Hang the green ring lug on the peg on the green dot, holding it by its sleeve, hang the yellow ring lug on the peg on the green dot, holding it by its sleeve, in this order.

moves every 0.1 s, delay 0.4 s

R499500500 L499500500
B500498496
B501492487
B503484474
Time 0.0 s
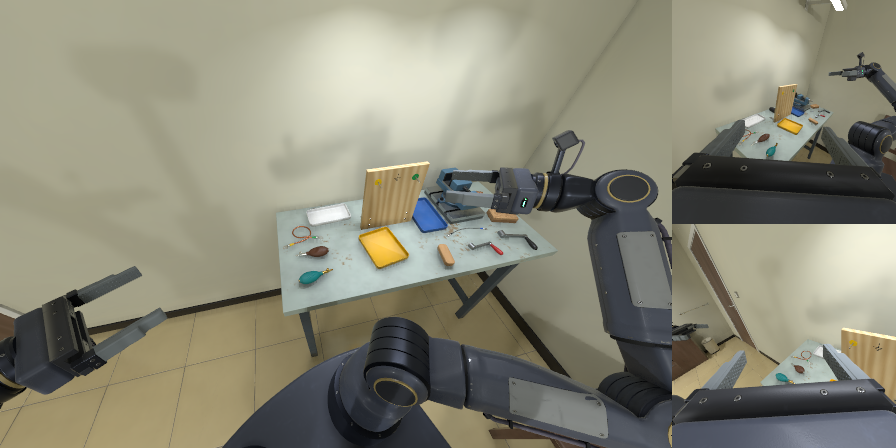C546 R561569346413522544547517586110e610597254 L427582292565512575576491436110e430536194

R502500501 B504476461
B505469450
B505463441
B506459433
B506457428
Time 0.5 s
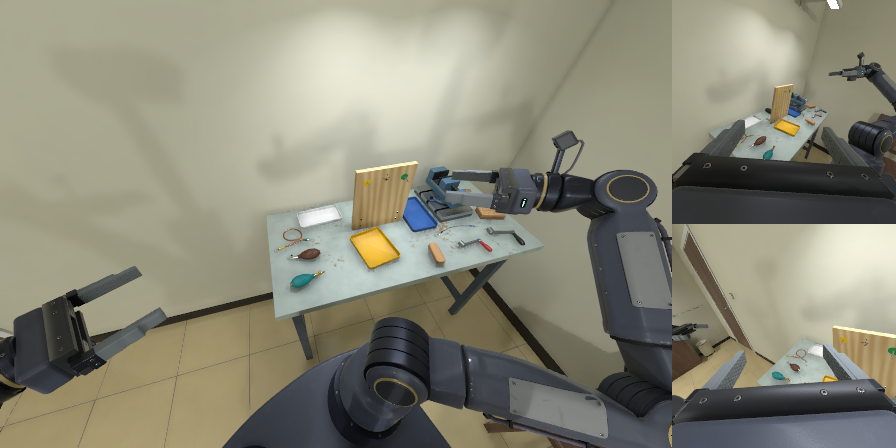C546 R561569346413522544547517586110e610597254 L427583292565512575576491436110e430536194

B506454425
B505455428
B505456428
B506460433
B506464441
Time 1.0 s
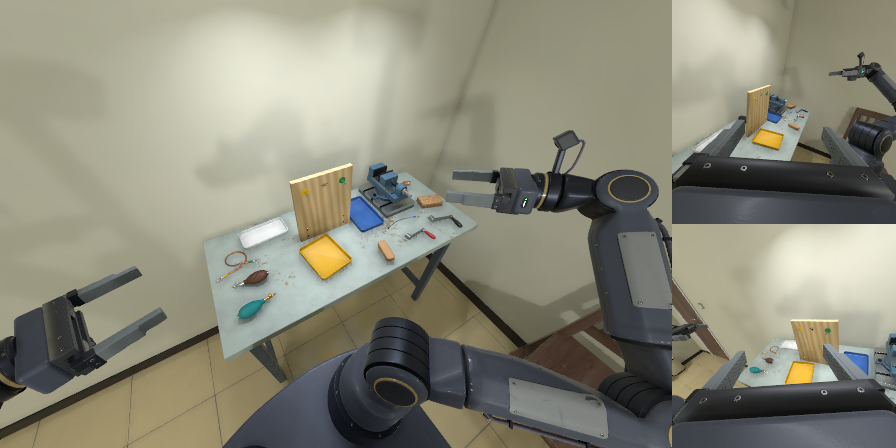C546 R561569346413522543547517586110e610597254 L427583292565513575576491436110e430536194

B505469449
B503476461
B502483473
B501492486
hold
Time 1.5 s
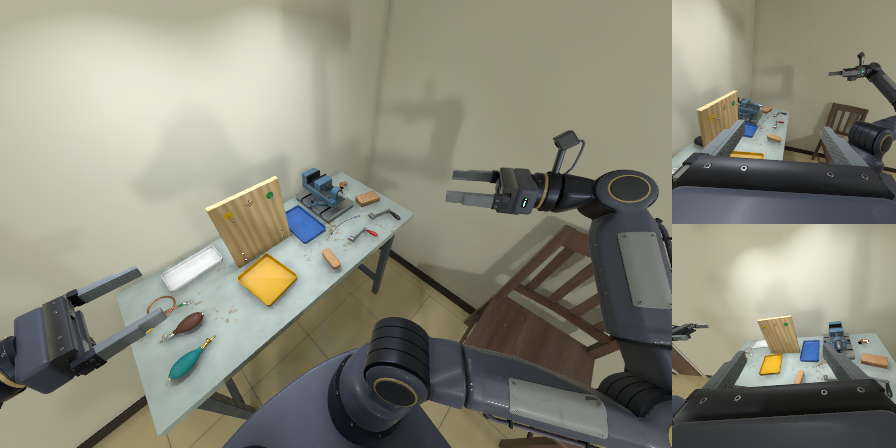C546 R561569345413522543547518586110e609597253 L427583292565513575576491436110e430536193

L498500498
hold
hold
hold
hold
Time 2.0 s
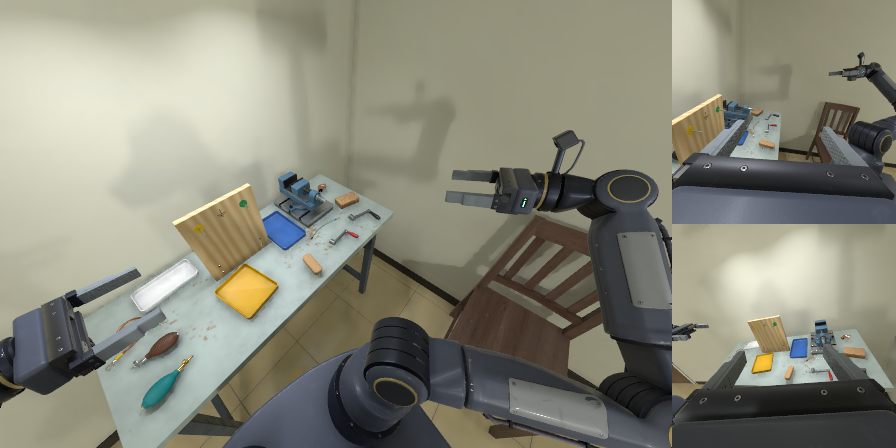C546 R561569345413522543547517586110e610597254 L427583292565512575576491436110e430536194

L498502500499500501460
L492510502496501504460
L485521506492501509460
L477532509488502513500
L472539510485503516460
L469544511483503519460
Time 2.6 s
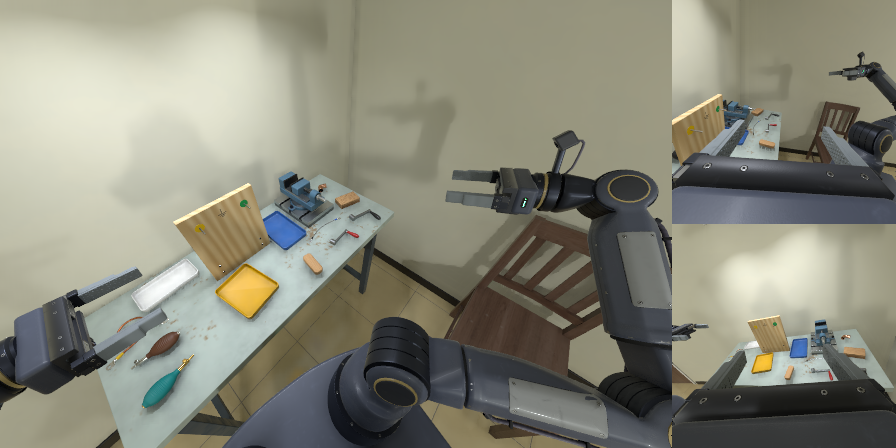C546 R561569346413522544547517586110e610597254 L427583292565515575576492436110e429536195

L468545511482502520460
L467545511482502520469
L466544510483503520500
L466543510483503520500
L465543510482503521500
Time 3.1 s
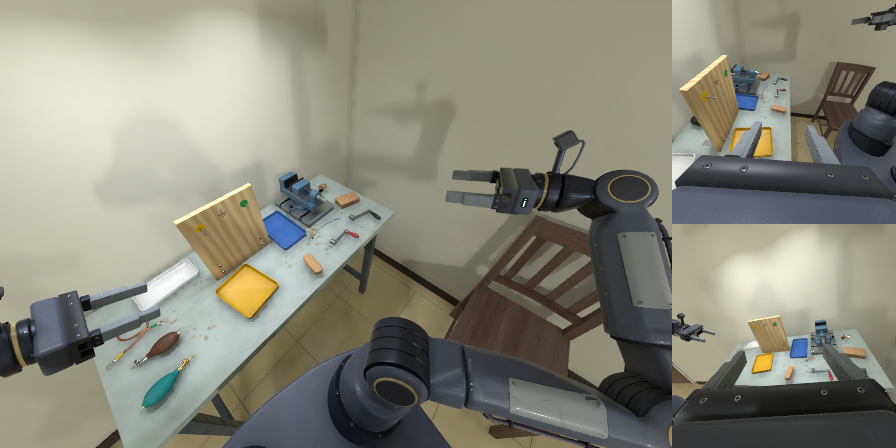C546 R561569346413522544547517586110e610597254 L413604297559551563575496434048e420536208

L465543509482502521500
L464543509482502521500
L464542509482503520500
L465541509482503520500
L465540508483503520500
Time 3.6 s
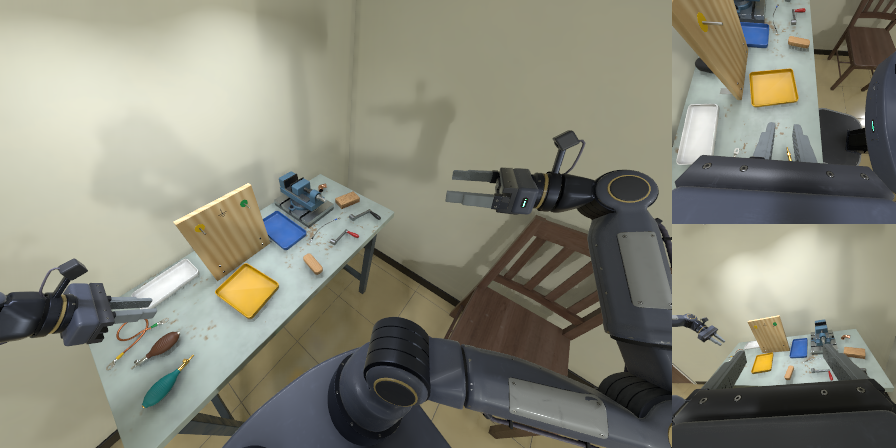C546 R561569346413522544547517586110e610597254 L392630304532589533571501429024e411540227

L465539508483503521500
L465539508483502520500
L467539508484502519500
L470539507486502516500
L475537506488502513500
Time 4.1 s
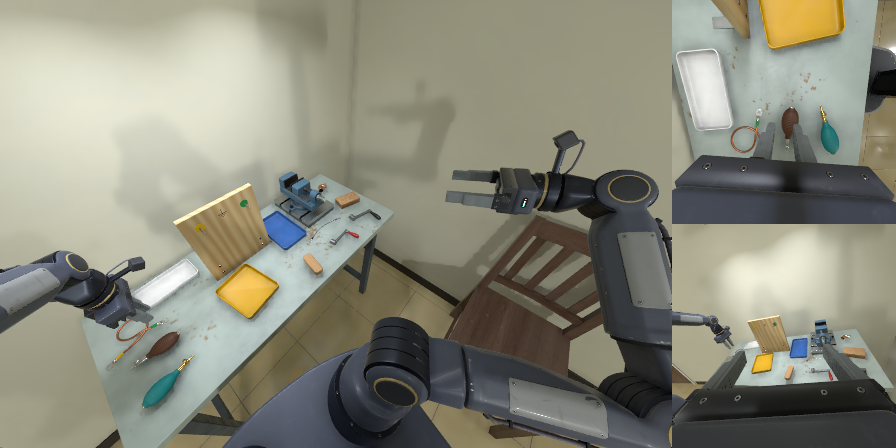C546 R561569346413522544547517586110e610597254 L374651308501600502566501425024e410550256

L484532503493501508500
L492525501
L496513499500500501500
L499504498
hold
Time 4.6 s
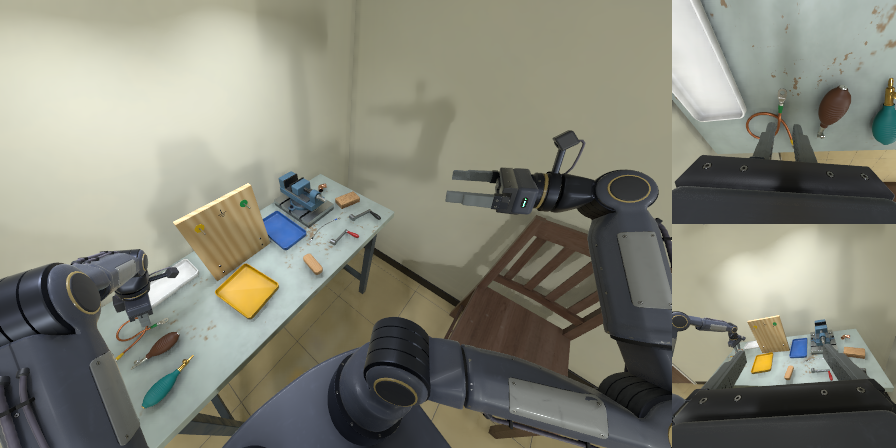C546 R561569346413522544547517586110e610597253 L359672312472593477563500422024e413570279

hold
hold
hold
L500499499
hold
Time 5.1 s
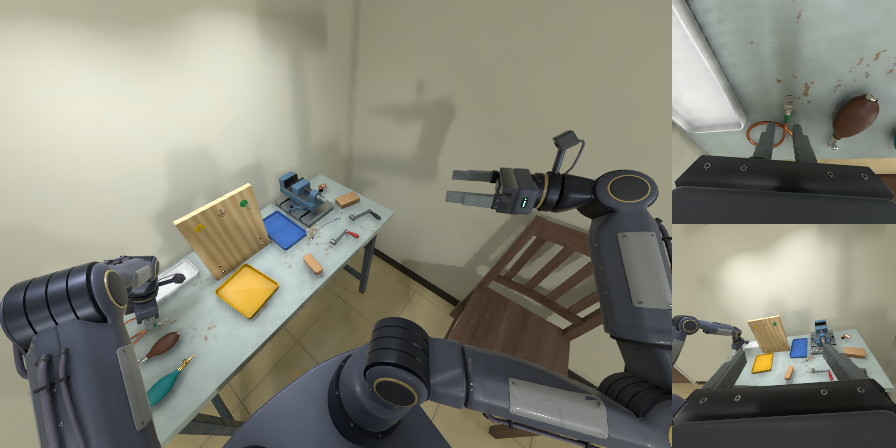C546 R561569346413522543547517586110e610597254 L357677313470592476563500422024e413572281

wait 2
L500501498500501500500
L501503498
L501505498500501500500
L501505498500501500500
L501505498500501500500
L501505499
L500505499
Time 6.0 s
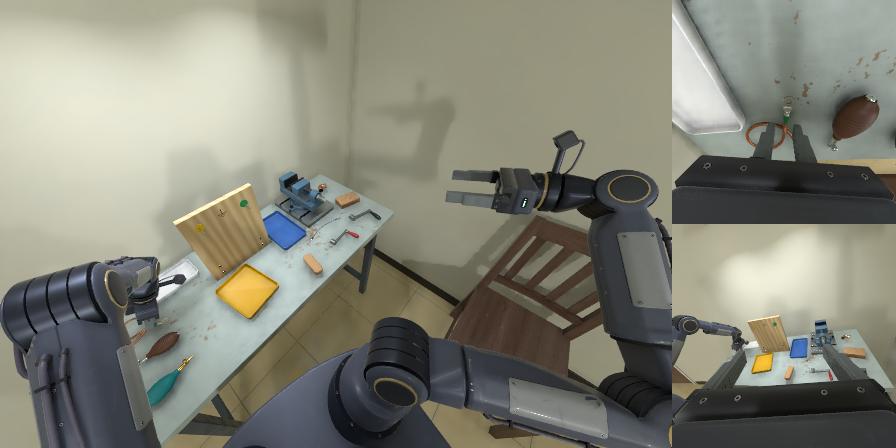C546 R561569346413522543547517586110e610597254 L357679312470592476562500421024e413573281

L500504499
L500504499
L500505499
L499505499
L499505498
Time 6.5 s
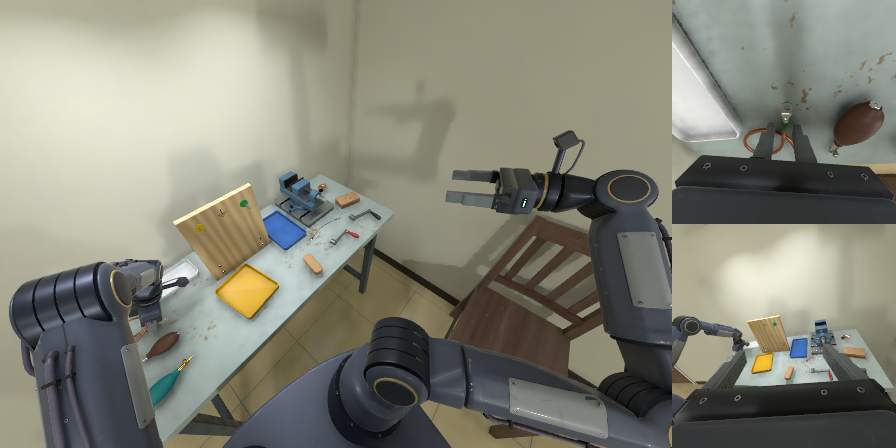C546 R561569346413522543547517586110e610597254 L358681312469592476561500421024e413574282

L500500499
hold
hold
hold
hold
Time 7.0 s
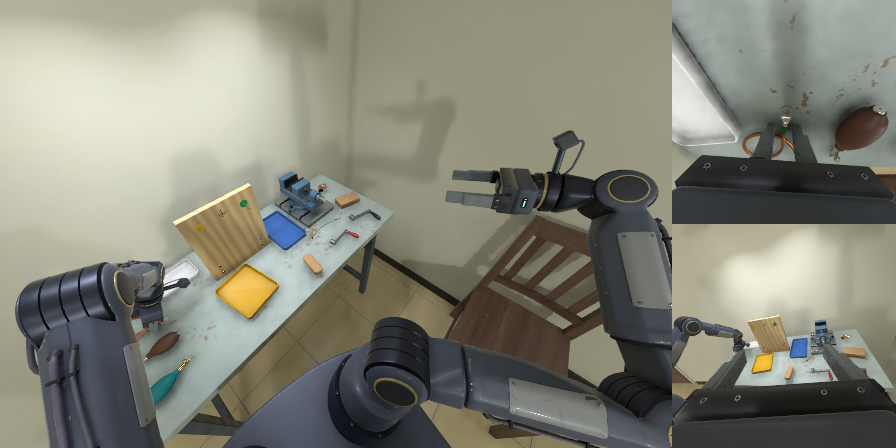C546 R561569346413522543547517586110e610597254 L358683312469592476561500421024e413575283

hold
L499500499500500500476
hold
hold
hold
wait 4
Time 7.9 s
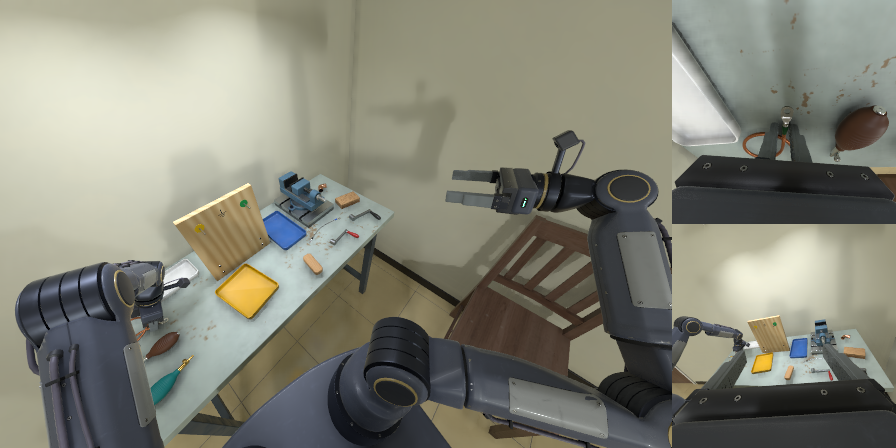C546 R561569346413522543547517586110e610597254 L358683313469592476561500421008e413575283

hold
L500492498
L500482498
L500467499500501500500
L500455499500502500500
L499444499499506500500
L499438499498511499500
L499436500497517499500
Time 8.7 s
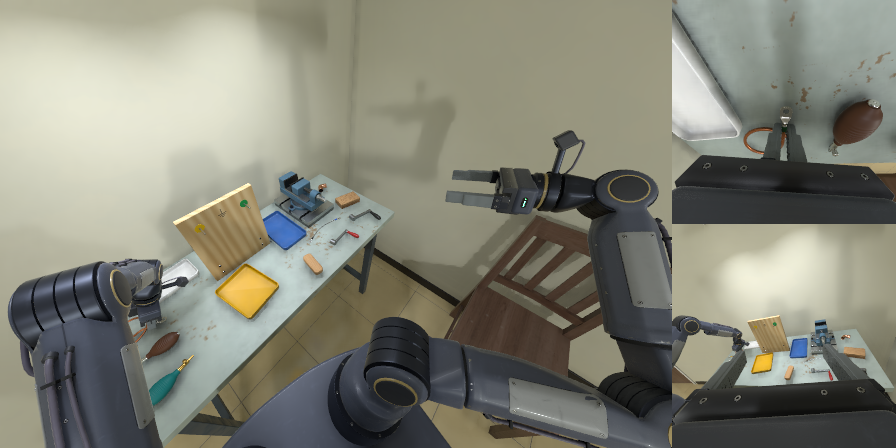C546 R561569346413522543547517586110e610597254 L358677312469592476561500421007e414570280

L499434500496524499500
L499435500495528499500
L498437500495528500500
L498437500494528501500
L500435501493528502500
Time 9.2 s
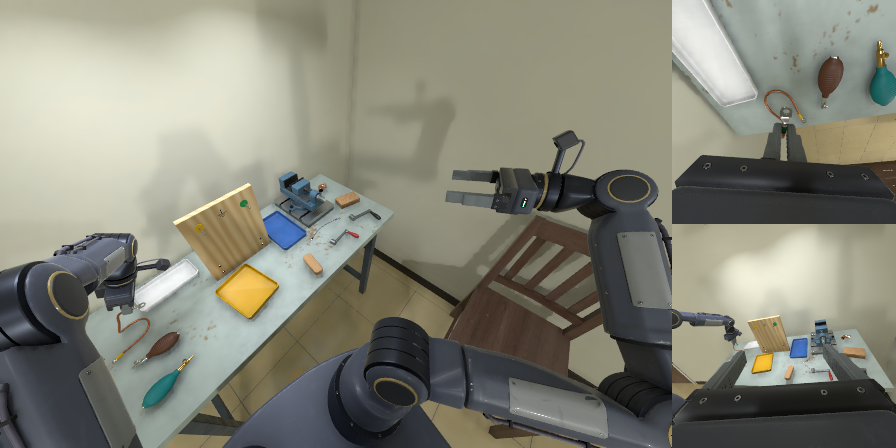C546 R561569346413522543547517586110e610597254 L358645313465592481542497409007e418553266

L502437502493528502500
L503437503493529503500
L507441504492528503500
L511447505491528504500
L514458507491528505500
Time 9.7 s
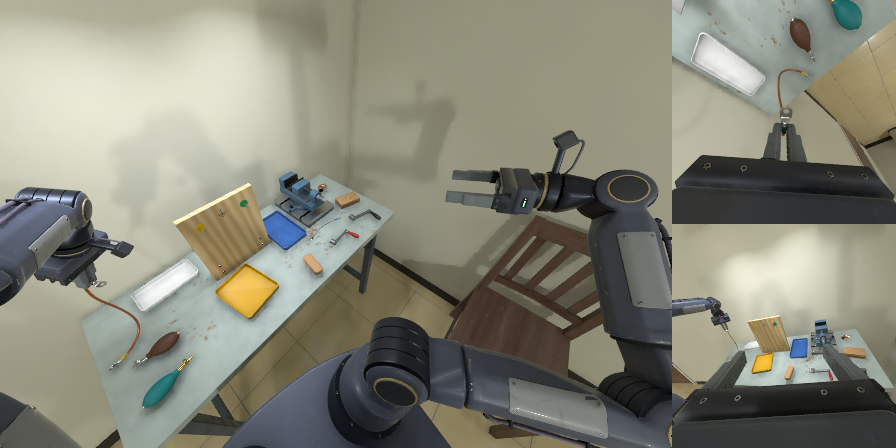C546 R561569346413522543547517586110e610597254 L357610314457590492489486402007e421542250

L517470508491528506500
L521483510491527506500
L525491511491527506500
L529497513490527507500
L532499514490526508500
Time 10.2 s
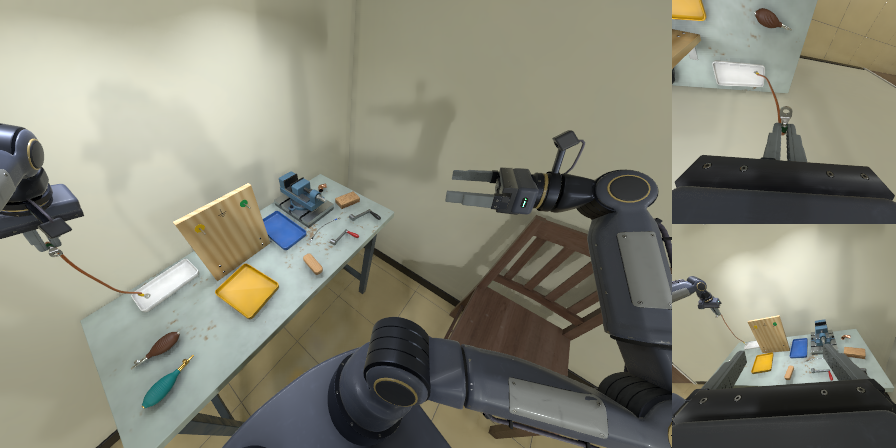C546 R561569346413522543547517586110e610597254 L363582317450586504442470424007e424538243

L535499515489526509500
L536498515489525509500
L537499515489525510500
L537499516489525510500
L537499515488524511500
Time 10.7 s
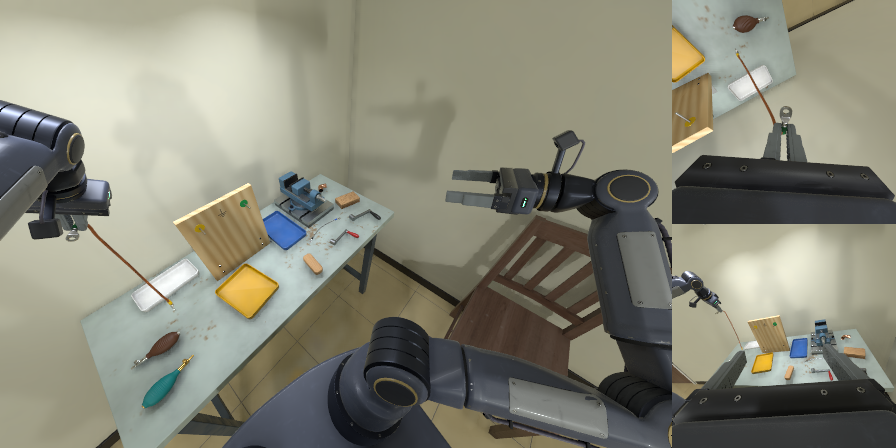C546 R561569346413522543547517586110e610597254 L379579325443581515420449469007e428536239

L538499515488524512500
L538498514488524512500
L537498513488523513500
L537499512487522514500
L539499512487522514500
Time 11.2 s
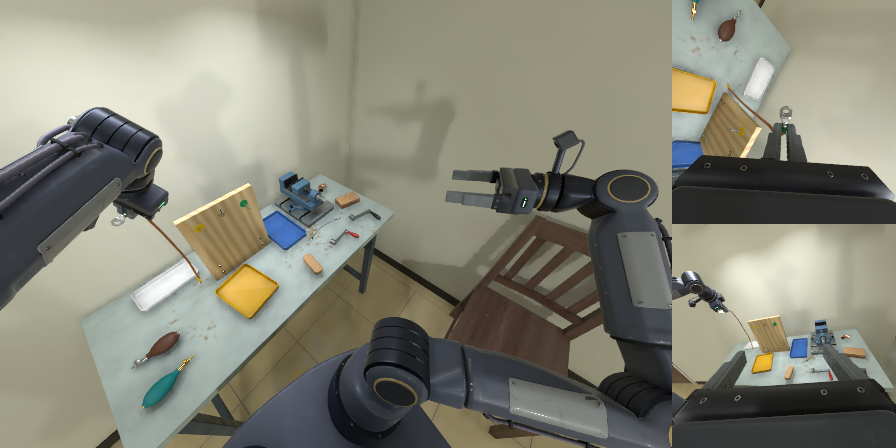C546 R561569346413522544547517586110e610597254 L399578334437573526429432520007e433535240

L539498512487521515500
L538498511487521515500
L539498511486521516500
L538498510487519517500
L538498510487518517500
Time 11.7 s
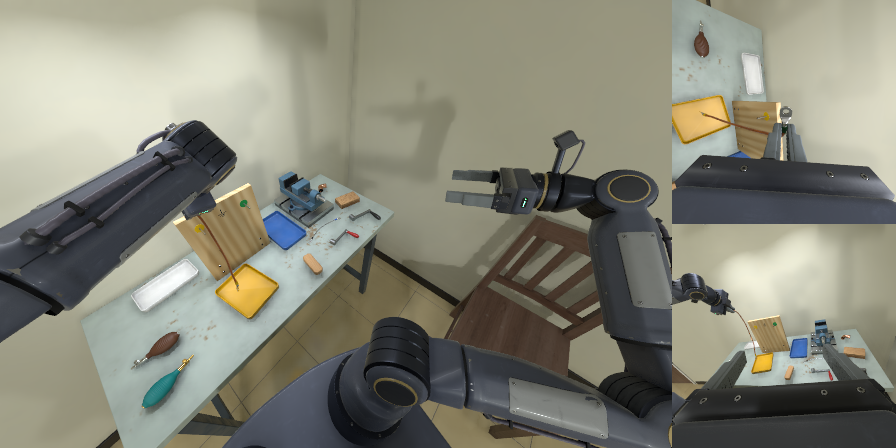C546 R561569346413522544547517586110e610597254 L421578342434565537465429561007e440536245

L537498509486518517500
L536498509486518518500
L534500509486517519500
L531503508486517519500
L528507507486516519500
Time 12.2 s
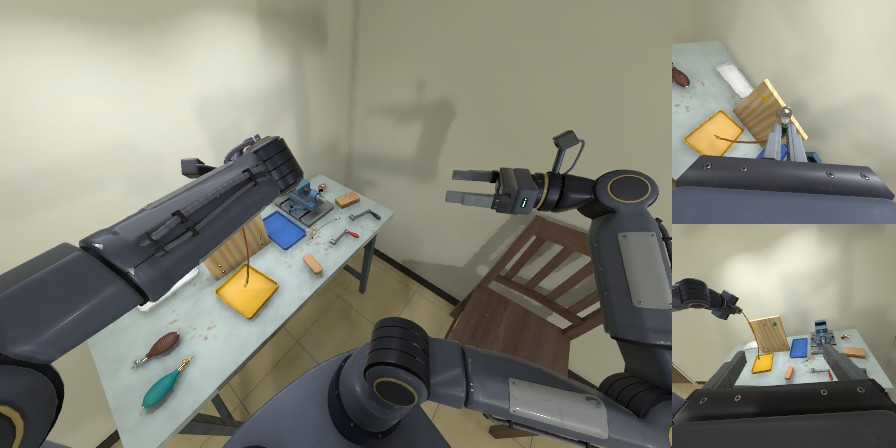C546 R561569345413522544547517586110e610597254 L442577348431554547514446583007e450538251

L523514506488514518500
L519520506490512515500
L512525507493508511500
L506529507496504506500
L497531510498502503500
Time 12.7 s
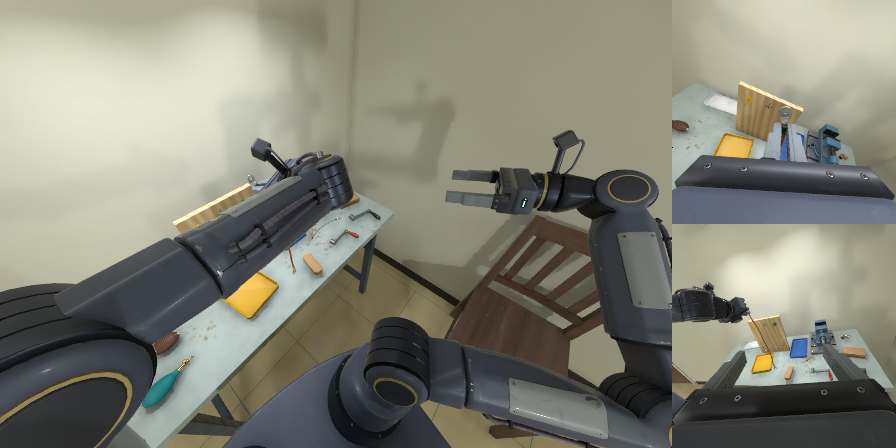C546 R560569345413522544547517586110e609597254 L460579353429543556554482582007e459541256

L488529513
L481529515
L477530517
L476529518
L475529517
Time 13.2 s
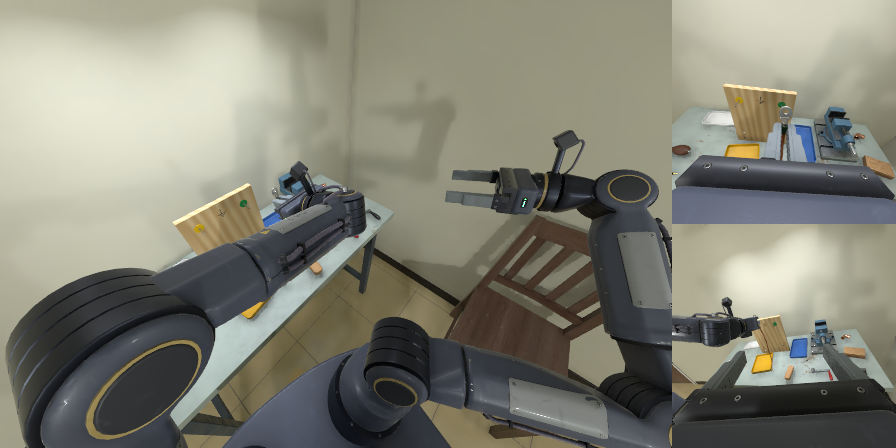C546 R560569345413522544547517586110e609597253 L463594358429538560564499577007e463546263

L475528517
L474529518e490515520
L475528517
L475528517
L479525515
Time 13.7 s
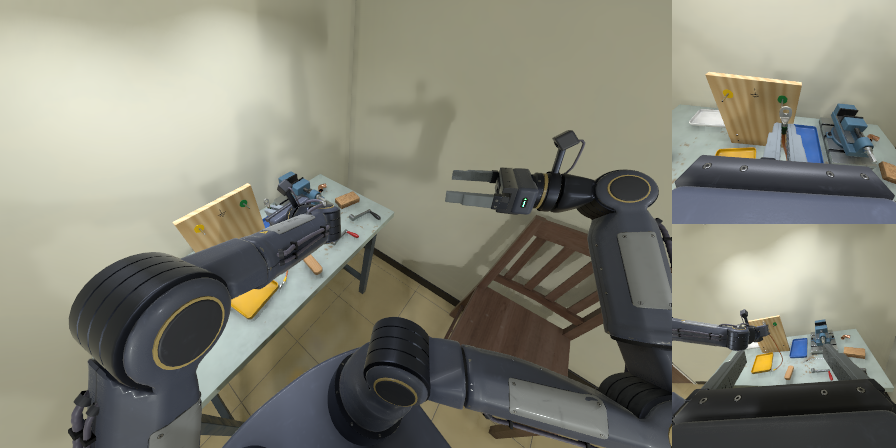C546 R560569345413522544547517586110e609597253 L451611368429539559564499577007e461552272

L481521513
L487514509
L491509505
L496503501
hold
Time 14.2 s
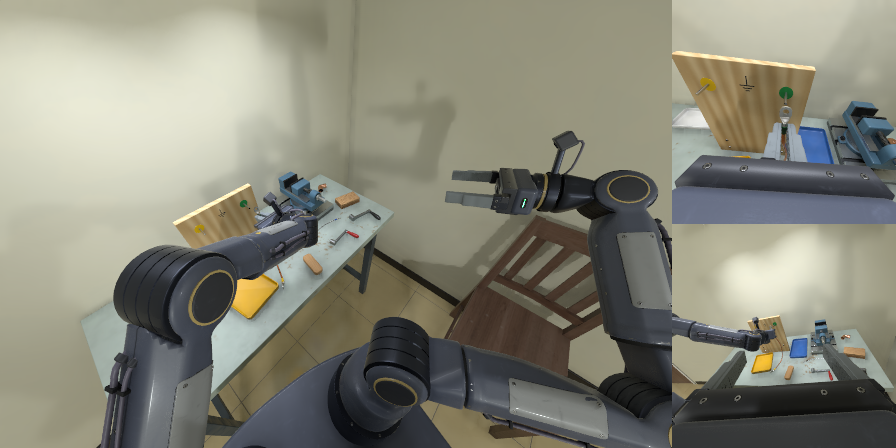C546 R560569345413522544547517586110e610597253 L438626378429539559564499577007e457561282

hold
hold
hold
hold
hold
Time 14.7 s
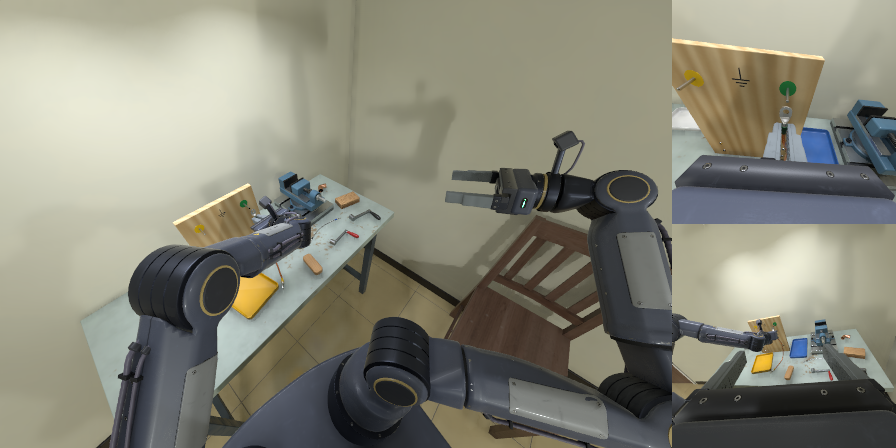C546 R560569345413522543547517586110e610597253 L435630380430539559564498577007e456563283

hold
hold
hold
hold
L498499501
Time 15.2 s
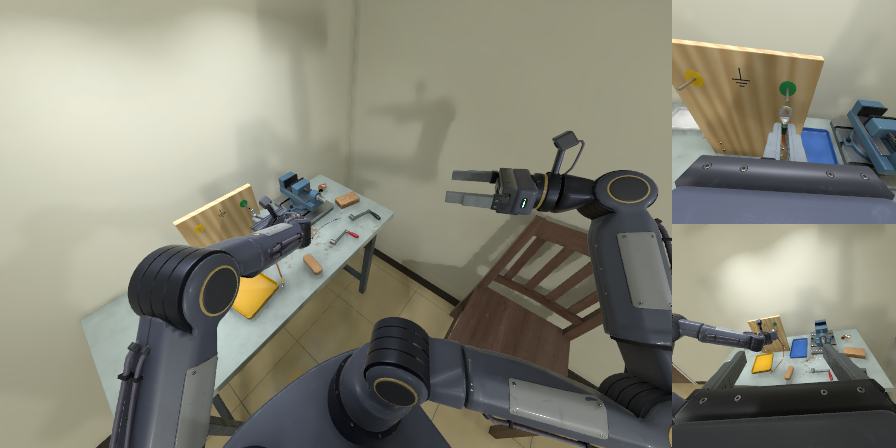C546 R560569345413522543547517586110e610597253 L435630380430539559564498577007e456563283

L496499502
L496500503
L496499503
L496499503
L495499502
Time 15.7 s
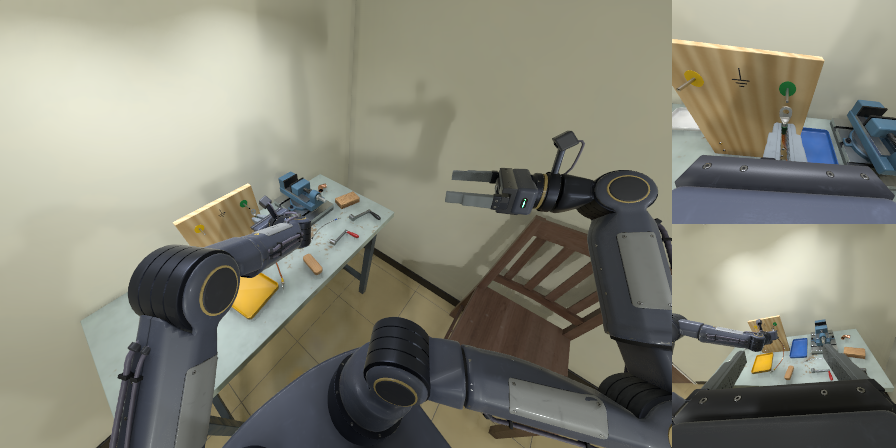C546 R560569345413522543547517586110e609597253 L435629380430539559564498577007e456563283

L495499502
L495499502
L496499502
L495499503
L495500503
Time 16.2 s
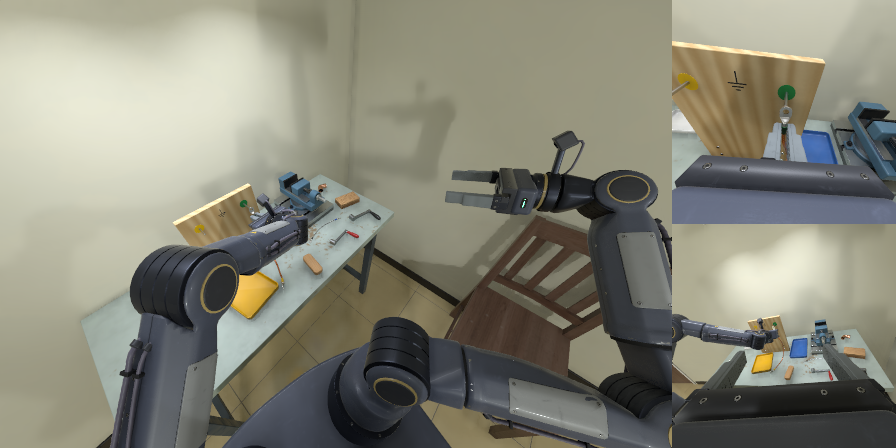C546 R560569345413522543547517586110e610597253 L433630382430539559564498577007e455564284

L496500502
L496499502
L496499502
L495499503
L495499503500500500500
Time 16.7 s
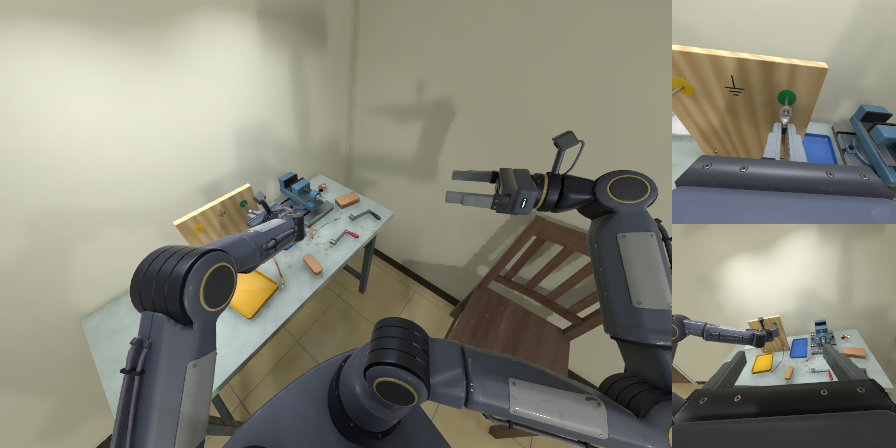C546 R560569345413522543547517586110e610597253 L430630384429539559564498577007e453566285

L495499502
L495499502
L495499502
L496499502
L498499501
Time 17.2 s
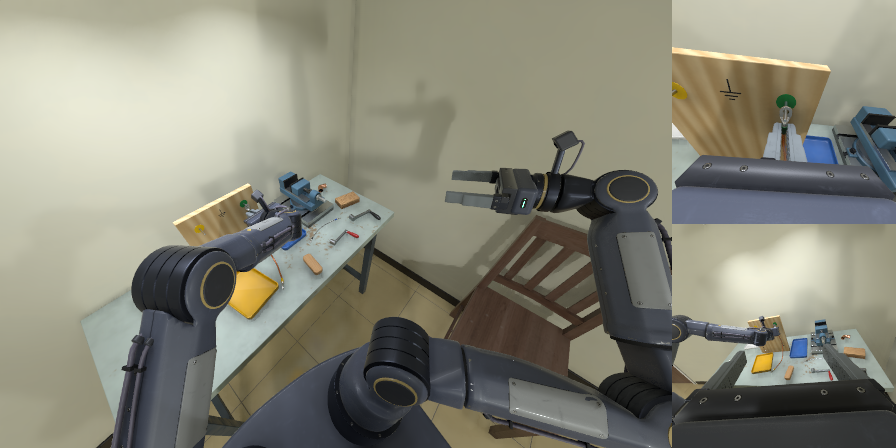C546 R560569345413522543547517586110e610597253 L428630386430539559564499577007e452567286

L499499500
hold
hold
hold
hold
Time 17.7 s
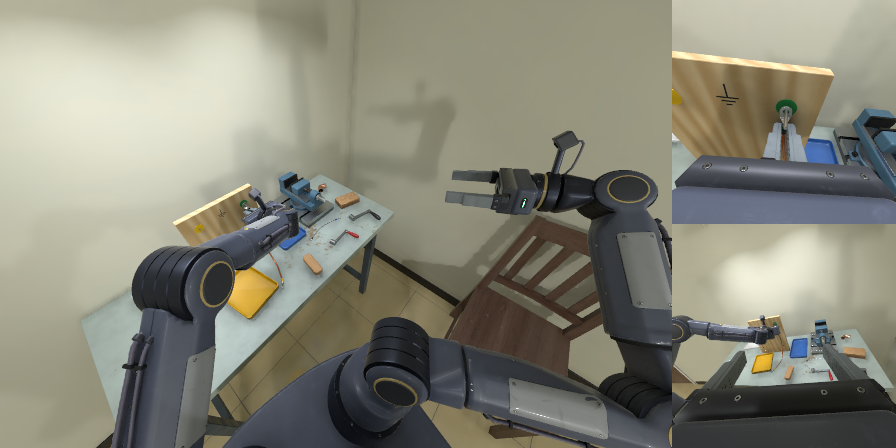C546 R560569345413522543547517586110e610597253 L426630388430539559564499577007e452568287

L500499498500500500533
hold
hold
hold
hold
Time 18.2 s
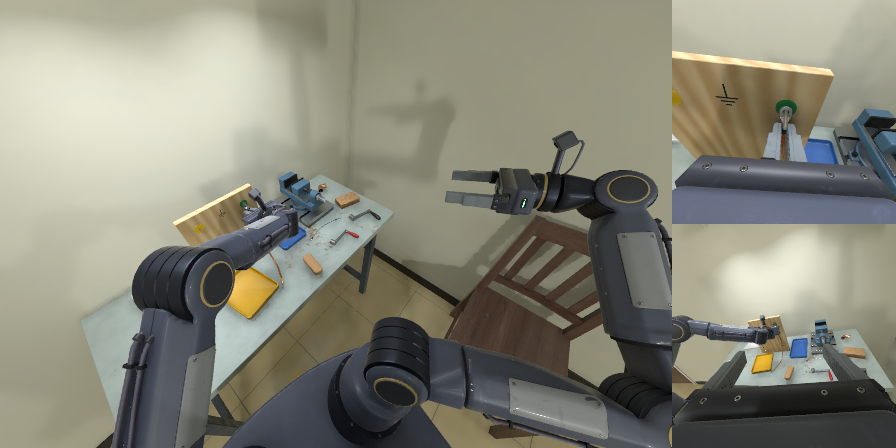C546 R560569345413522543547517586110e610597253 L426630388430539559564499577007e452567287

hold
R495501499502499498460
R486505500505498494460
R475510501509496489460 L504499495
R465514502513494484500 L513499488
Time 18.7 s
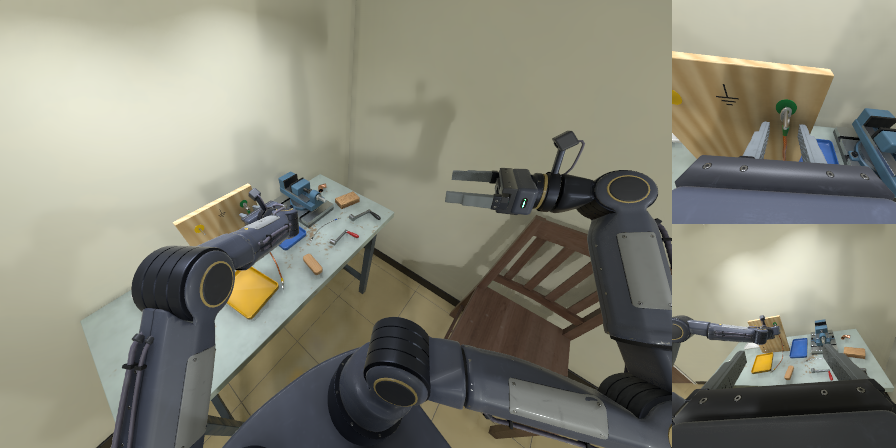C546 R560569345413522543547517586110e610597253 L426630388430539559564499577040e452567287

R461516502515494481460e501494511 L520498477500501500500
R459518502516494480460e501493513 L522495465500502500500
R458518502516493480460e500489514 L516491457500504500500
R457518503516493480470e498483515 L504487453500507499500
R458519503515493480500e497481516 L491484453499509499500
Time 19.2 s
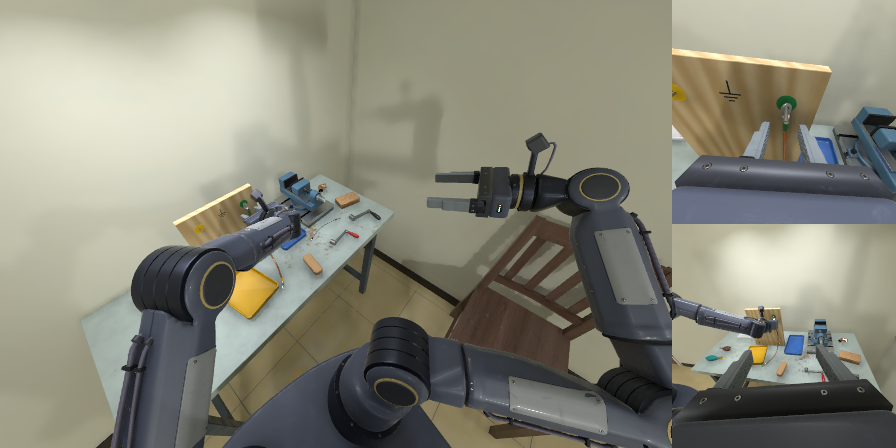C546 R548574347415532542542494591076e610596257 L430630384430539560564499577040e454564284

R459522503515491479500 L481482453499510500500
R462524503515490480500 L474483456500510500500
R463527503514490480500 L469484459500510500500
R466530502513489480500e489473523 L466484462500509500500
R468533502512487480500e487473526 L464484464500509500500
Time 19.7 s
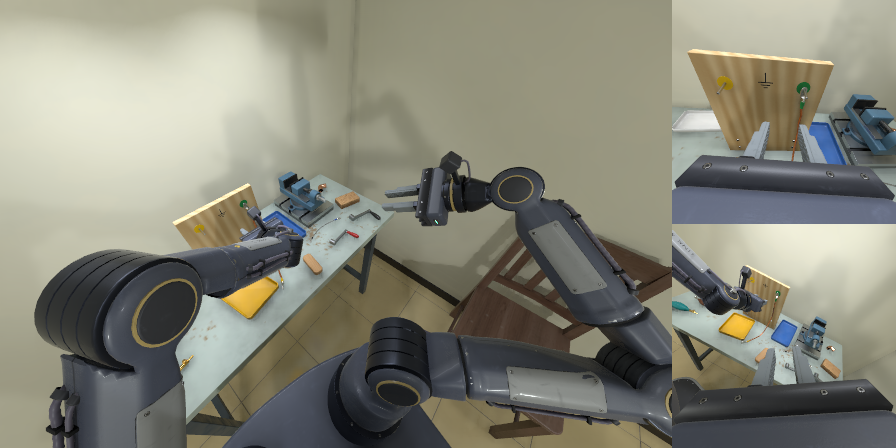C546 R525585349425550543519455587024e609586266 L434623361438539568573499568040e449545264

R470535502511487480500e482469526 L465485466500509500500
R472536502510487480500e476465526 L466487467500509500500
R472537502510486479500e469460526 L469487470500508500500
R472538502510485480500 L476490477500506500500
R473537502509485481500 L485494486500504500500
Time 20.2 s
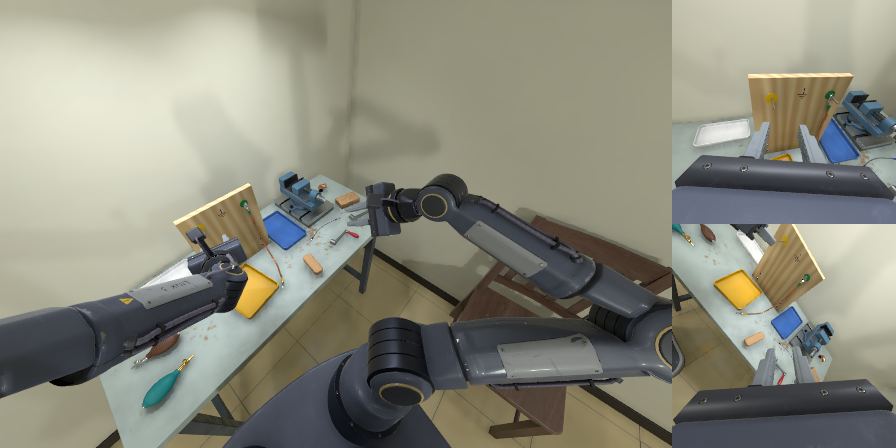C546 R506602351438566542479434572024e602570278 L417614340452539578585499553040e432535238

R474537502508484481500 L493497494
R474537501506484481500
R476532501505485483500
R478528502505486485500
R478530504505485484500
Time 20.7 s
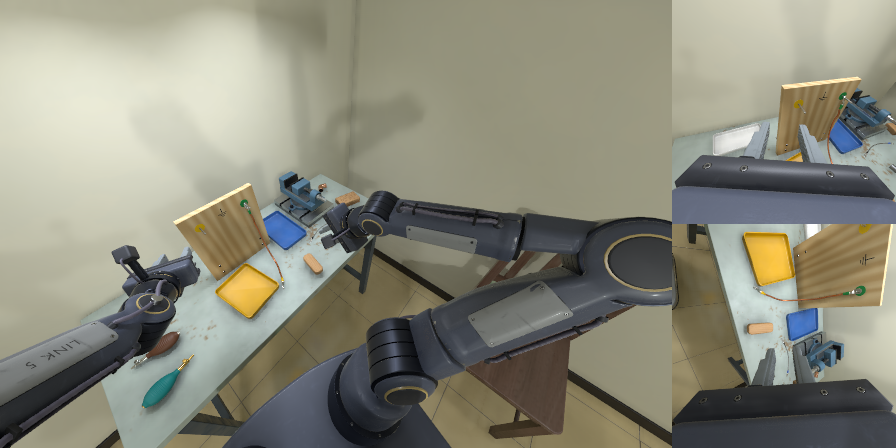C546 R490623352454579540437439547024e576546292 L404609328461539584591499542040e425534221

R476534504504483483500
R474537502502482482500
R473537502502481482500
R472537502502481483500
R472537502502482483500
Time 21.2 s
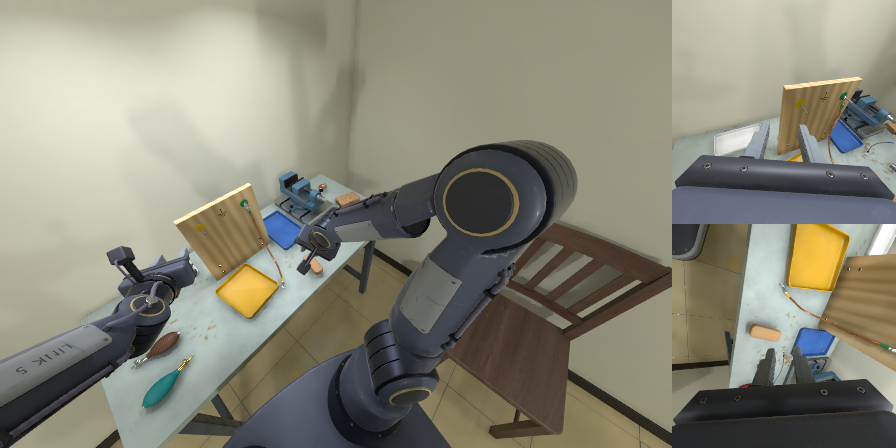C546 R477641353470588537410461518024e528533294 L404609328461539584590499543040e425534221

R473536502502486486500
R473535502501490491500
R478528502500494495500 L501499499
R483521501
R490511500
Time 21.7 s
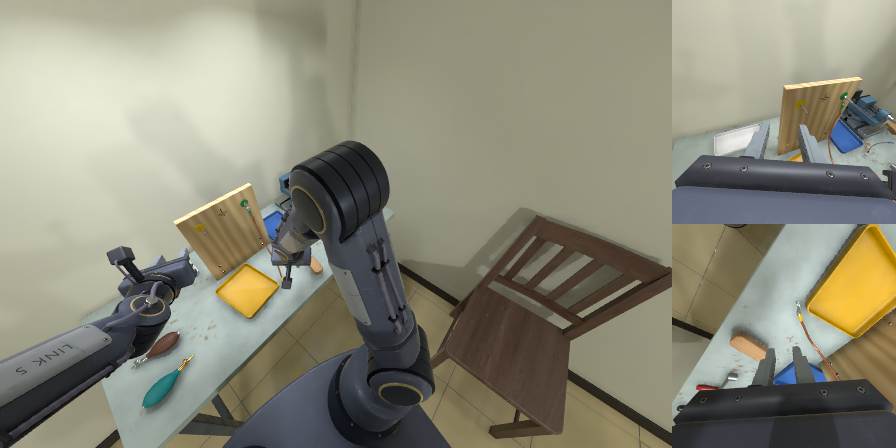C546 R462663355489594533402494484024e493544302 L405609328461539584590499543040e426534221

R497503500
hold
hold
hold
hold
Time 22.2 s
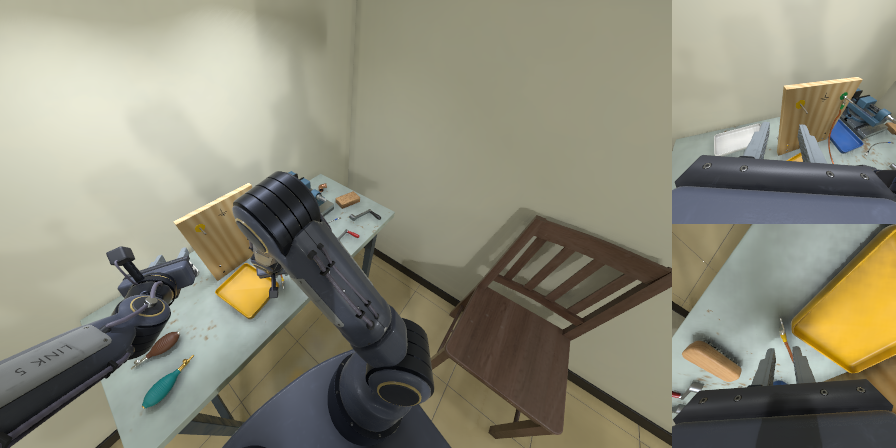C546 R452675355493594533403501476024e482553304 L405609328461539584590498543040e426534220

R502499499
hold
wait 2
R501499500500500500492
R501500500500498500500
R500501499499496500500
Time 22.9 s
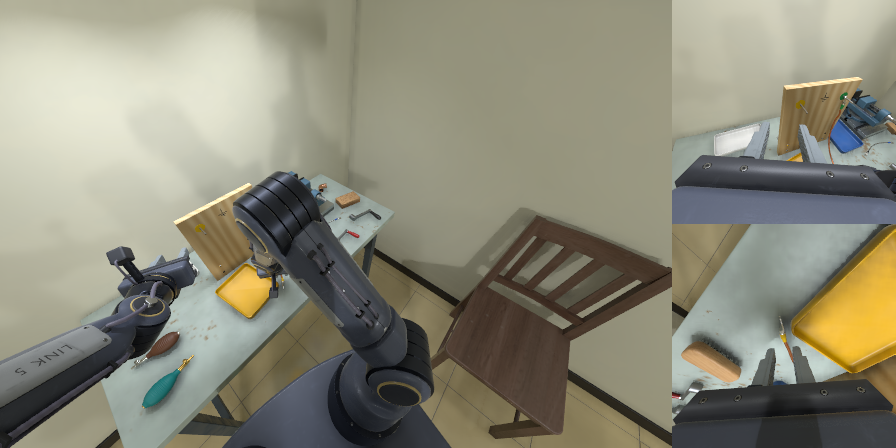C546 R452675355492594533403500476024e482552304 L405609328461539584590498543040e426534221

R500502498498493500500
R500502498497491499500
R501503499496490499500
R501503499496490499500
R501503499497492499500
R501503499498495500500
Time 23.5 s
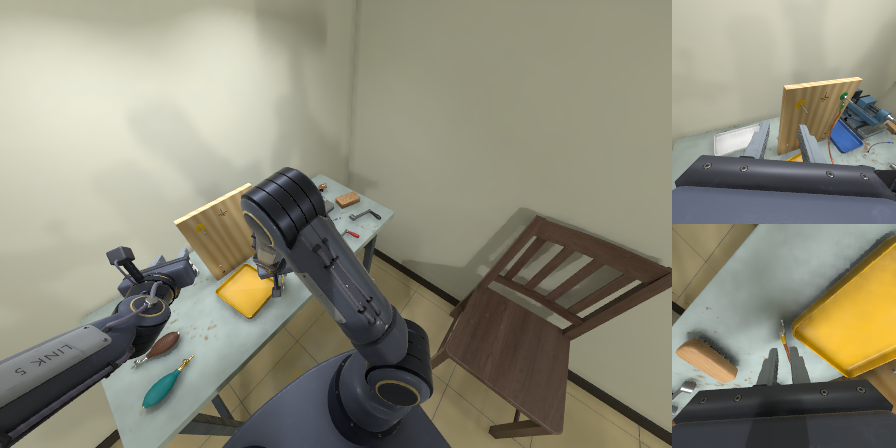C546 R452676355490595530406500467016e485552309 L405609328461539584591498543040e426534221

R501504499499498500500
R500504499
R500505499
R501505499
R501505499
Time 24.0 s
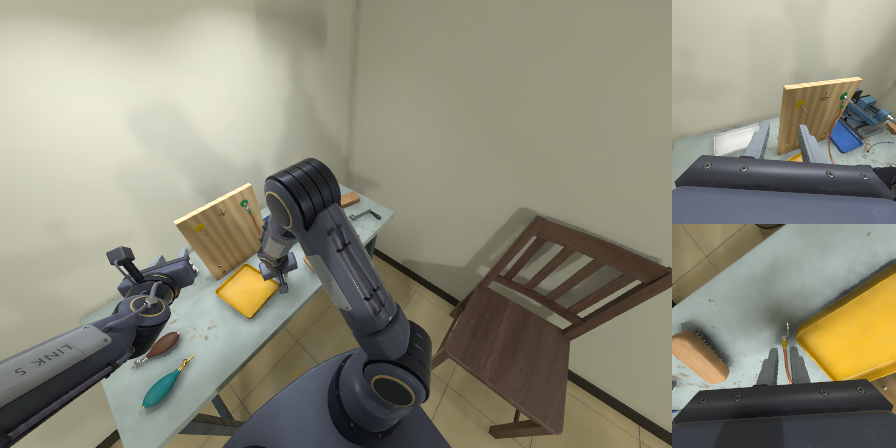C546 R453678355488597523410500456016e489553316 L405609328461539584591499543040e426534220

R501505499
R501505500
R500504500
R500504499
R501505499
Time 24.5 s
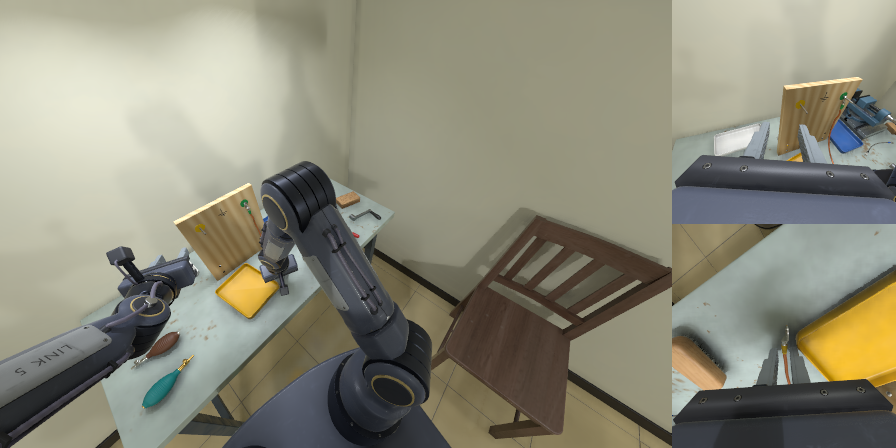C546 R452681355488597523410500456016e487555316 L405609328461539584590499543040e426534220

R501505499
R501499499
hold
hold
hold
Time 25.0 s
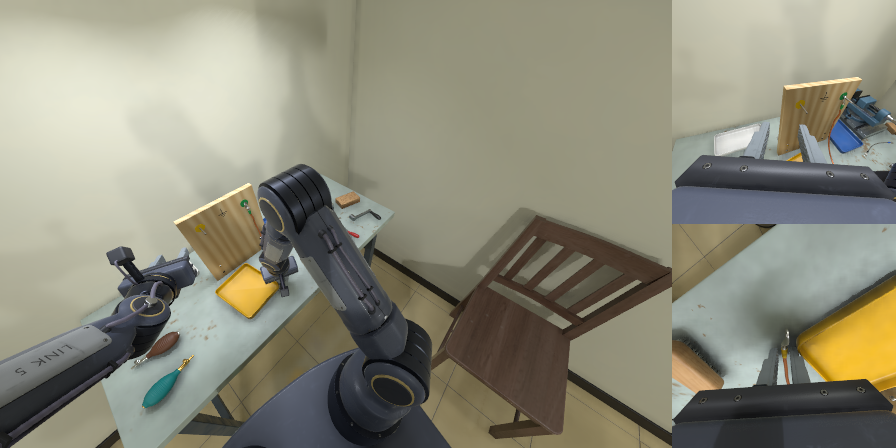C546 R452683355488596524410500456016e486557317 L405609328461539584590498543040e425534221

hold
hold
R501500500500500500484
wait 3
R500499499
hold
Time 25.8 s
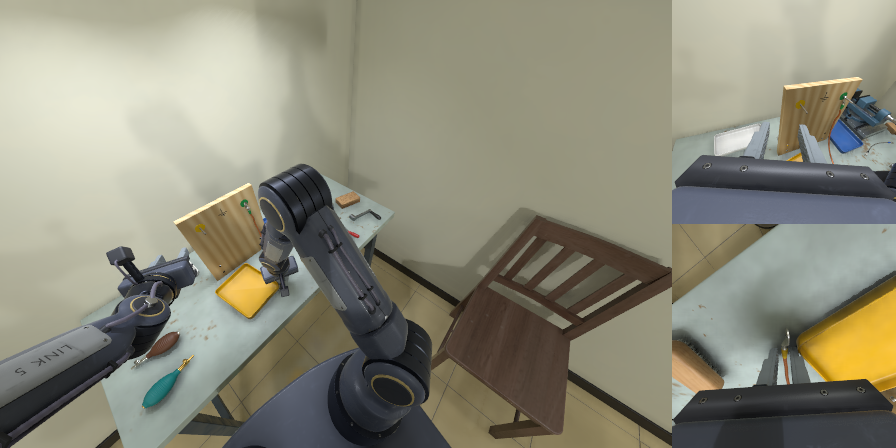C546 R452682355488597523410500456016e486556317 L405609328461539584590498543040e426534221

hold
hold
R501487499499501502500
R500474499496504504500
R498468502491508507500
R496468507486512510500
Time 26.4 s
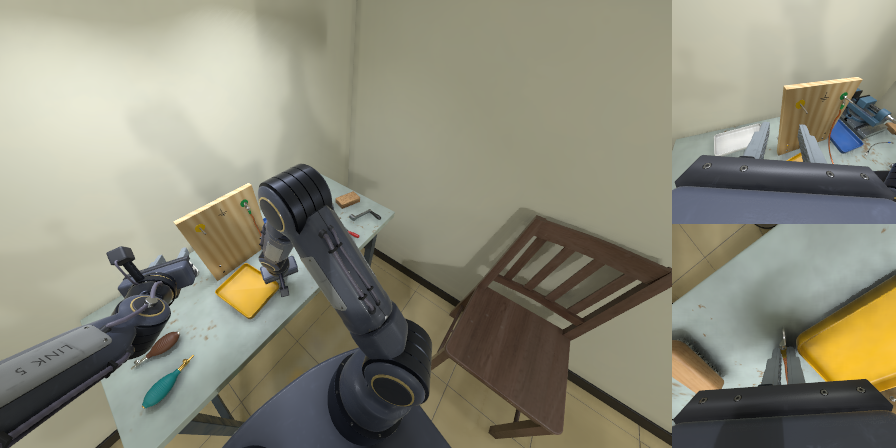C546 R452682355488597523410500456008e486556317 L405609328461539584590499543040e426534220

R495473510483515512500
R494476512481516513500
R494480512481516513500
R493480512481516512500
R493479513480516512500
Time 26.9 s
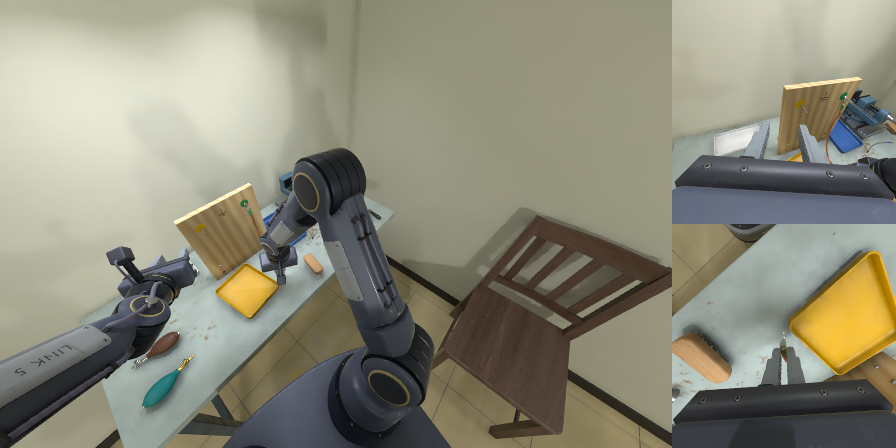C546 R451669357479597510406483471008e507551325 L405609328461539584591498542040e426534220

R493480513481515512500
R493480514480515512500
R493480513479514510500
R493479512477513508500
R493478511476512507500
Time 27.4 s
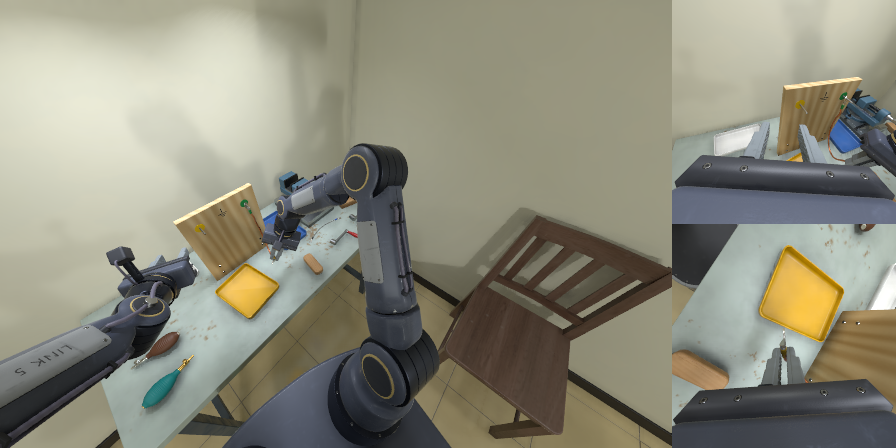C546 R447657364457589485410458511008e522557336 L405609328461539584591498542040e425534220

R492479510475510505500
R491479510474509503500
R490478510474508503500
R490477510474507503500
R490478509475507503500
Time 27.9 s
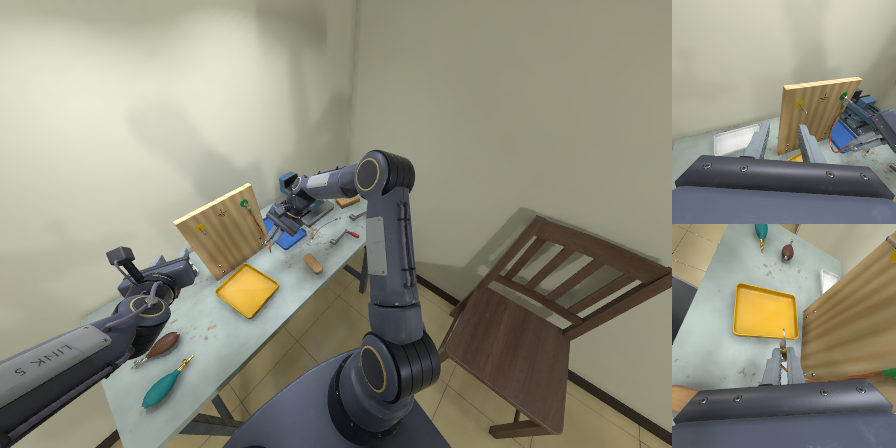C546 R443646371438570464425459551008e525566344 L405609328461539584591499542040e425534220

R491480508477506502500
R493484507481505502500
R495488505487504502500
R497493502493502501500
hold
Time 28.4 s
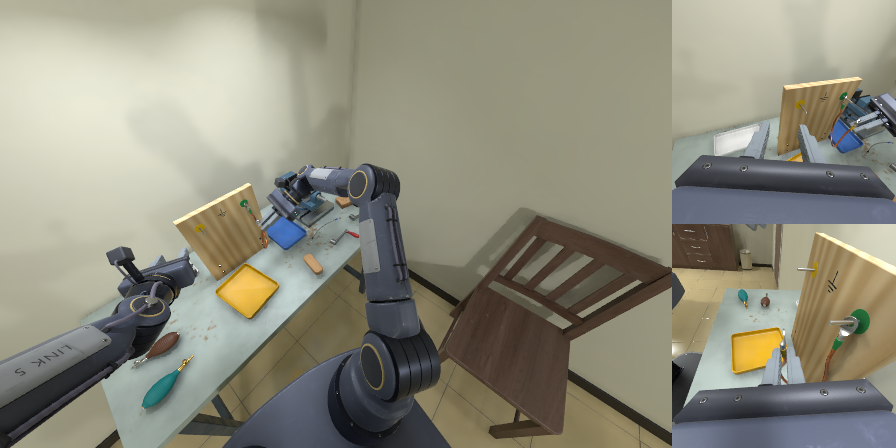C546 R438634377429544445435488575008e521578351 L405609328461539584590499543040e425534220

hold
hold
hold
hold
hold
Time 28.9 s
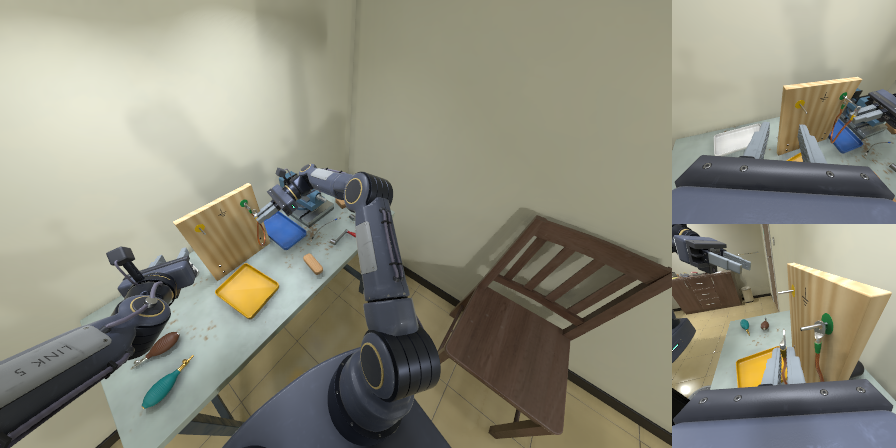C546 R436630379426533442438500579008e521582353 L405609328461539584590499543040e425534220

R499499498
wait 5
R499499501
R498498502
R497498502
R496498502
R496498502
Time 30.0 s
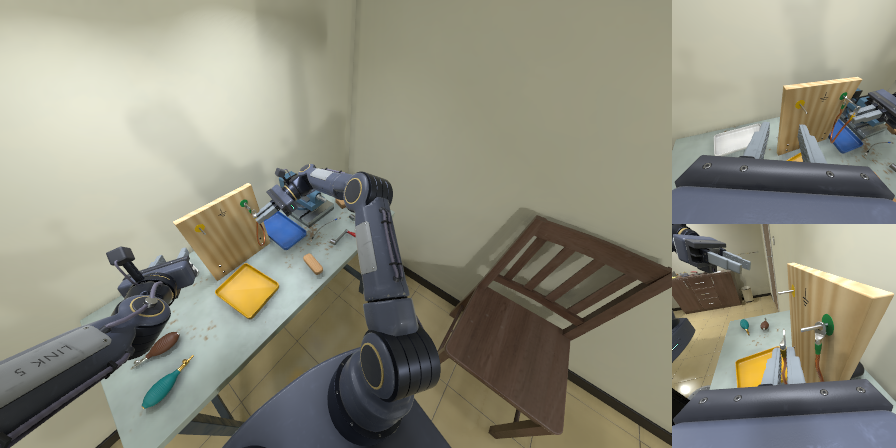C546 R435630379426533442438500579008e520583353 L405609328461539584590499543040e425534220

R497498503
R497499503
R497499502
R497499502
R496499502
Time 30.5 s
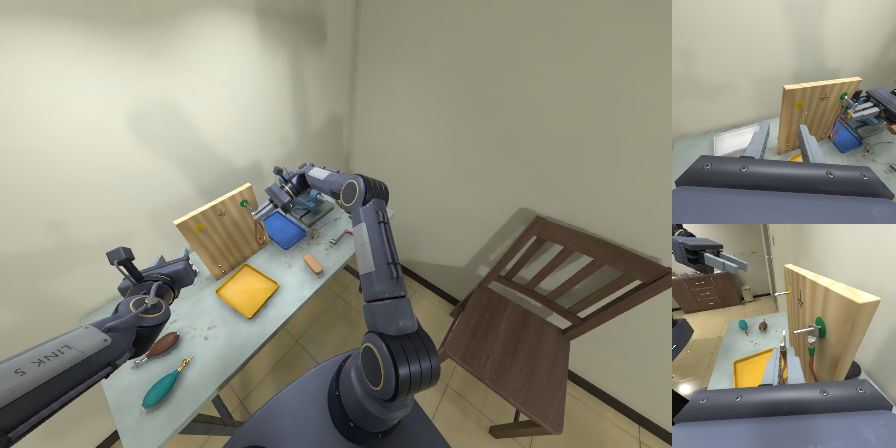C546 R433629381426533442438500579008e518585353 L405609328461539584590499543040e425534220

R496499502
R496499502
R496499502
R496499502
R497499502
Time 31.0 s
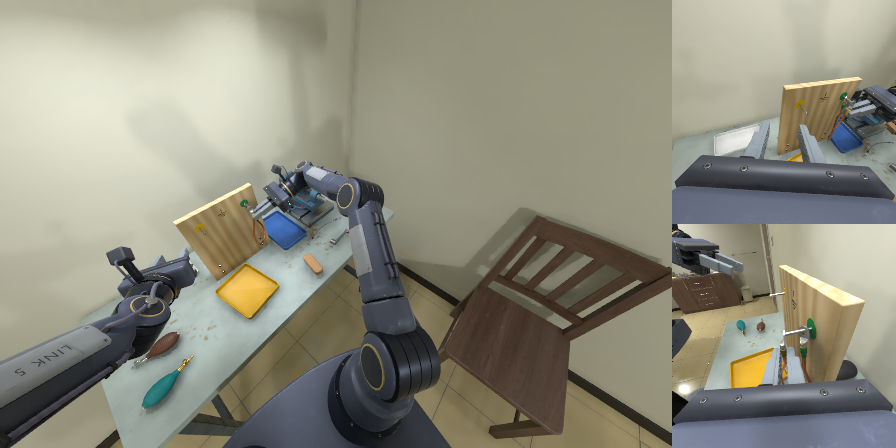C546 R431629383426533442438500579008e515587354 L405609328461539584590499543040e426534220

R497499502
R496499502
R497499502
R501499499
hold
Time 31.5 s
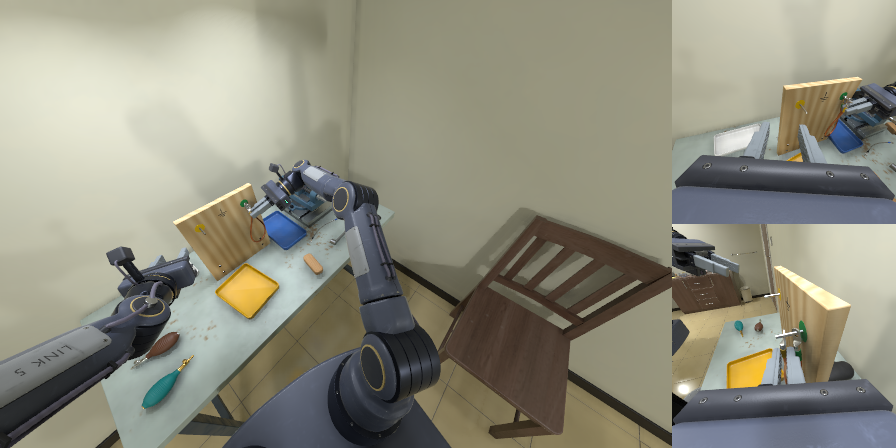C546 R429629384426533442438500579008e513590354 L405609328461539584590499543040e426534220

hold
hold
hold
hold
hold
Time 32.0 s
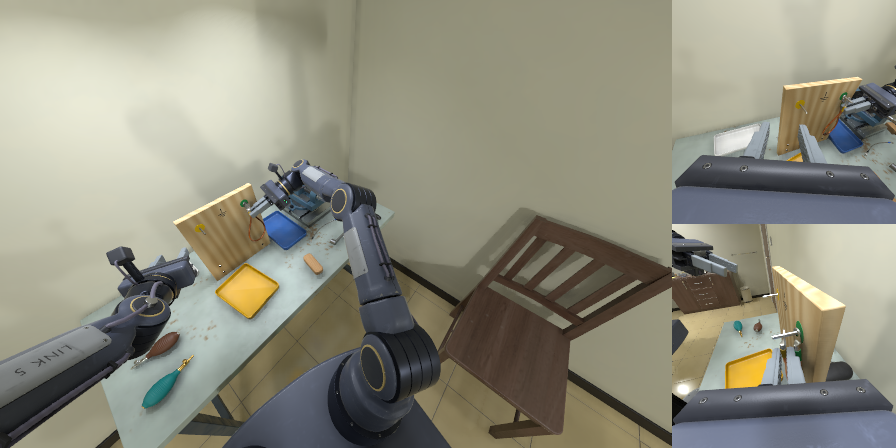C546 R429629385426533442438500579008e512591354 L405609328461539584590499543040e425534220

hold
hold
hold
hold
hold
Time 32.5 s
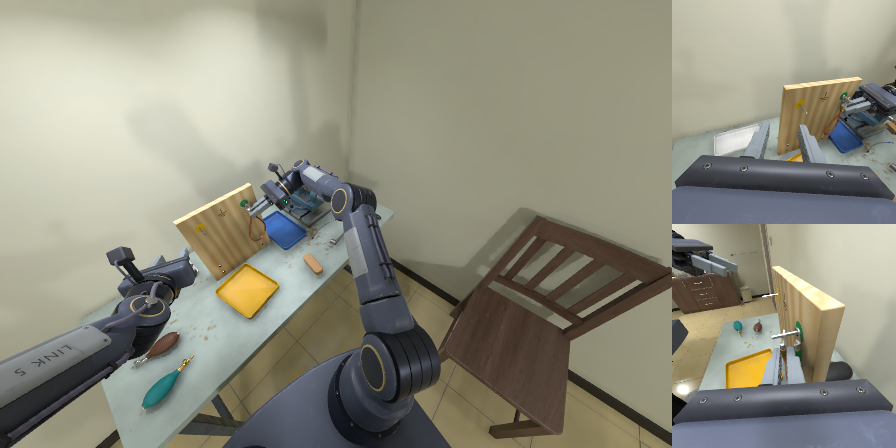C546 R429629385426533442438500579008e512591354 L405609328461539584590499543040e426534220

R501499498500500500510
R501499498500500500506
hold
hold
R500499501
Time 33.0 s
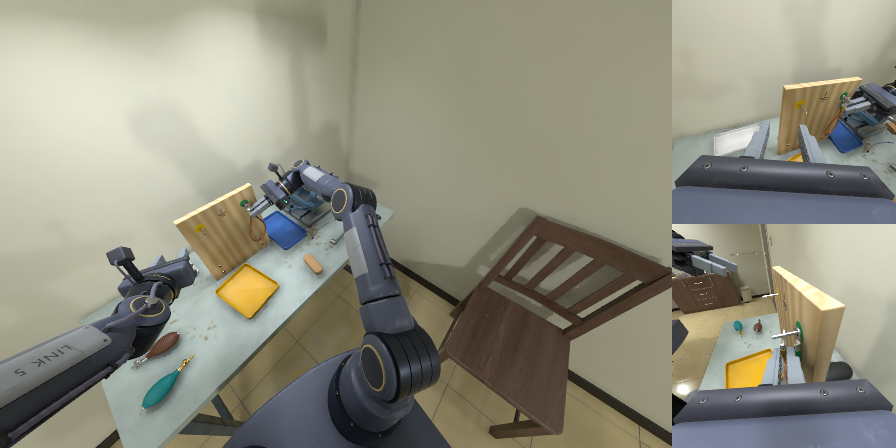C546 R429629385426533442438500579008e513591354 L405609328461539584590499543040e426534220

R503498503
R507497504
R510495506
R513494507500501500527
R518492507
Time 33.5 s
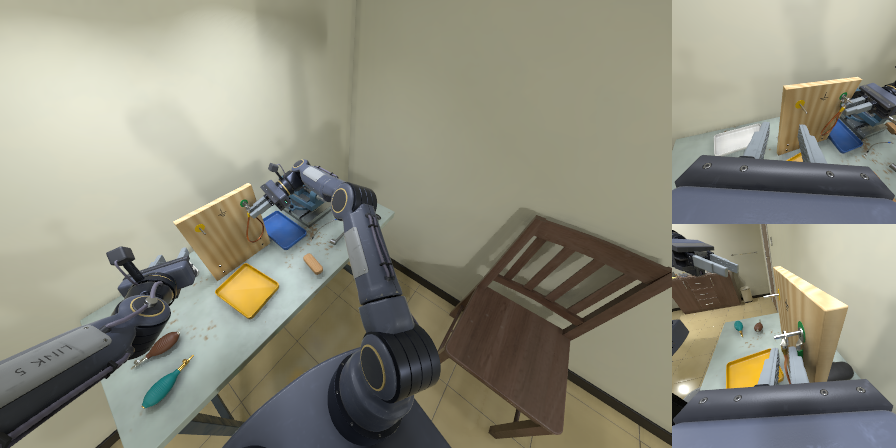C546 R429629385426533441438500578013e513591354 L405609328461539584590499543040e425534220

R524489505
R529487498
R532486489
R527489486
R520492488
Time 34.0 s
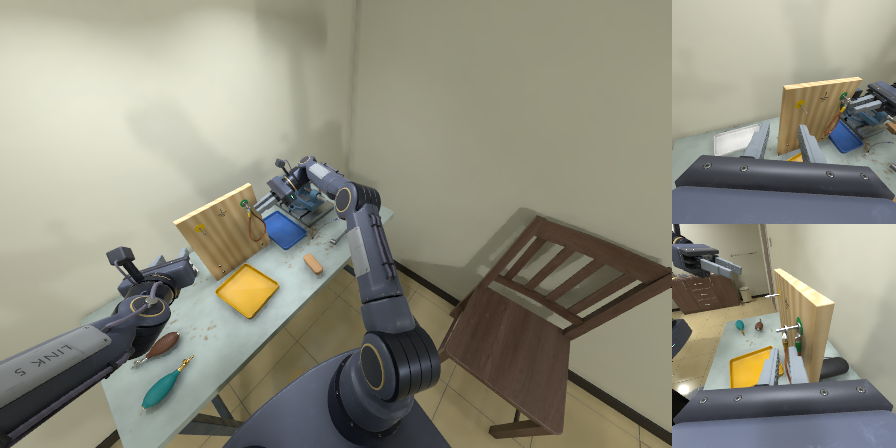C546 R436626389425533442439500579018e517589355 L405609328461539584590499543040e426534220

R510495494
hold
hold
R500499498
hold
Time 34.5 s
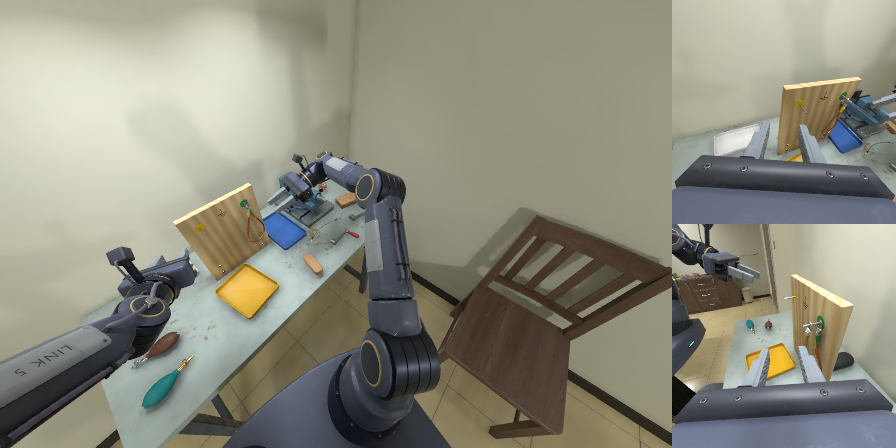C546 R450621385425533442439500579041e528578351 L405609328461539584591499542040e425534220

hold
hold
hold
hold
hold
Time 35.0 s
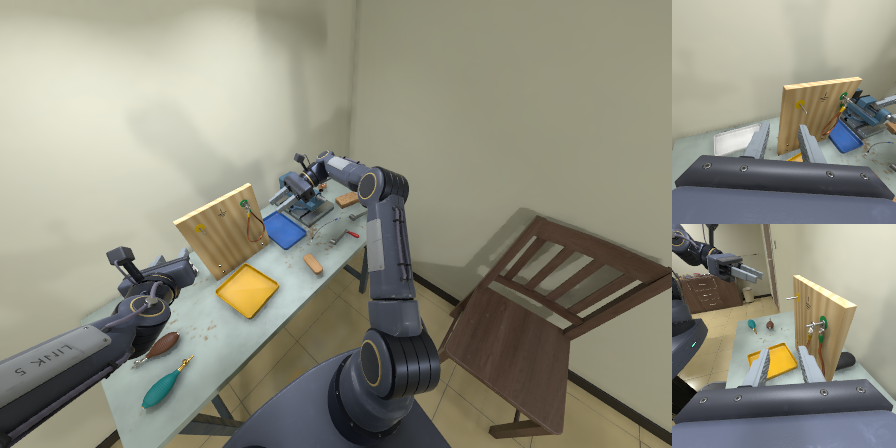C546 R450621384425533442439500579041e528578351 L405609328461539584590499543040e425534220

hold
hold
hold
hold
hold
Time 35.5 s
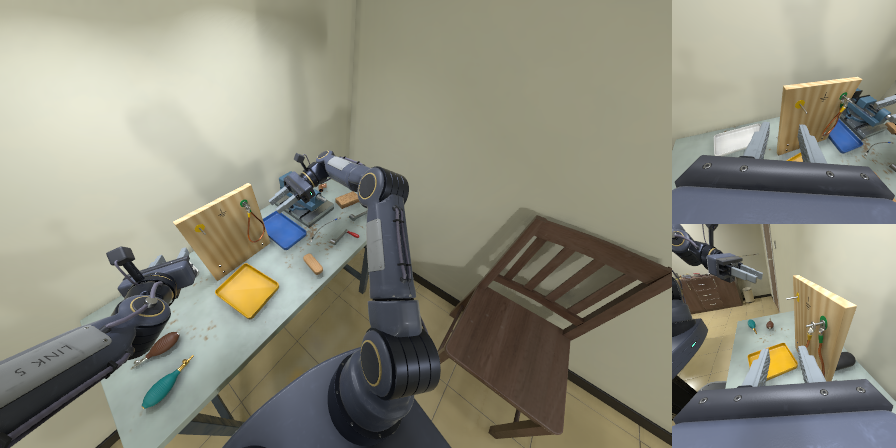C546 R450621384425533442439500579041e528578351 L405609328461539584590499543040e425534220

hold
hold
hold
hold
hold
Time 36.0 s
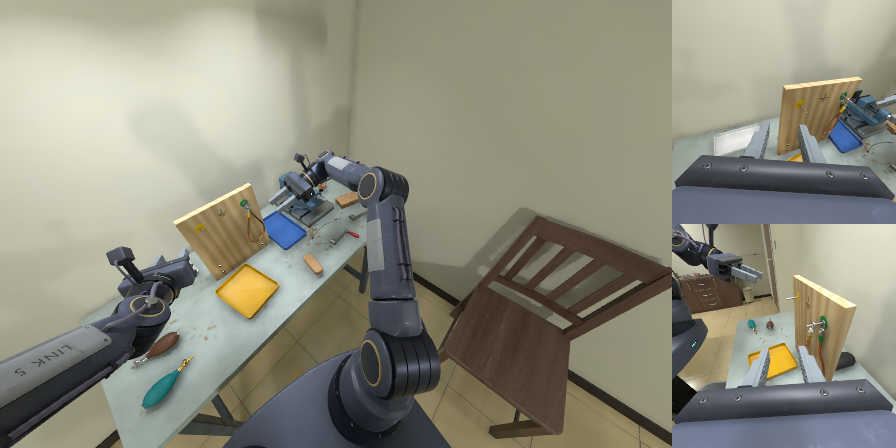C546 R450621384425533442439500579041e528578351 L405609328461539584590499543040e425534220

done
